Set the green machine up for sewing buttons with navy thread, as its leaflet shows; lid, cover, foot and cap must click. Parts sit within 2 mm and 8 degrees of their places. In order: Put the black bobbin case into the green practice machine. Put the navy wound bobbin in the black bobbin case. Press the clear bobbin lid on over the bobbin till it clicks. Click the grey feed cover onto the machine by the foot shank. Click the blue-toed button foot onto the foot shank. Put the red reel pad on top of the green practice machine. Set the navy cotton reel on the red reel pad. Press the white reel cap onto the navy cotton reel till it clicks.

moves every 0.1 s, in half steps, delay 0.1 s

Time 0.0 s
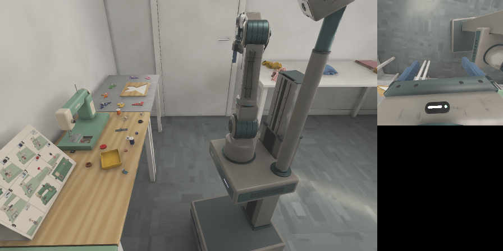C534 R571602553500600500522500402110e563541465

hold
B500500498
B500500492
B500500483
B500500474
R502500500 B500500466
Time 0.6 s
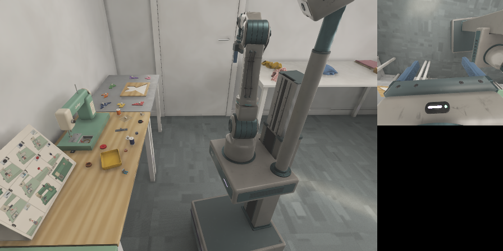C534 R573602553500600500520500402110e563541465

B500500458
B500500450
B500500443
B500500438
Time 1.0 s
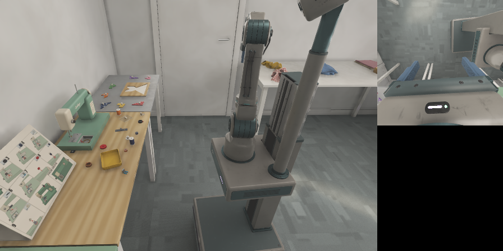C534 R585602553500600500509500400110e565541467

B500500432
B500500427
R502500500 B500500421
B500500417
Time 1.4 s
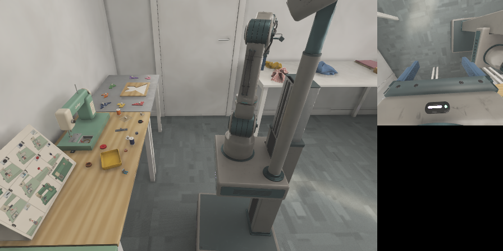C534 R604602549500600500490500400110e568541468

B500500414
B500500412
B500500411
B500500410
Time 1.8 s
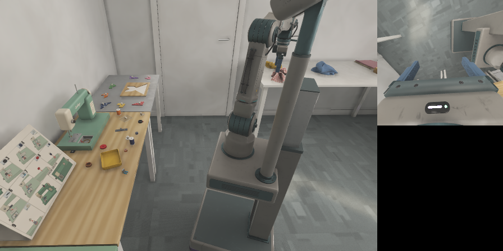C534 R626602540500600500467500406110e572541470

B500500410
B500500411
B500500413
B500500416
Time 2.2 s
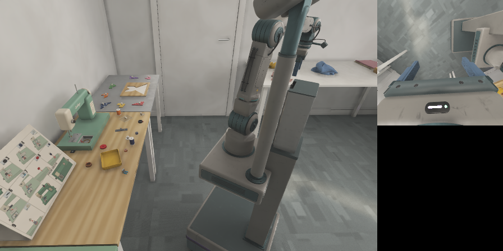C534 R649602523500600500442500418110e578541470

B500500419
B500500424
B500500429
B500500435
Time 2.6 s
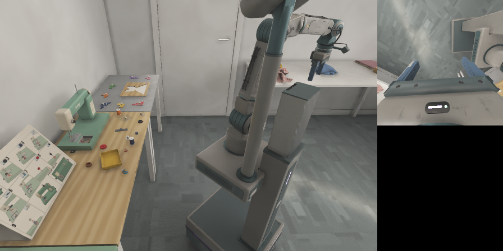C534 R662602507500600500427500432110e582541470

B500500441
B500500448
B500500455
R498500502 B500500463
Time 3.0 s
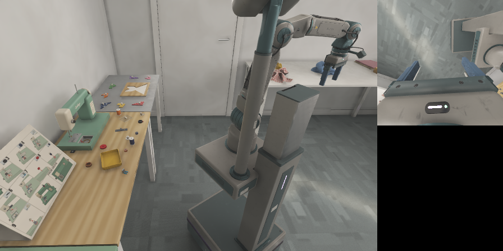C534 R670602491500600500416500445110e585541469

B500500471
B500500480
B500500489
B501500498
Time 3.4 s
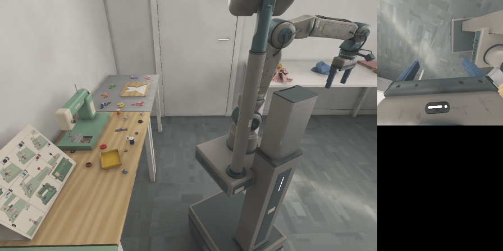C534 R673602483500600500412500453110e586541468

B507500510
R500500502 B518500523
B529501539
R497500506 B539502552
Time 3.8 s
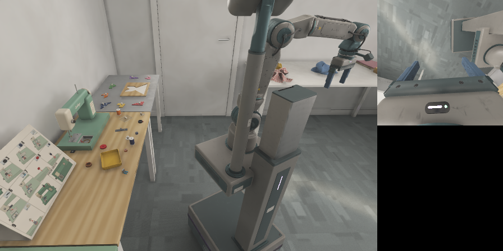C534 R672602487500600501413500451110e585541471

B546503563
R498498502 B553503569
B558504574
B561504579
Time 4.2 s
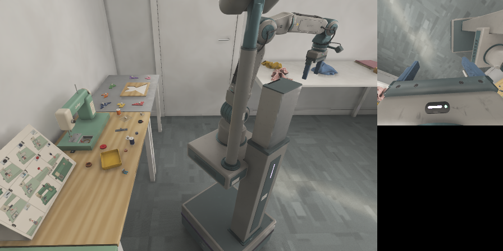C534 R654602518500600500422500437110e572541487

B562505581
R498500500 B561505579
B558504574
B553504566
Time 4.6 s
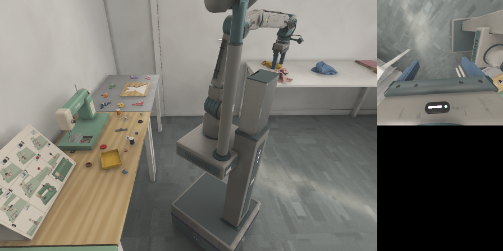C534 R623602555500600500438500421110e549541506

R502500496 B546503558
B538502548
B528501534
R504500498 B518501521
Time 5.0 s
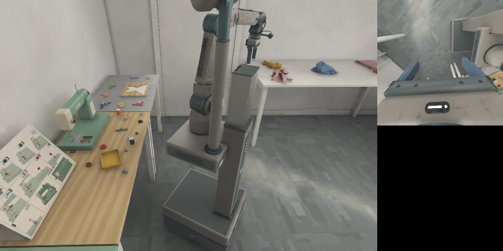C534 R593602578500600500453500412110e530541516

B507501510
R504500498
hold
hold
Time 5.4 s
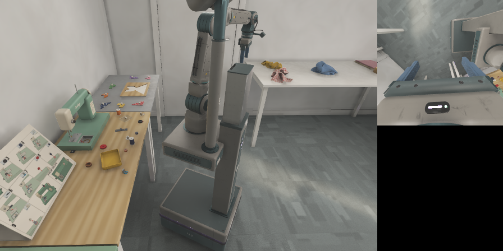C534 R586602582500600500456500410110e525541518

hold
hold
B500500500
R500496500
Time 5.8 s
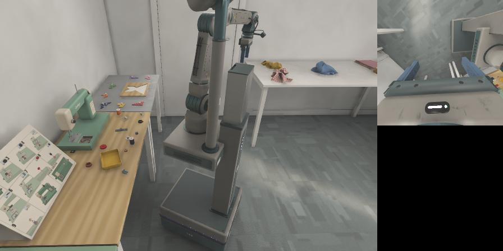C534 R587602581500600500456500410110e525541518

R500486500e500486500
R500472500e500470500
R500458500e500458500
R500448500e500456500
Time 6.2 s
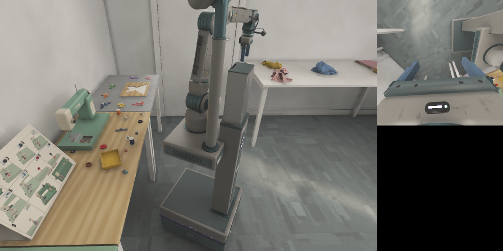C534 R587599581500600500456500410110e525539518

R500446500e500456500
R500452500e500456500
R500456500e500456500
R500454500e500456500
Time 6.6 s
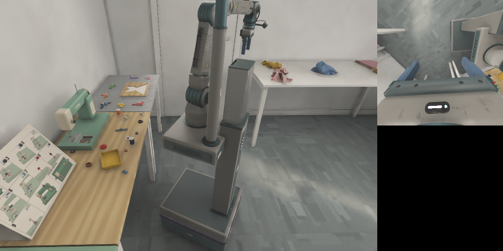C534 R587588581500600500456500410110e525530518

R500456500e500456500
R500458500e500456500
R500458500e500456500
R500456500e500456500
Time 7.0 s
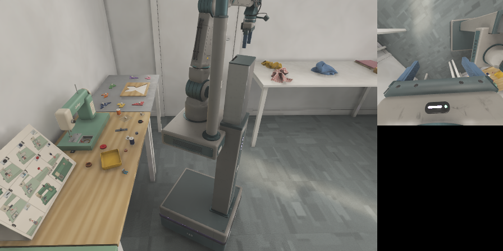C534 R587579581500600500456500410110e525521518

R500456500e500456500
R500460500e500456500
R500470500e500456500
R500484500e500472500
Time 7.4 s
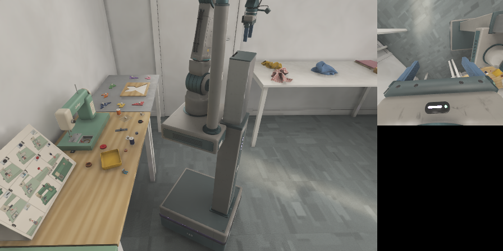C534 R587570581500600500456500410110e525509518

hold
hold
hold
hold
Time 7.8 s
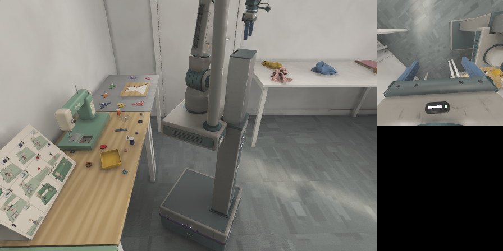C534 R587569581500600500456500410110e525508518

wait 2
R500502500500498500500
R498508502498496498500
R498516504496494496500
R499520508496490496500
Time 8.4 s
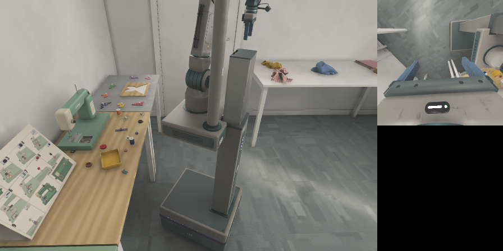C534 R587570582500600499458500409110e525508518

R499526510493488495500
R499530510493484493500
R497536510491482493500
R497540512489478493500e496502521
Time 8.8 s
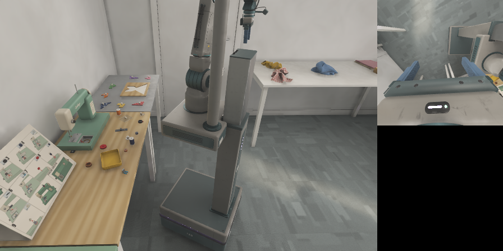C534 R586575584505600495467497406110e525509520

R495546513487474491500e494504525
R492550517487470489500e492504523
R491552515487468487500e494504521
R489554515487466487500e492504525
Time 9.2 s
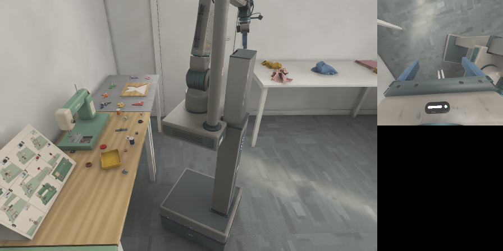C534 R585585586513598488484490402110e525509524

R488556517485462487500e489504527
R484558520483458488500e485506530
R482558520480452486500e481508530
R478558520480450486500e477508528
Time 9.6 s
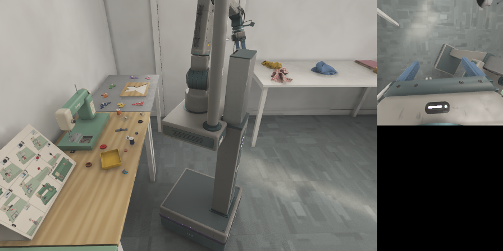C534 R583597590526595482511479403110e523510530

R474556521480446486500e473506529
R470556519480444486500e469506529
R468556519478440486500e463508528
R462556520477436486500e458510526
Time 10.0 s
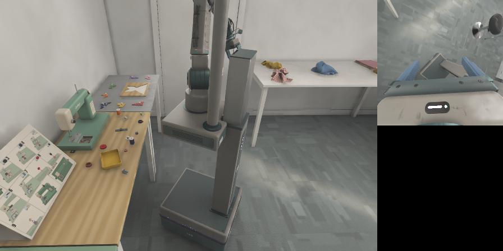C534 R577609594542589482543463418110e518512536

R458552520477434486500e454510525
R452550519475432486500e450510521
R449548515475430486500e445510518
R443548514473428489500e441512512
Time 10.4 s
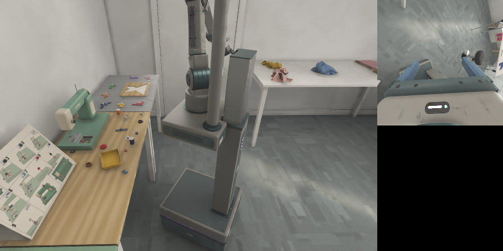C534 R568619598557581490570445454110e508514542

R439546510473428491500e438512506
R436544504471428491500e436512500
R432540499471428491500e433512495
R427540495471428491500e433512489
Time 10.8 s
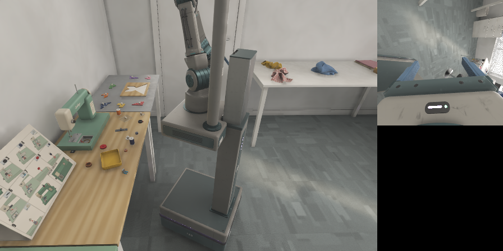C534 R556629599564577506577436505110e496516544

R423540494473430493500e432514483
R415540496478432496500e430516479
R400540502484436502500e427518473
R380540510491442507500e426520467
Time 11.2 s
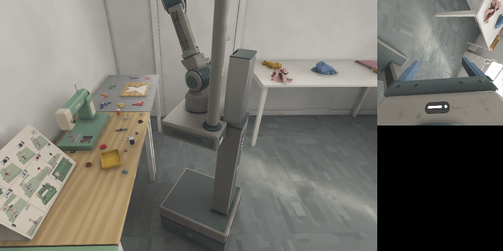C534 R537638599558577526557439555110e478520540

R361542518498450516500e424524463
R339542522504456524500e423528457
R319540520509460531500
R304538512508466539500
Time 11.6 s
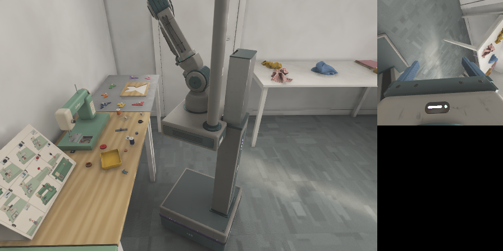C534 R505646603535583543544444571110e461526531

R299536496506470544500e434534440
R299534480502472544500e431540435
R301530462498472542500e434542428
R312526447494474541500e449538429
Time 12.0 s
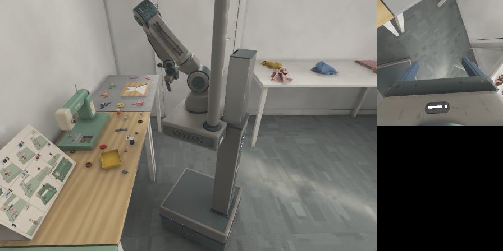C534 R464653600501587549543456579110e448533518

R328522433490474539500e457538428
R341520421487476535500e465536429
R357516414485478532500e471534431
R374516410483480530500e475532436
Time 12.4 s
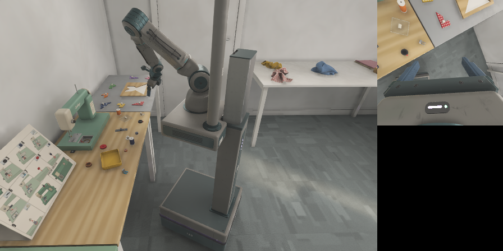C534 R435657586475588541538470587110e442539507

R390512411483480526500e480530440
R407510413484482522500e486528445
R421508417484484518500e491524449
R434508422485486516500e493522454
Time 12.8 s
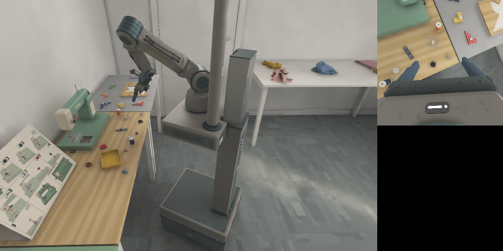C534 R413660568456586527530486594110e438545494

R445506431487486511500e494520462
R458504442489488509500e497516468
R469502453491492507500e500514476
R478502466492494505500e498510482
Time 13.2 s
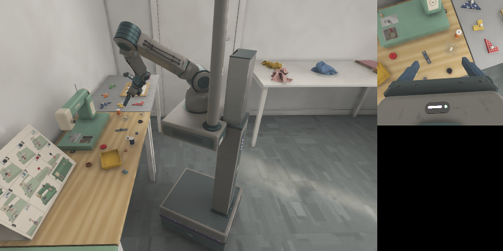C534 R403661555447584515522497597110e437549485

R486502477494496505500e499506490
Re498506496
R500500498
hold
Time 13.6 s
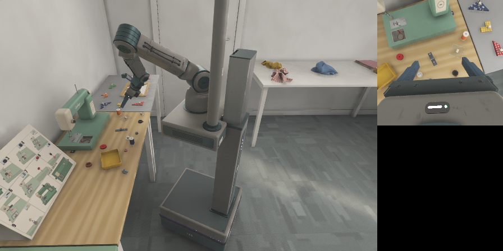C534 R400661551445583511520500598110e437550483

hold
R500502500500502500460
R500506504500516500460
R501510508500530500460
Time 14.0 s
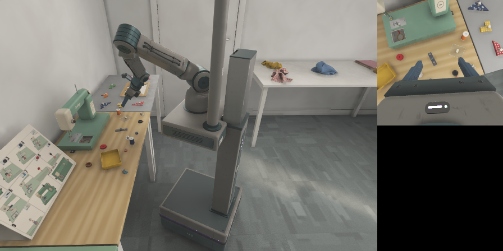C534 R400661551445583512521500598076e437550482

R501516512500546500480
R502520518500556500500
R504524518500562498500
R504524518500564498500
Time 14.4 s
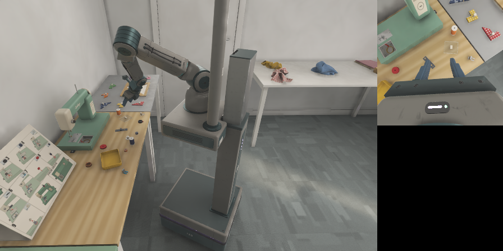C534 R401665554452583529552500585050e437552478

R506522516500564500500
R506522516500564500500
R506522516500564500500
R506522516500564500500
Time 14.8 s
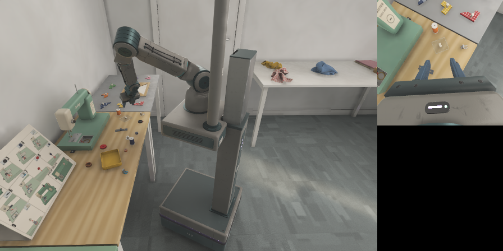C534 R402670557470583547585501553050e437552477

R507522513500564500500
R507522511500564498500
R507524511500564498500
R507524511500564500500
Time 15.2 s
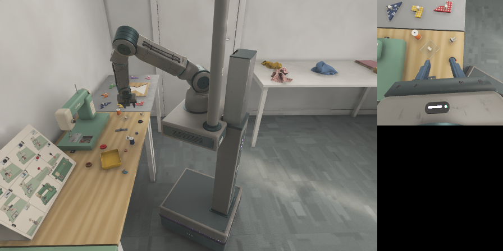C534 R403675560494583555599500511050e434553484

R507524509500564500500
R507522509498564500500
R507522509498564500500
R507524507500564500500
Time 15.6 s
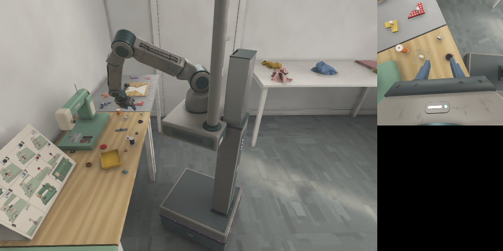C534 R405680562519584552594500466050e430558493

R506524503500564500500
R507524505500564500500e478544538
R505522506498564500500e480546540
R504522504498560500500e484542542
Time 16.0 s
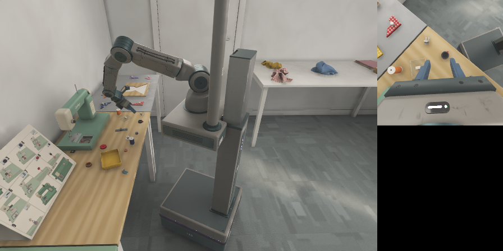C534 R406684563539584538569500428050e425566501

R502518502500552500500
R502516502500540500500
R502510500500524500500
hold
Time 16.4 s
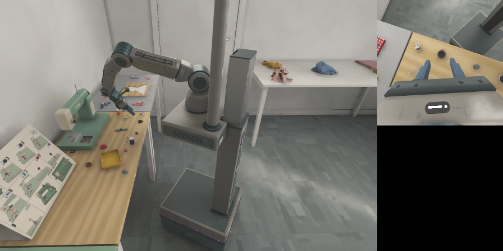C534 R406688563550584523541500409050e422574509

R500498500
hold
hold
hold
R513520505500502500500
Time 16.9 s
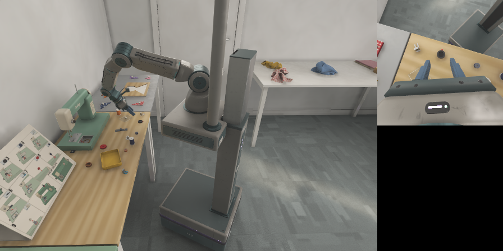C534 R406688563550584522539500408050e422575510

R523542508500504500500
R535560513500504500500
R537564512500504502500
R535558513
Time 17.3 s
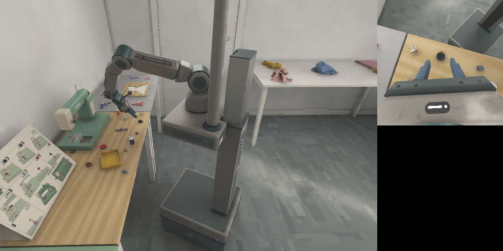C534 R410695564551584521537500407050e421579512

R527548511
R517534508
R512522503
hold
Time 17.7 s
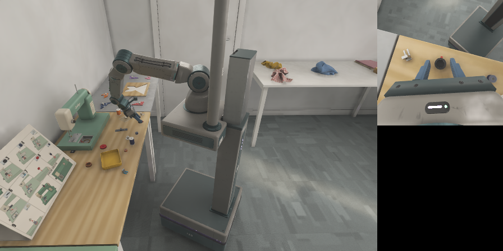C534 R416705566550584520536501407050e420585515

hold
hold
R500500502500500500475
hold
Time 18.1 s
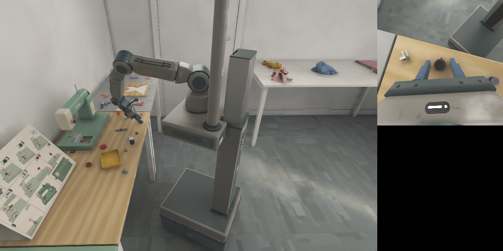C534 R417707566550584520536501407050e420585515

hold
hold
hold
R500500500500500500493
R500500500500500500504
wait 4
R500478498
R498458498500496500500
R489446493500486500500
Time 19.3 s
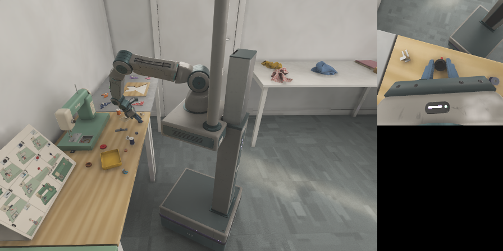C534 R417705567550584520536501407030e420584515

R480450484500476500500
R465464473500462500500e507468445
R457478468500450500500
R450490463500442498500
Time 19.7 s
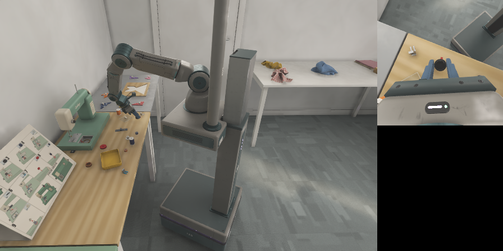C534 R413696564546584528551501414030e422576509

R446492461502440500500
R446494459502440500500
R445494457500438500500
R445496457500438500500
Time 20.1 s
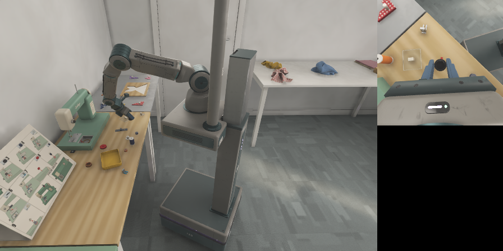C534 R402694556531584545581501442030e423573496

R443496455500438502500
R443496453500440502500
R443494453500440500500
R443494455500438500500
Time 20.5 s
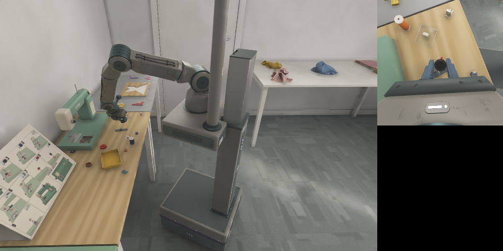C534 R391693547509584553598501482030e425571485

R445496453500438500500
R445496451500438500500
R445494451500440500500
R445494451500440502500
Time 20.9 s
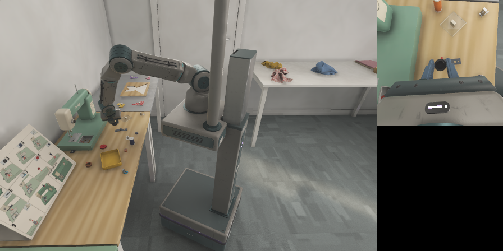C534 R379692537486584552597500525030e428570478

R445494449500438502500
R444496447500438500500
R445496449500440500500
R447496449498440500500
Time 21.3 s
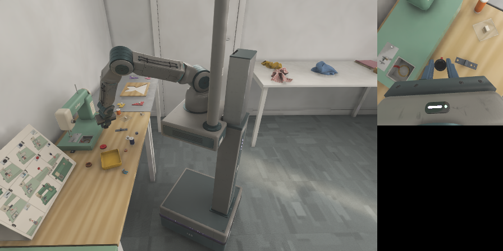C534 R368691527465584542577500564030e430570472

R448494447498438500500e498502502
R448494447500438502500e495502511
R448496447500438502500e492504517
R451500451500438500500e488508523
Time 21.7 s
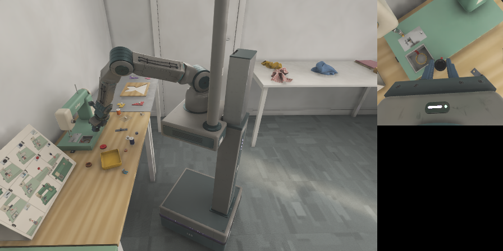C534 R357690516451584523543501590030e430571473

R453508456500440500500e483516532
R459522468498440500500e478530536
R463532476498442500500e474544539
R470536485498450500500
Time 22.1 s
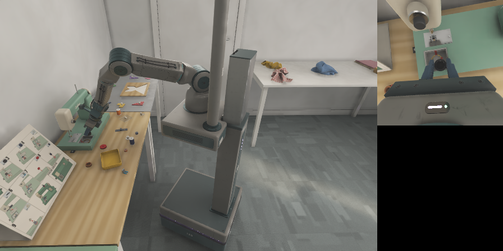C534 R347692507445584500501500600030e426574478

R479534492500460500500
R488520499500478500500
hold
hold
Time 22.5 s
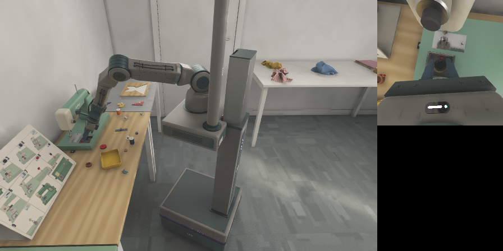C534 R342698505448584485473501596030e422582485

R502500500500500502500
R500500500
hold
R500500500
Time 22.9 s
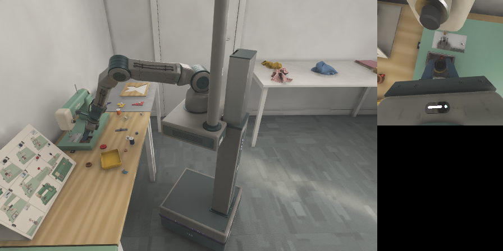C534 R342698505447584484473501596030e422582485

R502508498
R504516498500500498500
R504520498
R502518498
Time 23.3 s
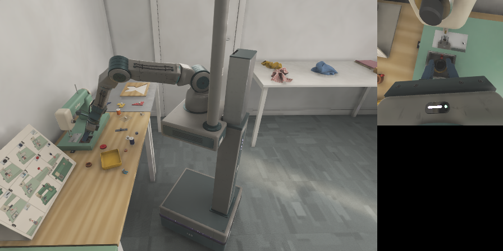C534 R343700505448584484473501596030e422584485

R502516498498500500500
R502512500
hold
hold
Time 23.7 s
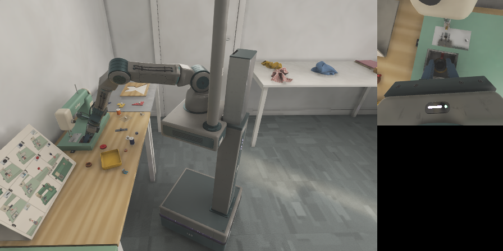C534 R343703505448584484473502596030e422586485

R500502500500500500510
R500500500500500500504
hold
hold
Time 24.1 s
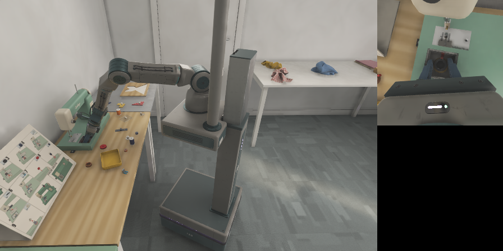C534 R343703504448584484473502596034e422586485

hold
hold
R504482500500502500500
R510462501500508500500
R524446504500518500500
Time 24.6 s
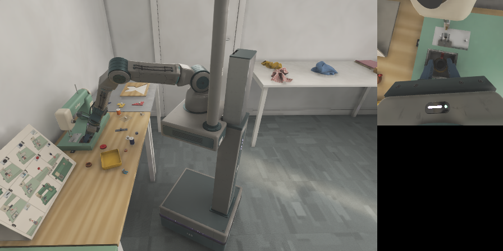C534 R344700505447584485475502597034e423582484

R541444508500528500500
R562452514500538500500
R582464520500548500500
R597482524502554498500
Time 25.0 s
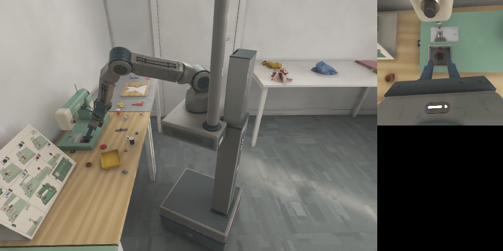C534 R353691507445583496495502600034e427572479

R603492526502556498500
R605498530502556498500
R607498529500554500500
R609500529500554500500
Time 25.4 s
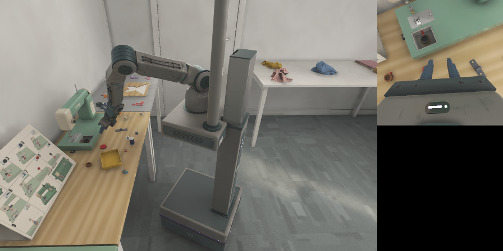C534 R374688512448584517534501594034e435567464

R609500529500556498500
R609498529502556498500
R609498527502556498500
R609498525502554500500
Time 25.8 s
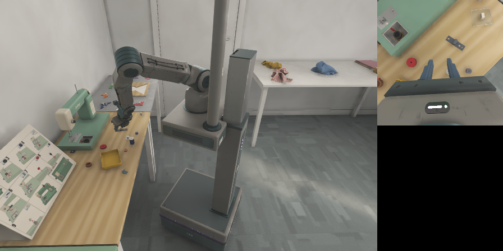C534 R396688518459584535567501575034e442566454

R605498526500552500500
R591500523500544498500
R572500517500536498500
R541500508500520498500
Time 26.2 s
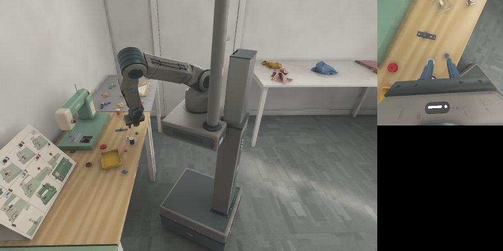C534 R416687522473584547588501548034e447565448

R516500502
hold
hold
R495520511500500500505
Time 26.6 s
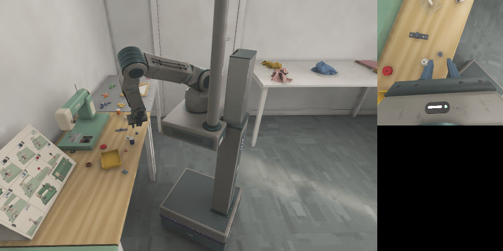C534 R420687523477584548590501543034e447564448

R490542521
R483560532
R482562536
R485556534500500500500
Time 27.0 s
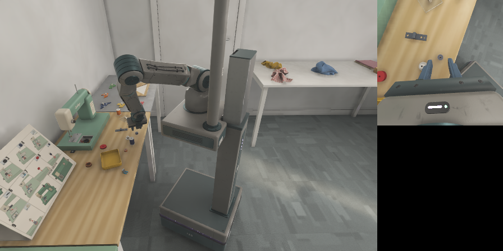C534 R418696528477584549590500543039e442572450

R487546527
R492532517
R495520509
R498510504
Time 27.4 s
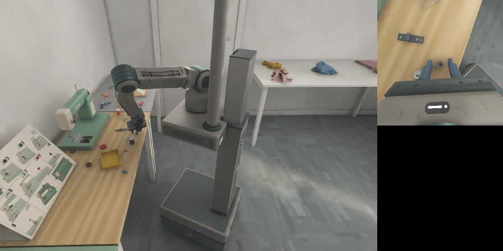C534 R415705533477584549591500542039e435583454

hold
hold
hold
R500498500500500500475
hold
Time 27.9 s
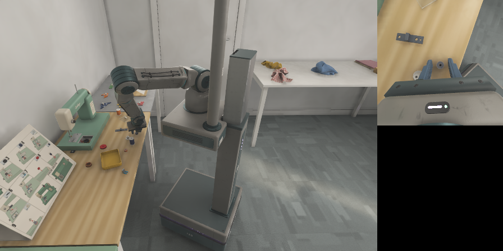C534 R415706533477584549590500543039e435584454

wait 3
R500500500500500500494
hold
hold
R498478500
R492456497500496500500
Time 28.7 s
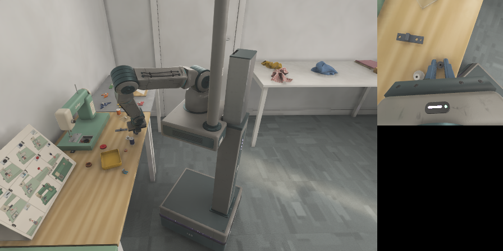C534 R415705533477584549590500543018e435583454

R475444490500486500500
R454448483500474500500
R425462471500460500500
R404476463500448500500
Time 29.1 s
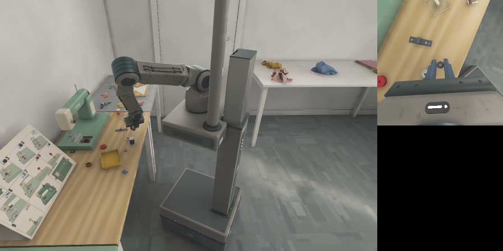C534 R408695530471584545584500554018e438572455

R391484459500440500500
R387488455500436502500
R387488453498436502500
R389490453498436502500
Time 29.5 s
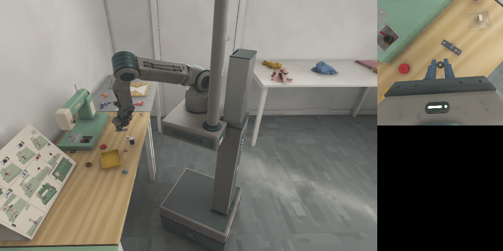C534 R389692523457584532559500580018e437571458

R389488451498436500500e472488561
R391490451500436500500e471490567
R393492454500438500500
R399498458498440500500
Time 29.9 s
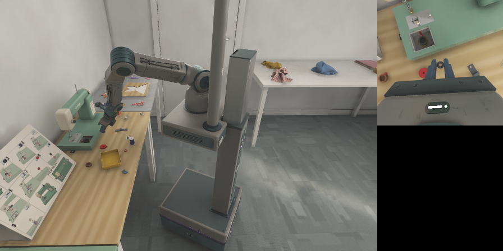C534 R366690513447584510518500598018e432569469

R412510465498442500500
R427522473498448502500
R448534483498458500500
R467536489498470500500
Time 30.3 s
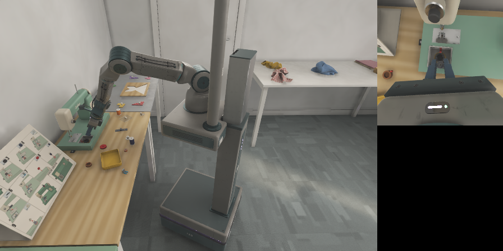C534 R348692506448584488478500598018e425574483

R484524498500482500500
hold
hold
hold
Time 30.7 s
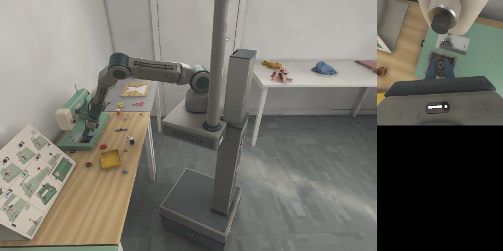C534 R343697504450584480463501593018e422581487

R500508500
R500516500
R500520500
R500518500
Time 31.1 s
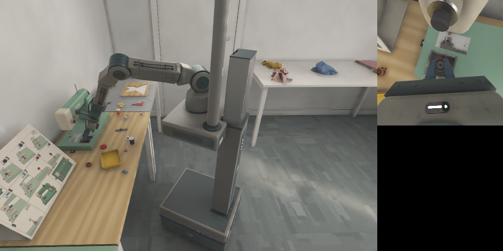C534 R343698504450584480464501593018e422582487

R500514500
R500510500
R500506500
hold
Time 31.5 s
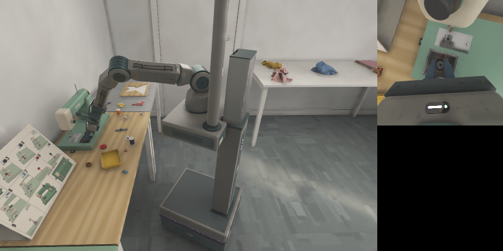C534 R343701504450584480464501593018e421584487

hold
hold
R500500500500500500510
R500500500500500500509
hold
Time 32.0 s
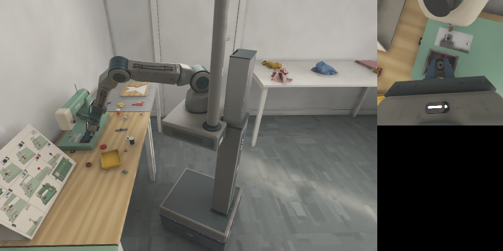C534 R343702504450584480464501593020e421585487

hold
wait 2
R506480501500504500500
R514460503500508500500
R529444513500516500500
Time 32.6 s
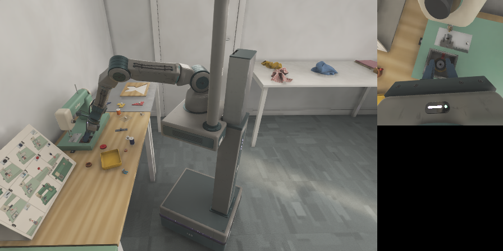C534 R344699504450584481465501594027e422584487

R543448530500524500500e522440480
R555460551500530500500
R561474570500536500500
R565488586500538500500
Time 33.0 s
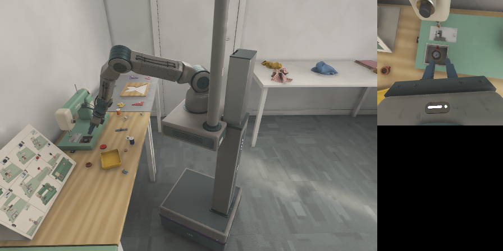C534 R353690512447584490482501598027e426572484

R566496596500538500500
R566500598500538500500
R564500600500538500500
R566500600500538500500
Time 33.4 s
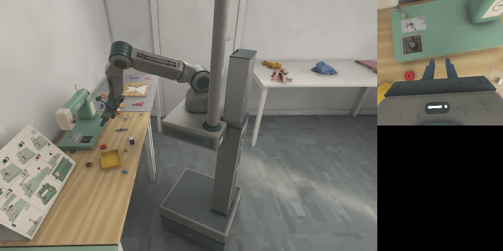C534 R367689531446584504509501600027e427568485

R566500600500540498500
R566498600500540498500
R566498598500538500500
R566500596500536500500
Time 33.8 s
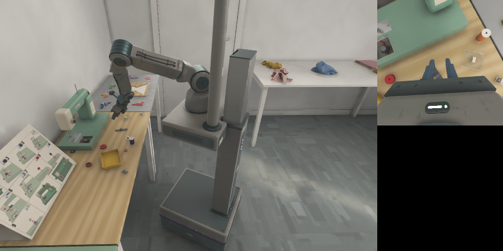C534 R382688554450584520539501592027e426567492

R564500592502536500500
R556500581500532500500
R545498564500526500500
R526498538
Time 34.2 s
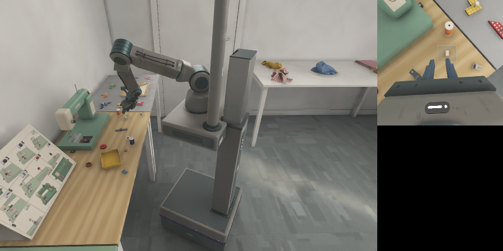C534 R392688569455584530557501582027e425568498

hold
hold
hold
R491520507500502500507
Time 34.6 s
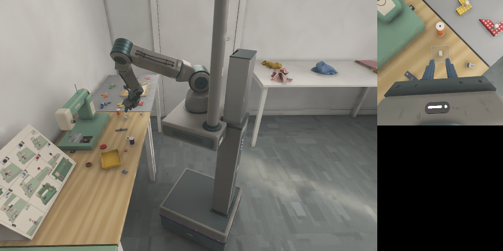C534 R395688572456584532560501580027e424568500

R480542516
R472560523
R468562523
R472556521500502500500
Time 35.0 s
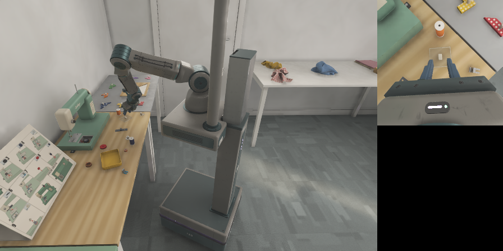C534 R390697575457584532561501579034e422575503

R476546517
R483532512
R491520507
R496510502
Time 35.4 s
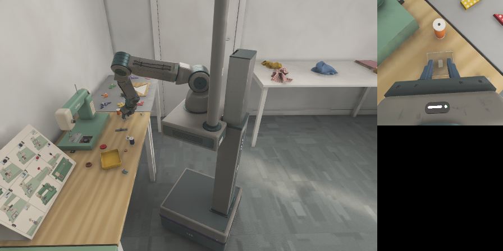C534 R386706578457584533562501579034e420585507

hold
R500500500
hold
R500500502502500500466
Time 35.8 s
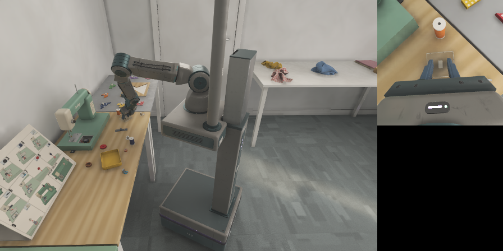C534 R386707578457584533562501579034e419586508

hold
hold
hold
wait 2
R500478498
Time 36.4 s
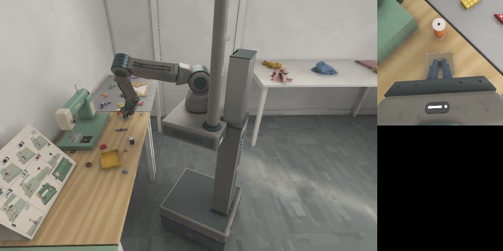C534 R386707579457584533562500579011e419587507

R497456494500498500500
R488444477500494500500
R480450458500490500500
R467462433500486500500
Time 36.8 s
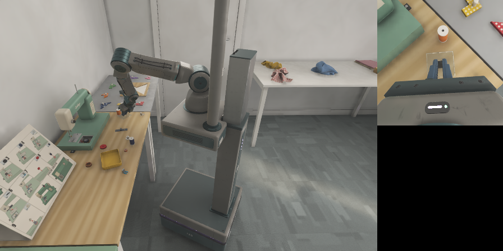C534 R384698576456584532559500580011e421580506

R459474416500480500500
R452484402500476500500
R447490397500476500500
R447490395500476500500
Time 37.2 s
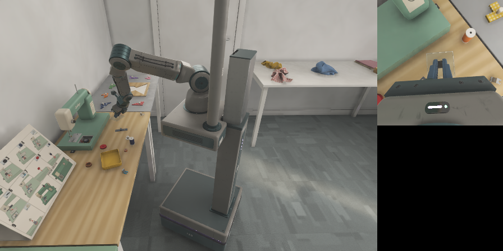C534 R374693555452584525546500589011e424573493

R449490395500474500500
R451490394500474500500
R449490395498474500500
R449490395498476500500
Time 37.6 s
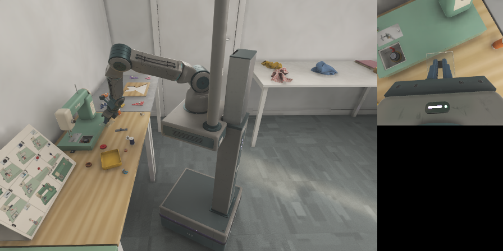C534 R365691537448584517531500595011e425571486

R449490397500476500500
R449492397500476500500
R450496405500476500500
R450508425498476500500
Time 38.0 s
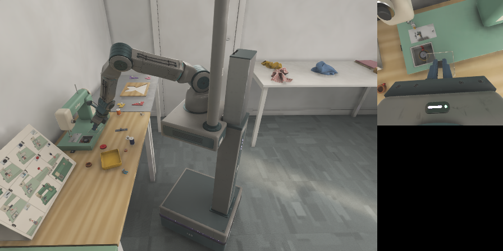C534 R354690515447584508515500599011e427569481

R452518445498478502500
R459528468498484502500
R468530483500488500500
R481518496
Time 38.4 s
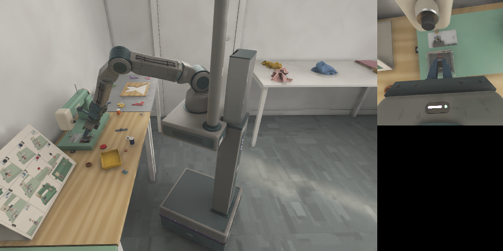C534 R345694505446584500501501600011e425573483

R492506501
hold
hold
R504508500500500496500
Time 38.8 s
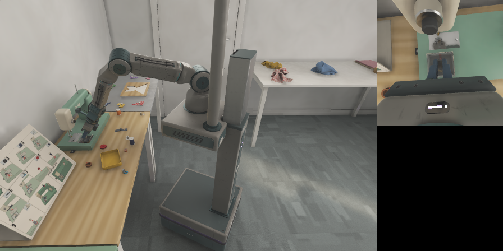C534 R343696505446584499499500600011e424575486

R504514500501500494500
R502512502
R500508500500500498500
R498504500
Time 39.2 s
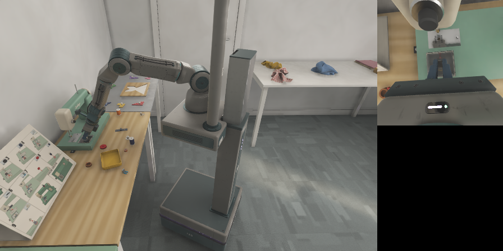C534 R344698505448585500499500600011e423576489

R498506500500500500500
R500510500500500502500
R502514500501500506500
R502518500
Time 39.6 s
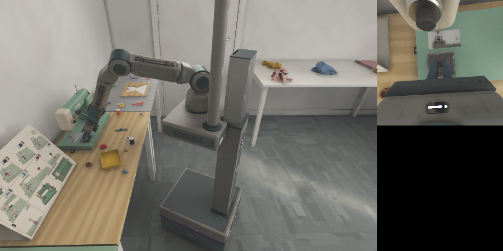C534 R343698505447585499499501600011e423577488

R502516500
R502512500
R502506500
R502500498
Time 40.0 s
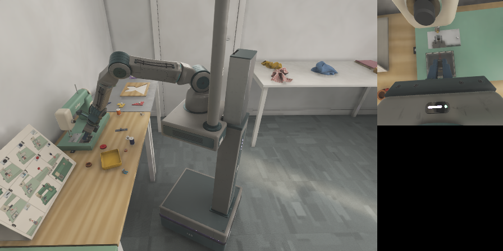C534 R343699505445584499499501600011e423579484

R502496498
hold
hold
R500498500500500500521
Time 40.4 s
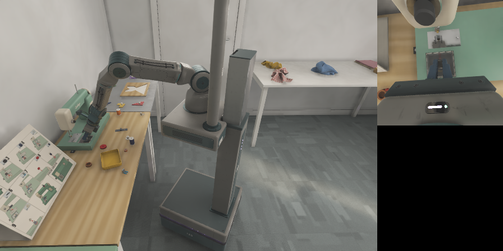C534 R343699505445584499499500600011e423578484

R500502500
hold
hold
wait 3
R512486499500494502500
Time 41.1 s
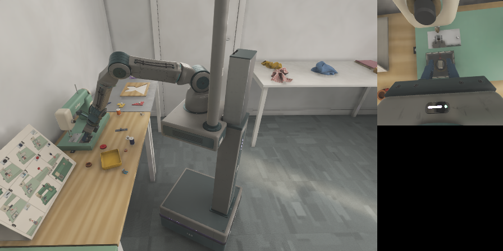C534 R343699505445584499499501600032e423579484

R524470500500486502500
R534458503498472504500
R541460510499462506500
R545470524497452508500
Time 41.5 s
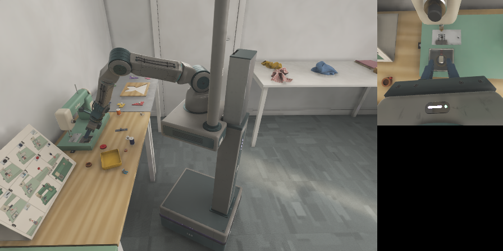C534 R349693505444582491485501599032e425574482

R544482538497446508500
R540492554495442509500
R538500562495440509500
R539504564493442507500
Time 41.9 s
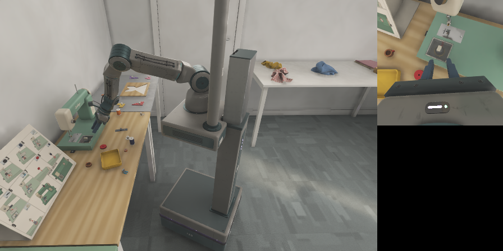C534 R357689513447578468450501586032e424572490

R541506566493442507500
R541504566493442507500
R543502568492442505500
R543502566490442503500
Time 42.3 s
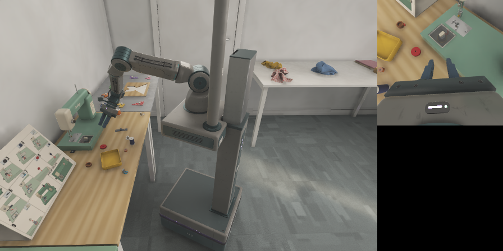C534 R365690526460574446419500559032e421579508

R543504568490442503500
R543504570490442503500
R545504570490442503500
R545502568490444501500
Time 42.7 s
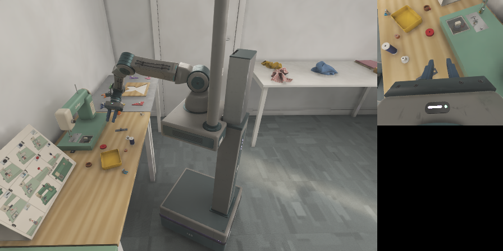C534 R374691540485569429402501522032e421590525

R543502566490448501500
R536502559492454501500
R531504547494462501500
R519502526496478500500
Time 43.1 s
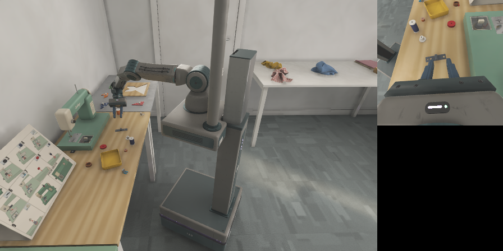C534 R383691553511565424401501486032e425604540

hold
hold
hold
R504516481
R509534465
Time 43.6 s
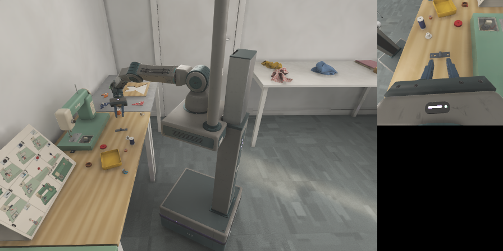C534 R384691555515564424402500480032e426609544

R511546449
R511548445
R509542449
R508536459
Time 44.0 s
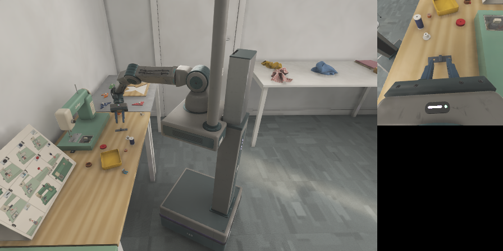C534 R386699546515563424402500480032e424609537

R505524473
R504516483
R501508494
hold
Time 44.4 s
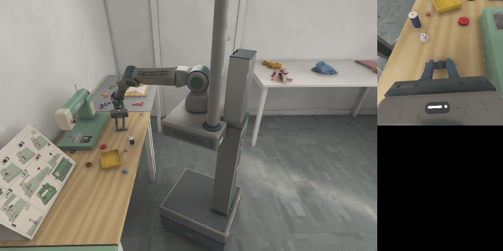C534 R388705540515564424402500480032e423611533

hold
hold
R500500500500500498468
hold
hold
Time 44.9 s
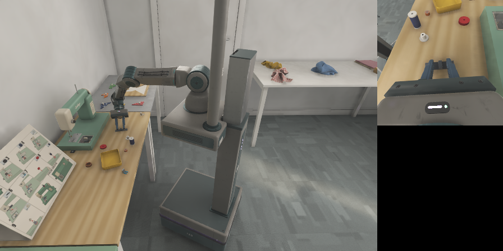C534 R388705539516564424402501480026e423611533

hold
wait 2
R498478498500502500500e497480486
R496456496500504500500e492464481
R487442487500512500500
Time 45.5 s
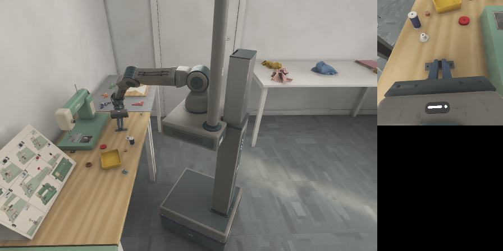C534 R388704539515563424402501481008e422610533

R476448478500524500500
R458460464500540500500
R447474453500552500500
R440482448500558500500
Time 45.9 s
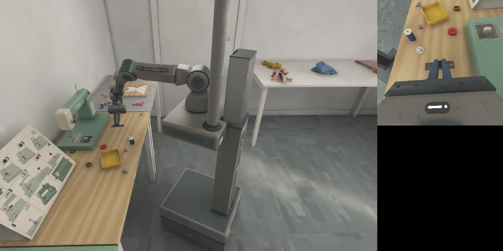C534 R382694535503564423400501497008e421599528

R436486448500562500500
R437486450500562500500
R437488450500564500500
R439488450500564500500e504450441
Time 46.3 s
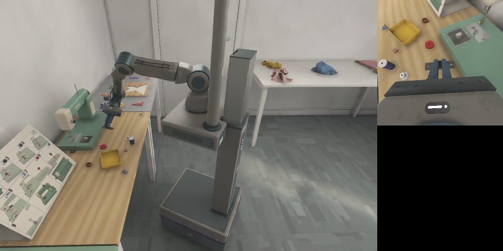C534 R370691525471564429408501539008e420587520

R439488452500562500500e506454437
R439488454500562500500e508458435
R439488458500562500500
R438494466502564500500
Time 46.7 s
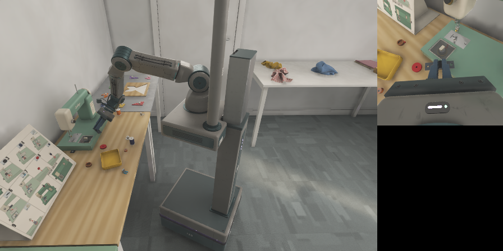C534 R355688514441564451438502578008e422576505

R435500474502564500500
R430510487502562500500
R429516497502556502500
R430520503500546502500
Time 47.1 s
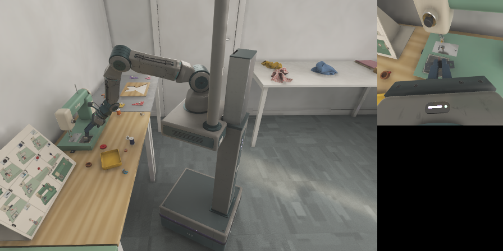C534 R344689510427565477472502596008e422575495

R434522505500534502500
R442520504500520500500
R456518500502510500500
R474510503
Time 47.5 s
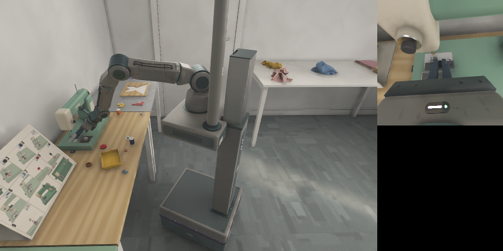C534 R331693510424564496497502600008e421583489

hold
hold
R500498500
R498500498
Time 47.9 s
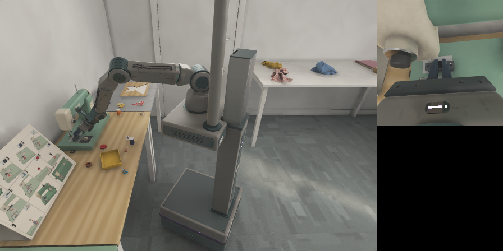C534 R328695511424565498499501600008e421586489

R494502499
R490506501
R490510501
R492512501
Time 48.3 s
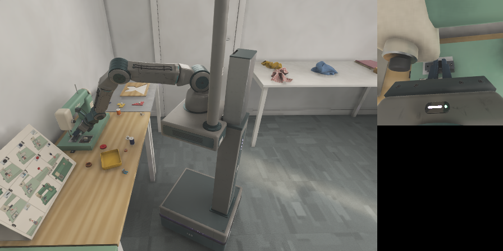C534 R327695511424564498498501600008e420587489

R496512498
R500512500
R502514500
R502518500
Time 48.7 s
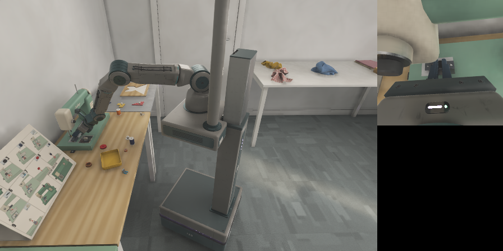C534 R326697511423564498498501600008e420590490

R502522500
R502524500
R502518500
R500510500
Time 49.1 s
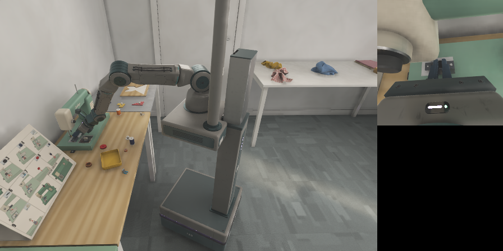C534 R326697511423563498498501600008e420591489

R500504500
R500500500
R500498500
hold
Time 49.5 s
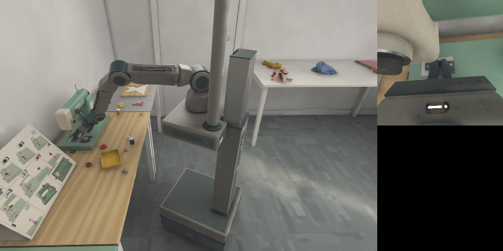C534 R326697511423564498498501600008e420590489

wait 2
R500500500500500500510
R500500500500500500507
R500502500
R500502500
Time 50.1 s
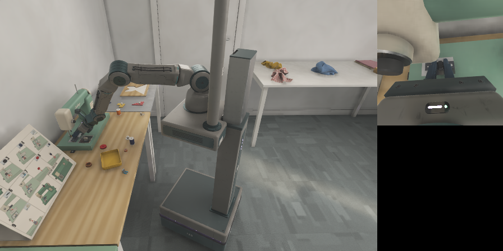C534 R326697510423564498498501600015e420590489

hold
hold
hold
hold
R516490500
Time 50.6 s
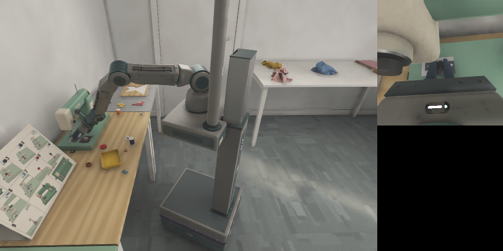C534 R326697510423564498498501600015e420590489

R536478500
R558466500500502502500e516446474
R572464501500504502500
R584468492500506500500
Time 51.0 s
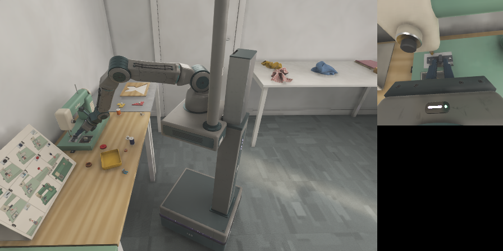C534 R334692510423564499499501600015e422584486

R588474479500508500500
R589484463500508502500
R587494449500508502500
R586500439500508502500e540486420
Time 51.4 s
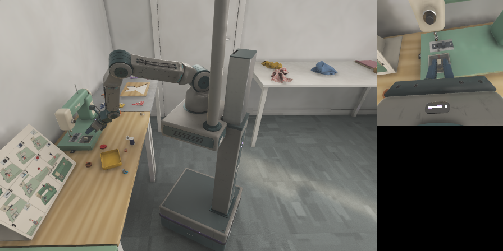C534 R352688505422563503504501600015e427574475

R586504433500508502500e544492419
R584506431500508502500e548498417
R584506431500510502500e552500418
R584506431500510502500e558500418
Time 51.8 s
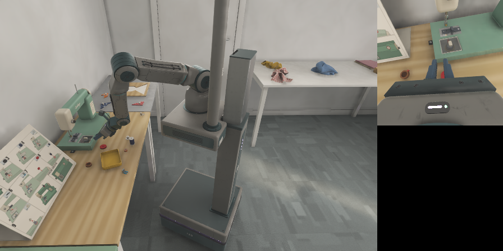C534 R369688492422562507510501600015e436572458

R586506431502508502500e562502421
R584506431502508502500
R584506431500508502500
R584506431500508502500
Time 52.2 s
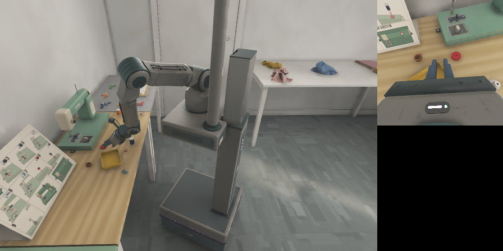C534 R386689478421561513516500599015e448572442

R584506433500508502500e582502435
R586506431500508502500e587502441
R584506433500510502500e589500447
R584504431500510502500e595502450
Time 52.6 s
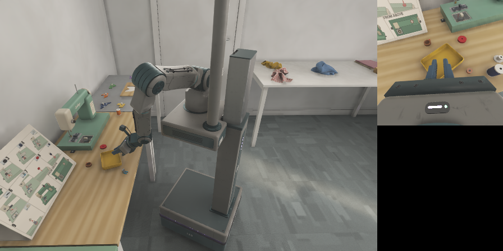C534 R405690462421559518522501597015e469573426

R584504431500508502500e596500456
R584506433500508502500e593500465
R578506438502508502500e584500473
R569504445502508502500
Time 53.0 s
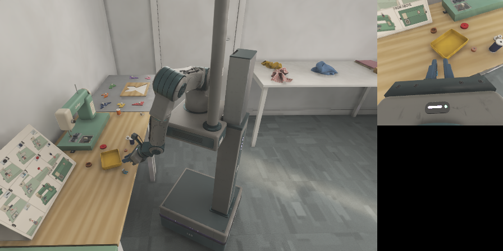C534 R420691450422558522527501596015e484573419

R554502456
R532502475
R509500491500502500500
R500500500
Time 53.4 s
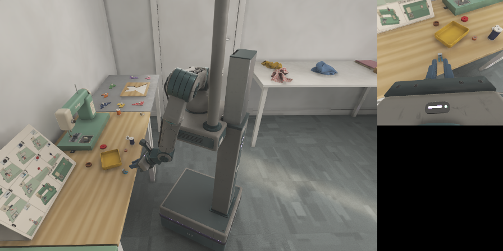C534 R429692442422557525530500595015e495573417

hold
hold
hold
R482514506500498500522
R463530512500496500500
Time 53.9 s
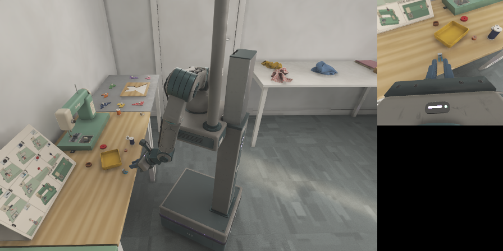C534 R429692442422557525531500595015e495573417

R447542515500496500500
R443544518498496500500
R449540515
R459532512500498500500
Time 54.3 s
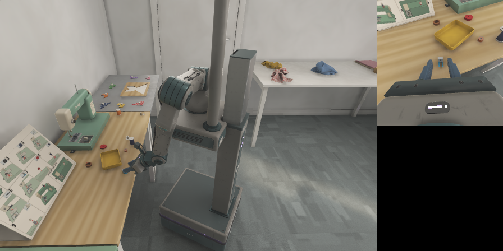C534 R420699445421557523528500596037e488581416

R473522507
R484514504
R494508503
hold
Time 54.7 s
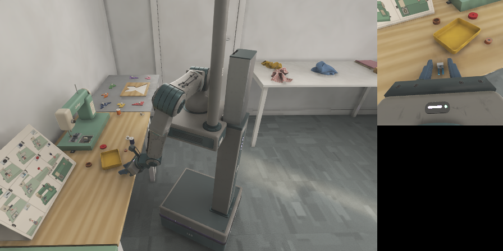C534 R414704447421557523528500596037e483587416

hold
hold
R500500500500500500462
hold
hold
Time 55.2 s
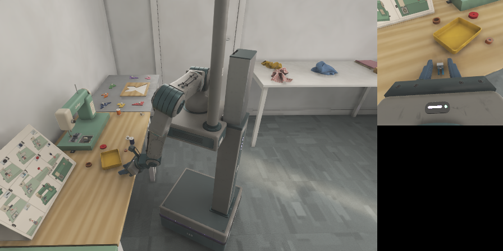C534 R414705447421557522528500596035e482588416

hold
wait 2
R498478502
R494456505
R482444516500498500500
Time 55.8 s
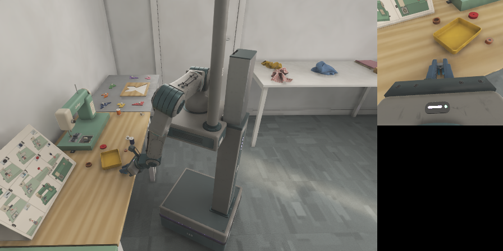C534 R414704447421557522528500596015e482586416

R467448529500496500500
R445462548500494500500
R430476561500494500500
R421484572500492500500
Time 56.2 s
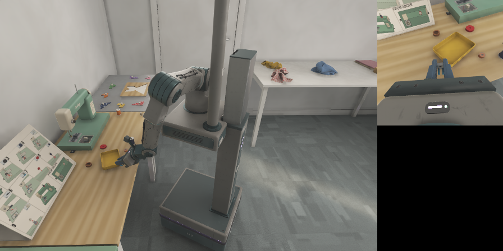C534 R407694452421557520525500597015e478577420

R419488574500490500500e405494554
R417490577498490500500e404496562
R415490575498492500500e408498568
R415490575500492500500e416498569
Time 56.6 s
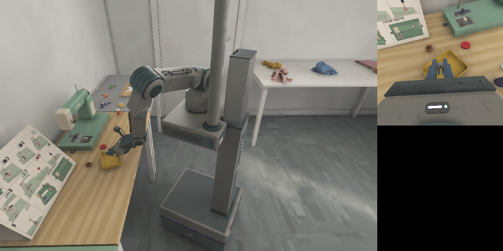C534 R391691467420557515519500598015e460576431

R415488575500490500500e421498574
R417490577500490500500e427500576
R417490575500490500500e433502577
R417490575500490500500e438500581
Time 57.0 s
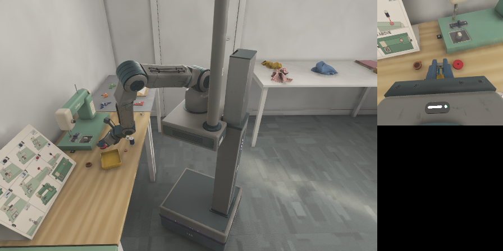C534 R374689483419558510513500599015e444576445

R417490575500492500500e442502584
R417492573498492500500
R416496565498490500500
R414504549500490500500
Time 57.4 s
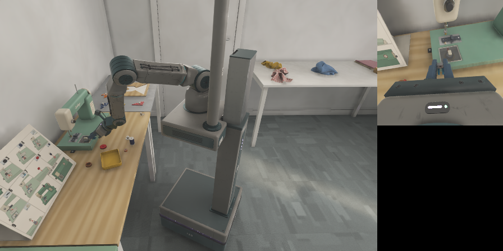C534 R354687499418558504506501600015e430577466

R415514533500492500500
R419522514500494500500
R424526504500496500500
R438522498
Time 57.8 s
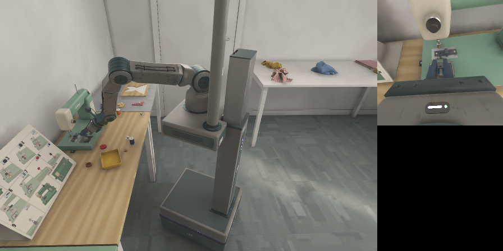C534 R339690505418558500501501600015e425583475

R453516497
R476508496
hold
hold
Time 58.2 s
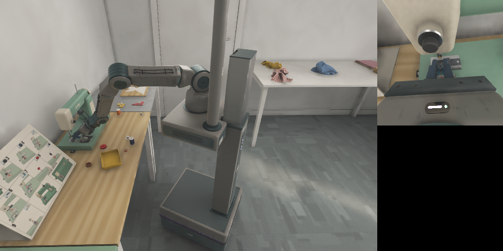C534 R329694505418558500500501600015e423589478

hold
hold
R492502501
R484504500
R478504500
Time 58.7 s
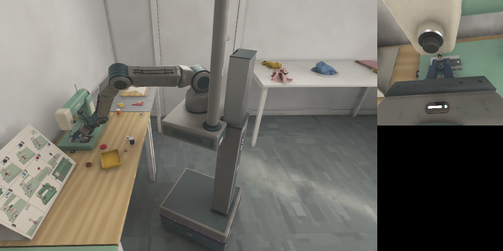C534 R329694505418558500500501600015e423590478

R480502500
R482500500
R484498500
R486498499
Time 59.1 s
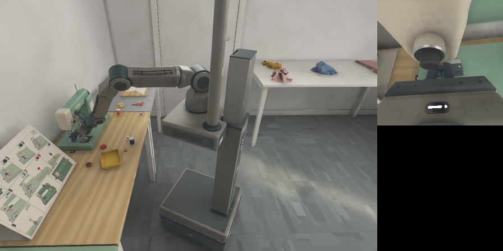C534 R324694505418558499500501600015e422592480

R486500499
R494500501
R496500500
R498500500
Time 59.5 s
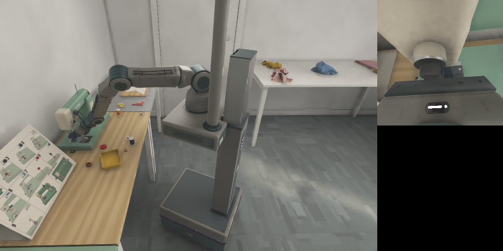C534 R323694505419558499500501600015e422592481

R500500500
hold
hold
R500500500500500500510
R498500500500500500506
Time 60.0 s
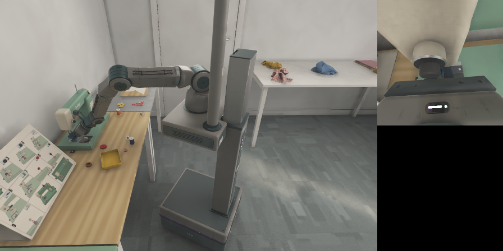C534 R323694505418558499500501600015e422592481

hold
hold
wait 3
R516494500e502484500
R534488501
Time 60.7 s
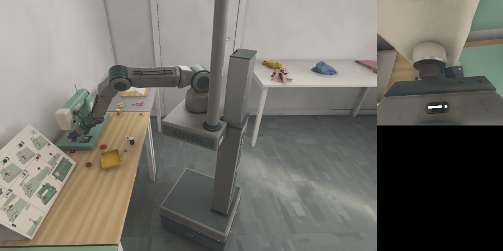C534 R323694505418558499500501600021e422593481

R554482501500496496500
R568480501501490492500
R578478500501484486500
R586478497502480482500
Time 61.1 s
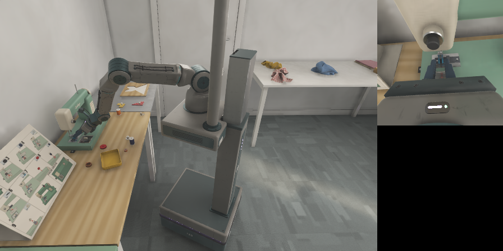C534 R335691505421561496496500600021e423584480

R592482495504478478500
R598490492504476476500
R600496492506474475500
R601502490508474475500
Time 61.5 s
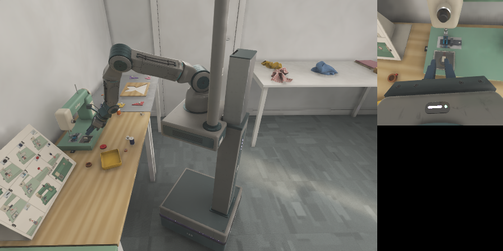C534 R354687503432572486480500598021e427570483

R599506488508474475500
R595506488506474477500e514460517
R584504494504478479500e512468517
R568504495504482483500e509476513
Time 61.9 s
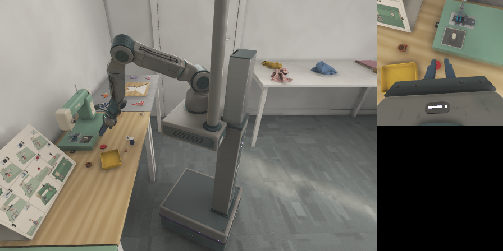C534 R373688501447582479463500593021e430561485

R540502496
R514502499502496496500
R502500500
hold
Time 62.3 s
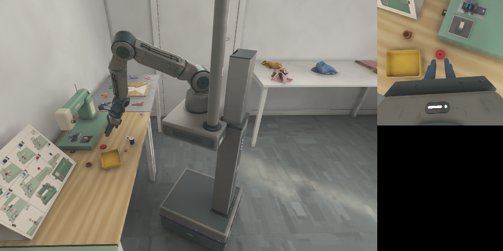C534 R380688500453585478458501591021e431558486

R498502498500500500535
R489522495
R481542490
R473558487
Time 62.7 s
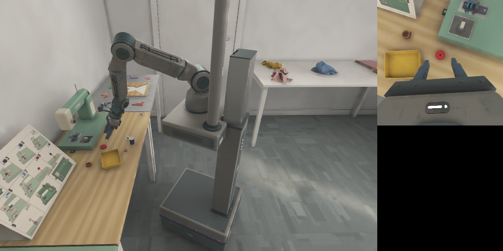C534 R379691500453586477458501591056e430559486

R466564485
R470560485
R477548486
R483532492
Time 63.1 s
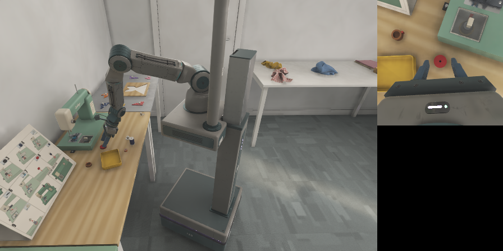C534 R373703497454586477458501591056e426571484

R489520495
hold
hold
R500500500
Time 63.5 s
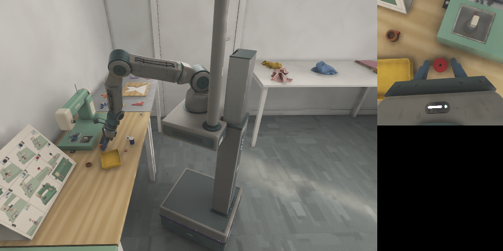C534 R371707496453586478458501591056e424576484

hold
R500500500500500500473
hold
hold
hold
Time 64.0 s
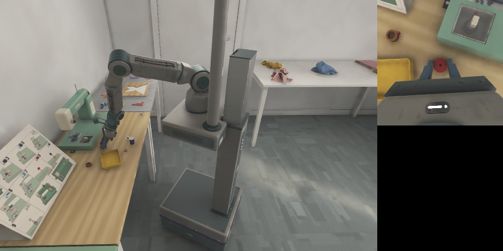C534 R371707496453586478458501591034e424576484

hold
hold
R500478502
R498452504
R491430515500504500500
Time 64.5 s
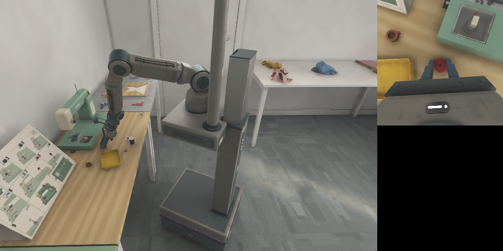C534 R371704496453586478458501591031e425572484

R487422527500508500500
R476418543500512500500
R472416557500516500500
R466418566500518500500
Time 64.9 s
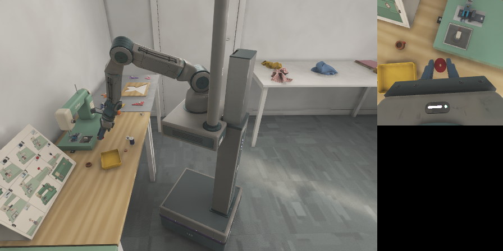C534 R368691501452586480462501593031e429562489

R465418568500518500500
R463420568500518500500
R463418570500518500500
R465418570500518500500
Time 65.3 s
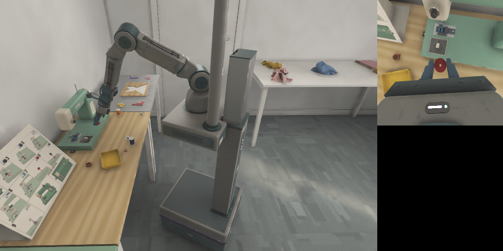C534 R361674514450586486474501597031e433550499

R465420570500518500500e519472508
R465420568500520500500
R462420566500520500500
R465420568500520500500
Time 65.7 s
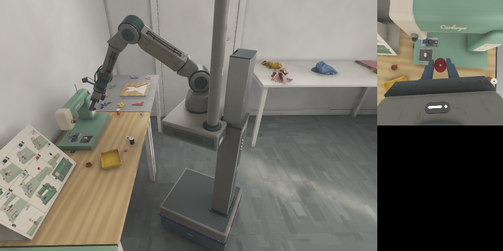C534 R354658528449586492487501599031e438544502

R465420570500518500500
R465418570500518500500
R465420568500520500500
R460430564500520500500
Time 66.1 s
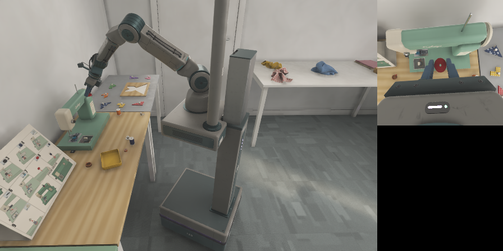C534 R347641542448586499500501600031e438543501

R455442557500518500500
R448464545500516500500
R445484534500514500500
R446500522500512500500
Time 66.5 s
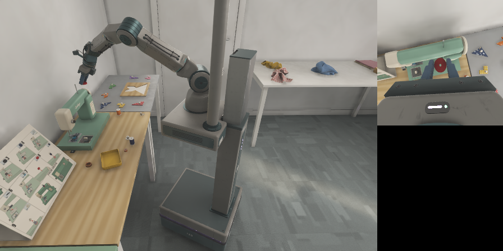C534 R338629554449586506513501599031e435548502

R455506513500508502500
R474506505500504502500
hold
R498498500
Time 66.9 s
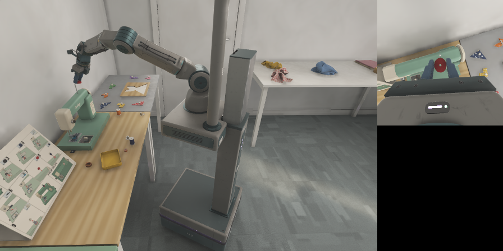C534 R329630557450586509519501598031e429557505

hold
hold
R488502503
R476504504
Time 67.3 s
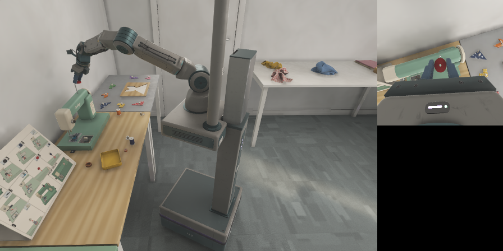C534 R329630557449586509519501598031e429558505

R469510507
R470510505
R480512504500500502500
R490512503
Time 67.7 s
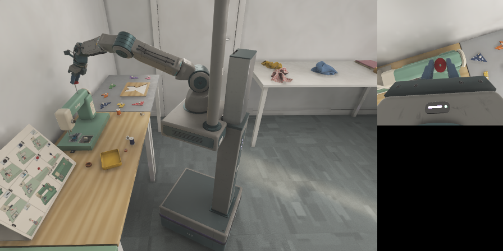C534 R323631558450586509519501598031e426563508

R498512500
R500508500
R500510500
hold
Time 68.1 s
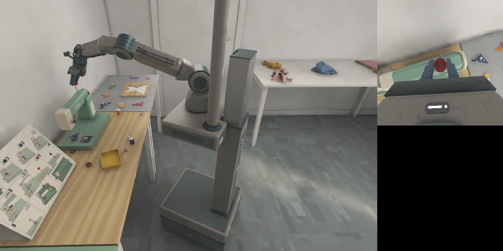C534 R322634559449585509519501598031e425565509

hold
R500514500
R500530500
R500546500
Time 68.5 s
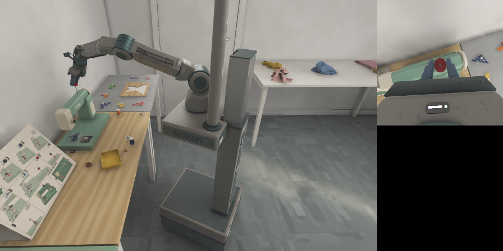C534 R322636559449585509519501598031e425566509

R500550500
R500550500
R500542500
R500530500
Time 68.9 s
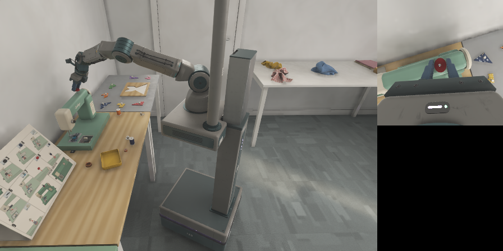C534 R322644559449586509519501598031e424569509

R500520500
R500506500
hold
hold
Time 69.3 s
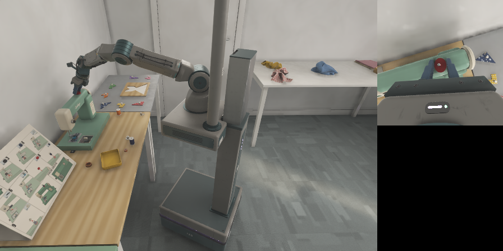C534 R322649559449585509519501598031e423571509

hold
R500498500500500500517
R500500500
hold
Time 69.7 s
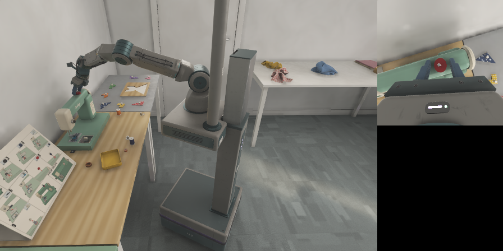C534 R322649559449585509519501598048e423571509

hold
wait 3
R520494496
R543490492
R569488487500504500500
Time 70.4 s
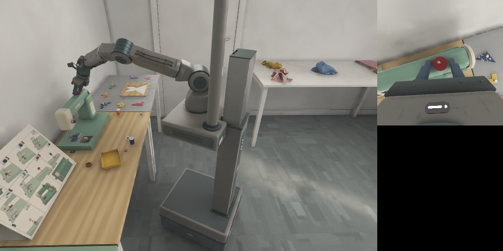C534 R324648558449585509519501598048e424570508

R585494485500508500500
R594504478500512498500
R598514472500516498500
R596524460500518498500
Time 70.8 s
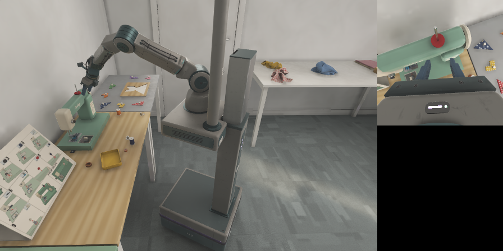C534 R342648554449585512525501597048e431555502

R592532453500518498500
R587538445500520496500
R584542439500520496500
R578540440500518498500e528470483
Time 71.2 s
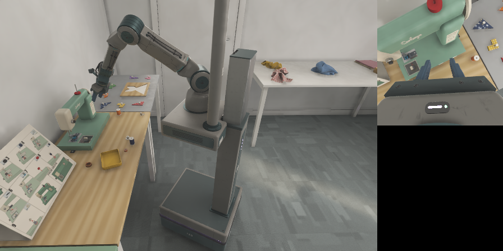C534 R360654544452586519538501592048e438544495

R577538444500518498500e521484466
R579540444500518498500e514508418
R582544435500518498500e512528384
R584544435500520498500e520534377
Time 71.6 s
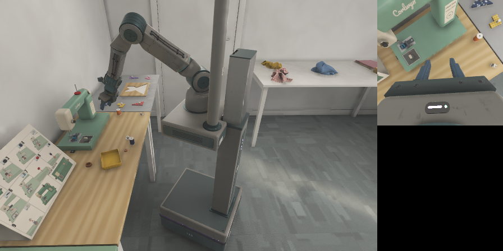C534 R376662532456586524549501587048e443541486

R585540441500520498500
R583540441500520498500
R582542437500520498500
R584542435498520498500
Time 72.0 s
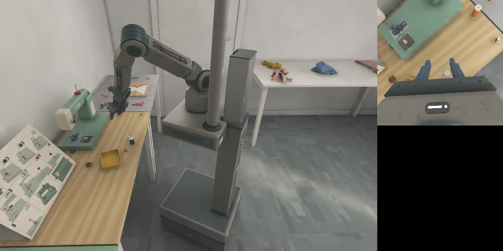C534 R393670519460587530561500579048e448548462

R584542437498520500500
R582542439500520500500
R580540440500518498500
R573536444500516498500
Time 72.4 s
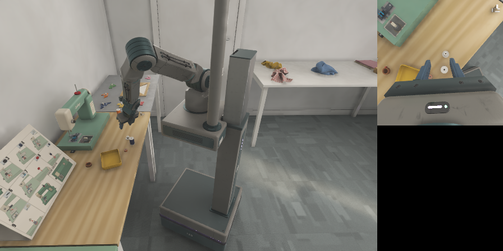C534 R409679506465587535571501570048e457555444

R560530456500514498500
R539520472
hold
hold
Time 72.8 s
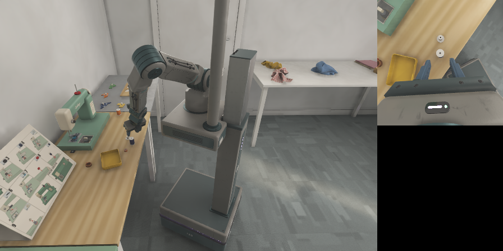C534 R420684498468587537577500564048e465560435

hold
R493520507
R487542515
R480562524
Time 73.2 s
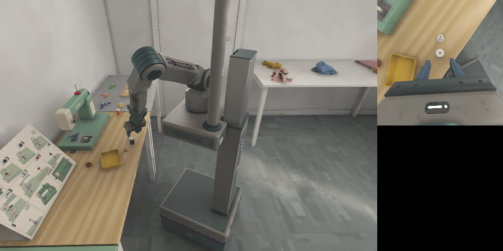C534 R419686499469587537577500564048e464561435

R477566526
R479560526500502500500
R484548520
R489534513
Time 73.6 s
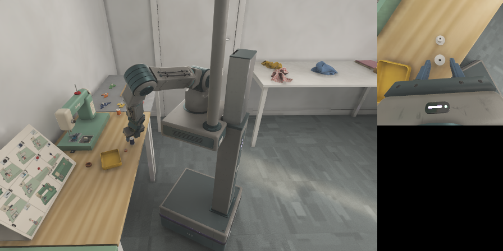C534 R415699504469587538577500564048e456576434

R493522509
hold
hold
hold
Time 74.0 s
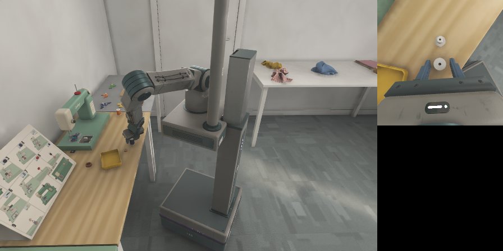C534 R414703506469587538577500564048e453582435

hold
R500500500
R500500500500500500460
R500500500500500500460
R500500500500500500470
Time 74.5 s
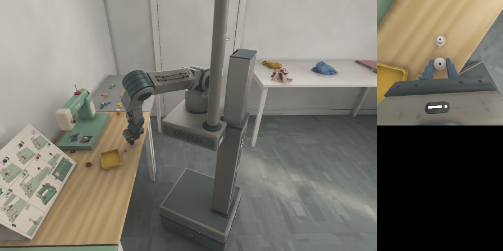C534 R414703506469587538577500564027e453582435

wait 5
R498476502
R494450505500498500500
R483430514500494500500
R468424525500488500500
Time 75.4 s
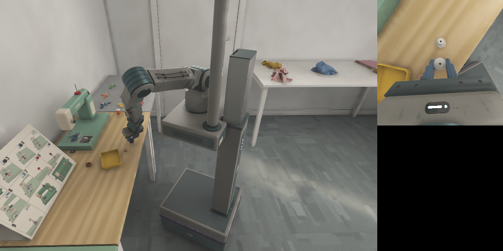C534 R413698506469587537577500564027e453577436

R450422539500482500500
R437424551500476500500
R429428555500472500500
R425428558500472500500
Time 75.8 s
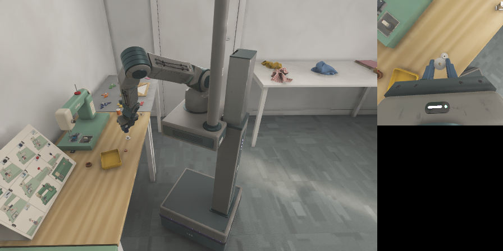C534 R404683513465587533569500573027e450562446

R425428558500472500500
R423430558498472500500
R425430558498472502500e487440608
R423428558500472502500e494446605
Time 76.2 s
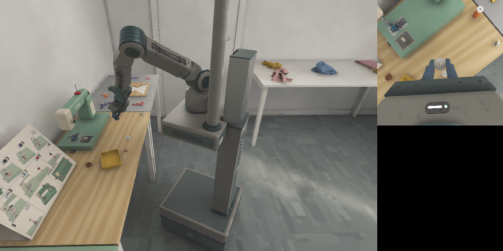C534 R389668525459588525553500585027e445548466

R425428556500470500500e500456597
R423428558500470500500e498474579
R426428560500470500500e491492553
R427428558500472500500
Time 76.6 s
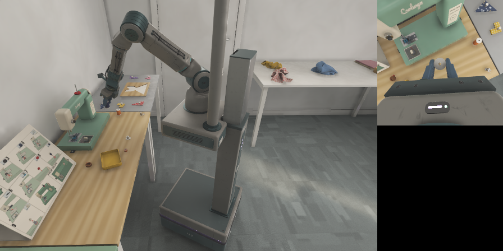C534 R373654537454588516534501594027e445539486

R427428558500472500500
R427430558500472502500
R427430558500470502500
R427430556500470500500
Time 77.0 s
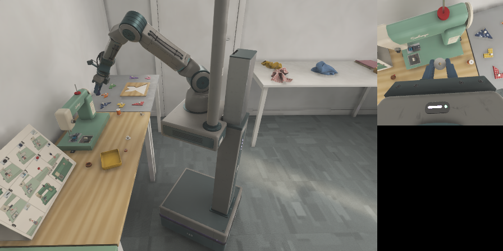C534 R358639548452588507515501599027e441541494

R427436552500472500500
R426446544498474502500
R426464528498474502500
R427480511500478502500
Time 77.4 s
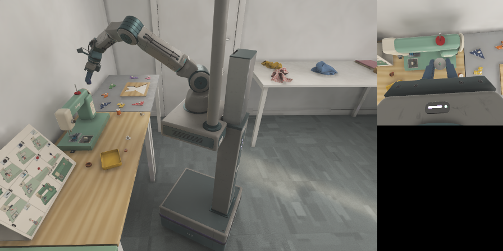C534 R344627559452588497495501600027e435547507

R435498496500482502500
R449506489500486502500
R471506493
hold
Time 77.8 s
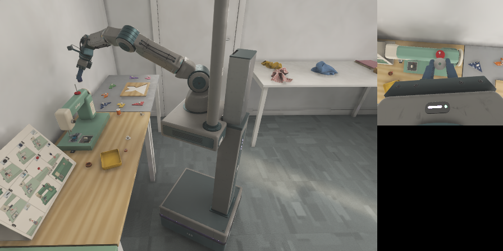C534 R331625560453588490481501598027e429558516

hold
hold
R488502497
R475504494
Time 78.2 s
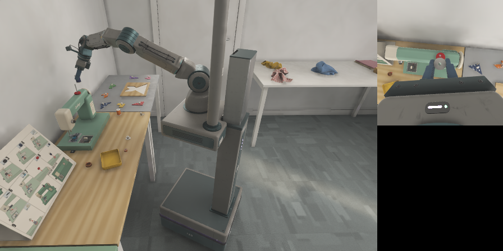C534 R329625559452587490480501598027e429559516

R469510493
R471512495
R482512498
R492512499
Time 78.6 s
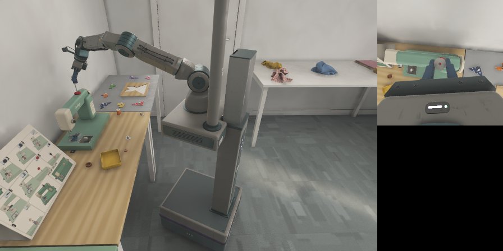C534 R324627558453588490480501598027e426565518

R498512498
R500510500
hold
hold
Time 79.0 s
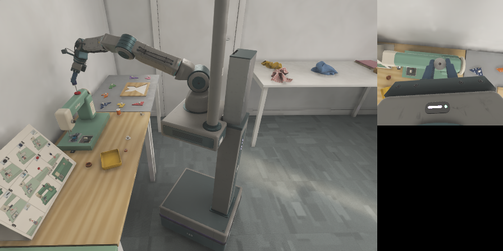C534 R323630558453587490480501598027e426567519

hold
R500518500
R500538500
R500554500
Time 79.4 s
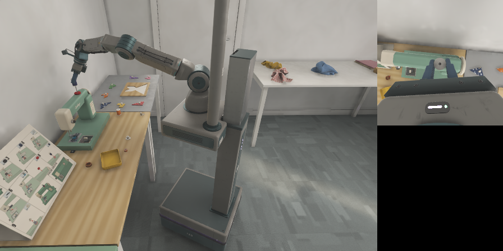C534 R323632558453587490480501598027e425568519

R500552498
R500544500
R500528500
hold
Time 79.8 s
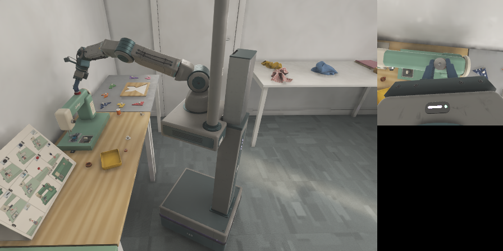C534 R323642558453587490480501598027e424571519

hold
hold
R500500500500500500513
hold
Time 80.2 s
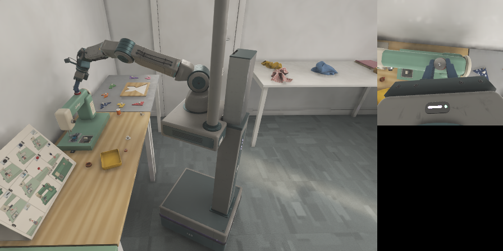C534 R323642558452587490480501598032e424572519

hold
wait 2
R521494506
R543490510
R570488515
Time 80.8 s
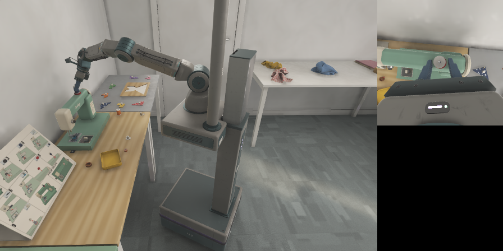C534 R325642559452587490480501598040e424571518

R586494515
R596506512
R599518500500498498500
R597534482
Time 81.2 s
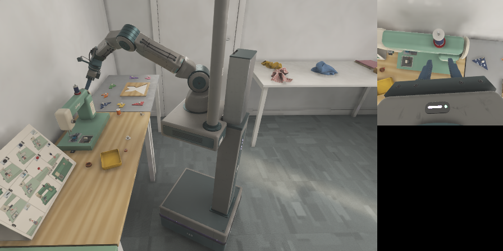C534 R343642561452587490480501598040e430556515

R591546469500498500500e528454481
R588554457500498500500e524464481
R585558449500498498500
R583558447500498498500
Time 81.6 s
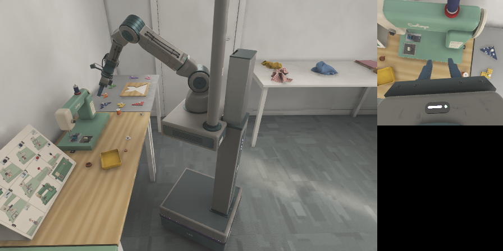C534 R361651554452587489479500598040e437546511

R583558447
R585560447500498500500e509488493
R585560445e503496488
R583560445500496498500e496504482
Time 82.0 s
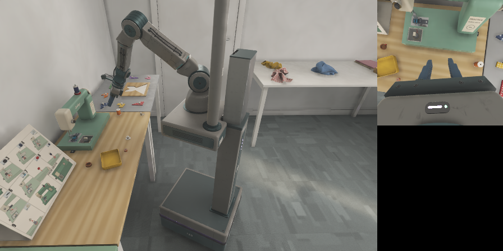C534 R378663543452587489478500598040e440541510

R583558445e490512477
R583560447e481522470
R583560445500498500500e476532462
R581558448e474540460
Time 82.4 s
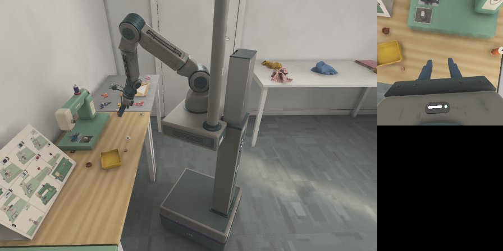C534 R395675532452587488477500597040e438543505

R577554450498498500500e472546459
R568548457e474546464
R555538466500498500500
R532522481
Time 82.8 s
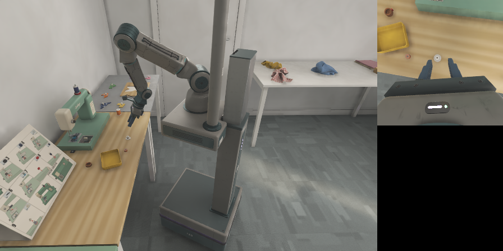C534 R410686522452587487475501597040e433552497

R511508493
hold
hold
R490520497
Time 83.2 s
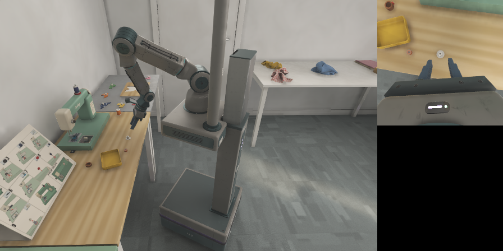C534 R413687521452587487475500597040e431555494

R479542494
R469562491
R465566491
R469560493
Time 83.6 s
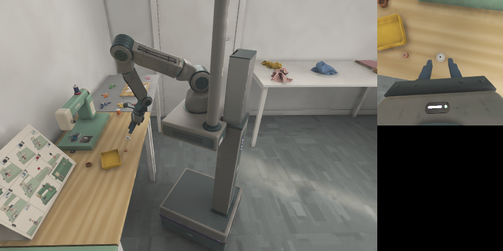C534 R408696519452587487475500597040e427563493

R475548492e482552484
R483532496e489542475
R492520497e495530472
R496510498e498516484
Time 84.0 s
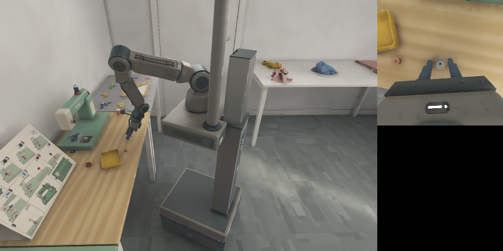C534 R403705518452587487475500597040e424573490

Re499506494
hold
hold
R500500500500500500460
hold
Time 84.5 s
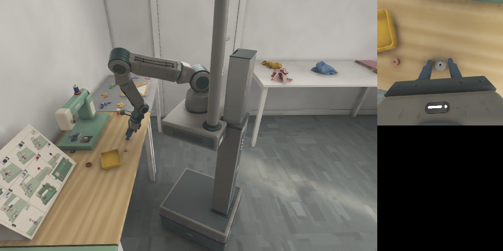C534 R403706518452587487475500597040e423576488

hold
hold
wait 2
R498476502
R494450505
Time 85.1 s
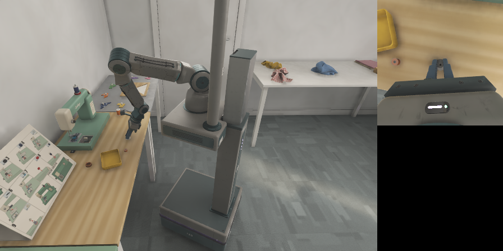C534 R403706518452587487475500597014e423576488

R485428512
R472420521
R453418533
R440418542500502500500
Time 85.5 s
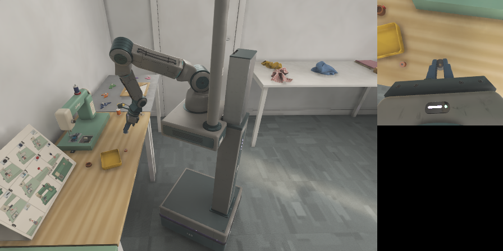C534 R399692521452587487475500597014e429558493

R432420547
R429420549500502500500
R429420551
R429420551500502500500
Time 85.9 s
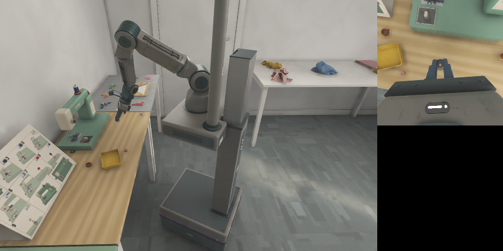C534 R387677529452587488476501597014e435548500

R429420549e521472524
R427420550e513484513
R429420549500502500500e507494507
R429420549e501500506
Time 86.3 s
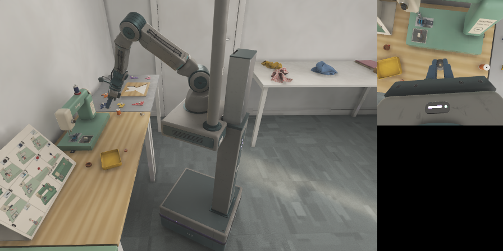C534 R370659541452587488477501597014e439542506

R429422549e494508505
R429422549
R429422549500502502500
R429422549
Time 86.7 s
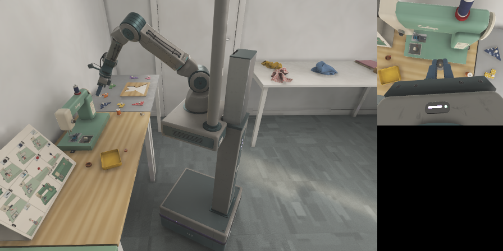C534 R358645550453587488477501597014e438543507

R428430543
R427440537500502500500
R428460523
R429478509
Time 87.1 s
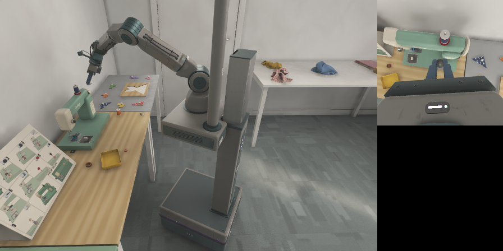C534 R343630559452587488478501598014e434549512

R438496498
R449506493500502502500
R471506493
R490502497
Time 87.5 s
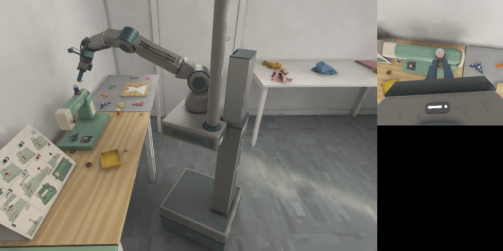C534 R330629560453587489479501598014e429560516

hold
hold
R488502497
R475506494
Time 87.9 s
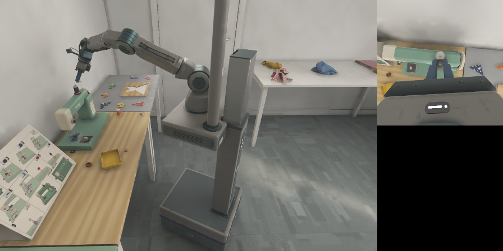C534 R329629559452587489480501598014e428561517

R471510495
R473510495
R483512496
R492512497
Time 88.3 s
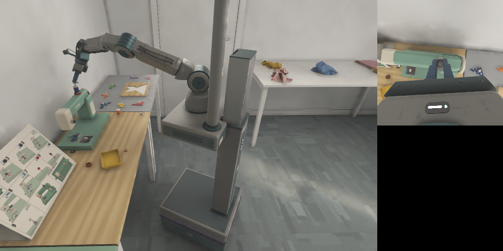C534 R324630558452587489480501598014e426566519

R498512500
R500510500
R502510500
hold
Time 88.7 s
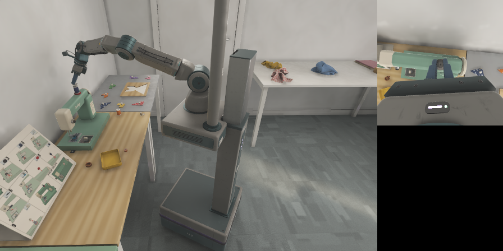C534 R323633558452587489480501598014e425568519

hold
hold
R500504500
R498510500
R498514500
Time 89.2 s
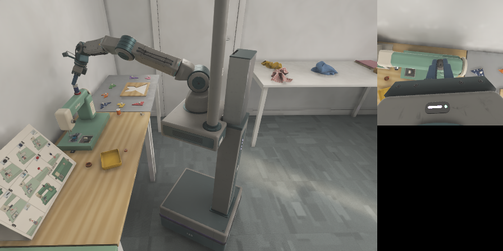C534 R323634558452587489480501598014e425569519

R500512500
R500512500
R500516500
R500512500
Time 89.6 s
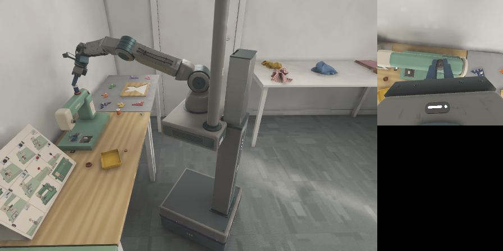C534 R322635558451587489479501598014e425569519

R500506500
R500502500
R500498500
hold
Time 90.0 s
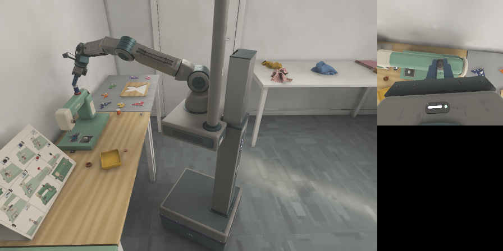C534 R322635558452587489480501598014e425569519

hold
hold
R500496500
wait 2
R500498500500500500514
R500500500
hold
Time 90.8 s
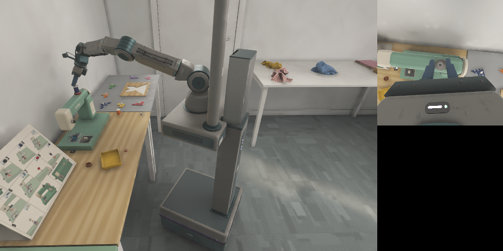C534 R322635558452587489480501598028e425570519

hold
hold
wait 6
R500502502
hold
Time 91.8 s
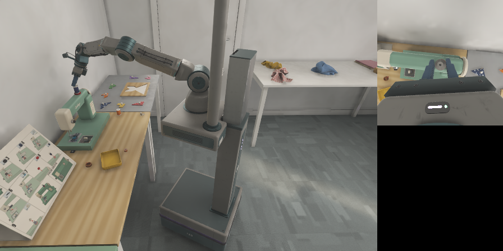C534 R322635558452587489480501598028e425570519

hold
hold
R521492504
R541486510
R566478515
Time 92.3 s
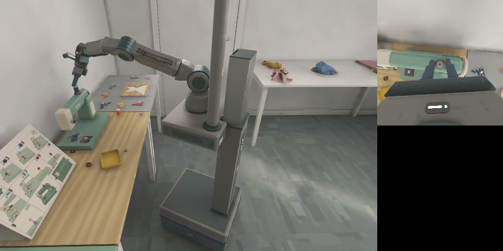C534 R323635558452587489479501598028e425569519

R580480516
R590482519
R594484519
R586486519
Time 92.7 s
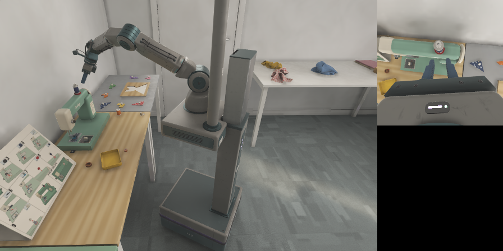C534 R339631562452587489480501598028e432553515

R570490515
R539496510
hold
hold
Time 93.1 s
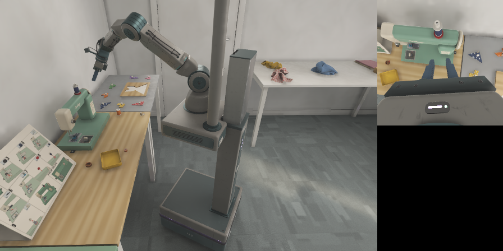C534 R353629565452587489480501598028e439543514

R500500500
hold
hold
hold
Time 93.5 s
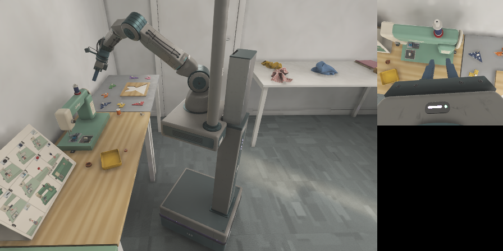C534 R353629565452587489480501598028e439543514

hold
hold
hold
hold
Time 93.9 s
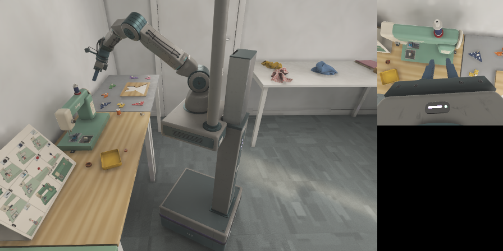C534 R353629565452587489480501598028e439543514

hold
hold
hold
hold
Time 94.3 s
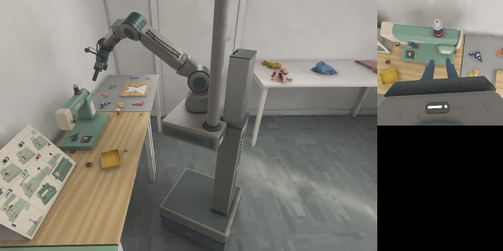C534 R353629565452587489480501598028e439543514

done
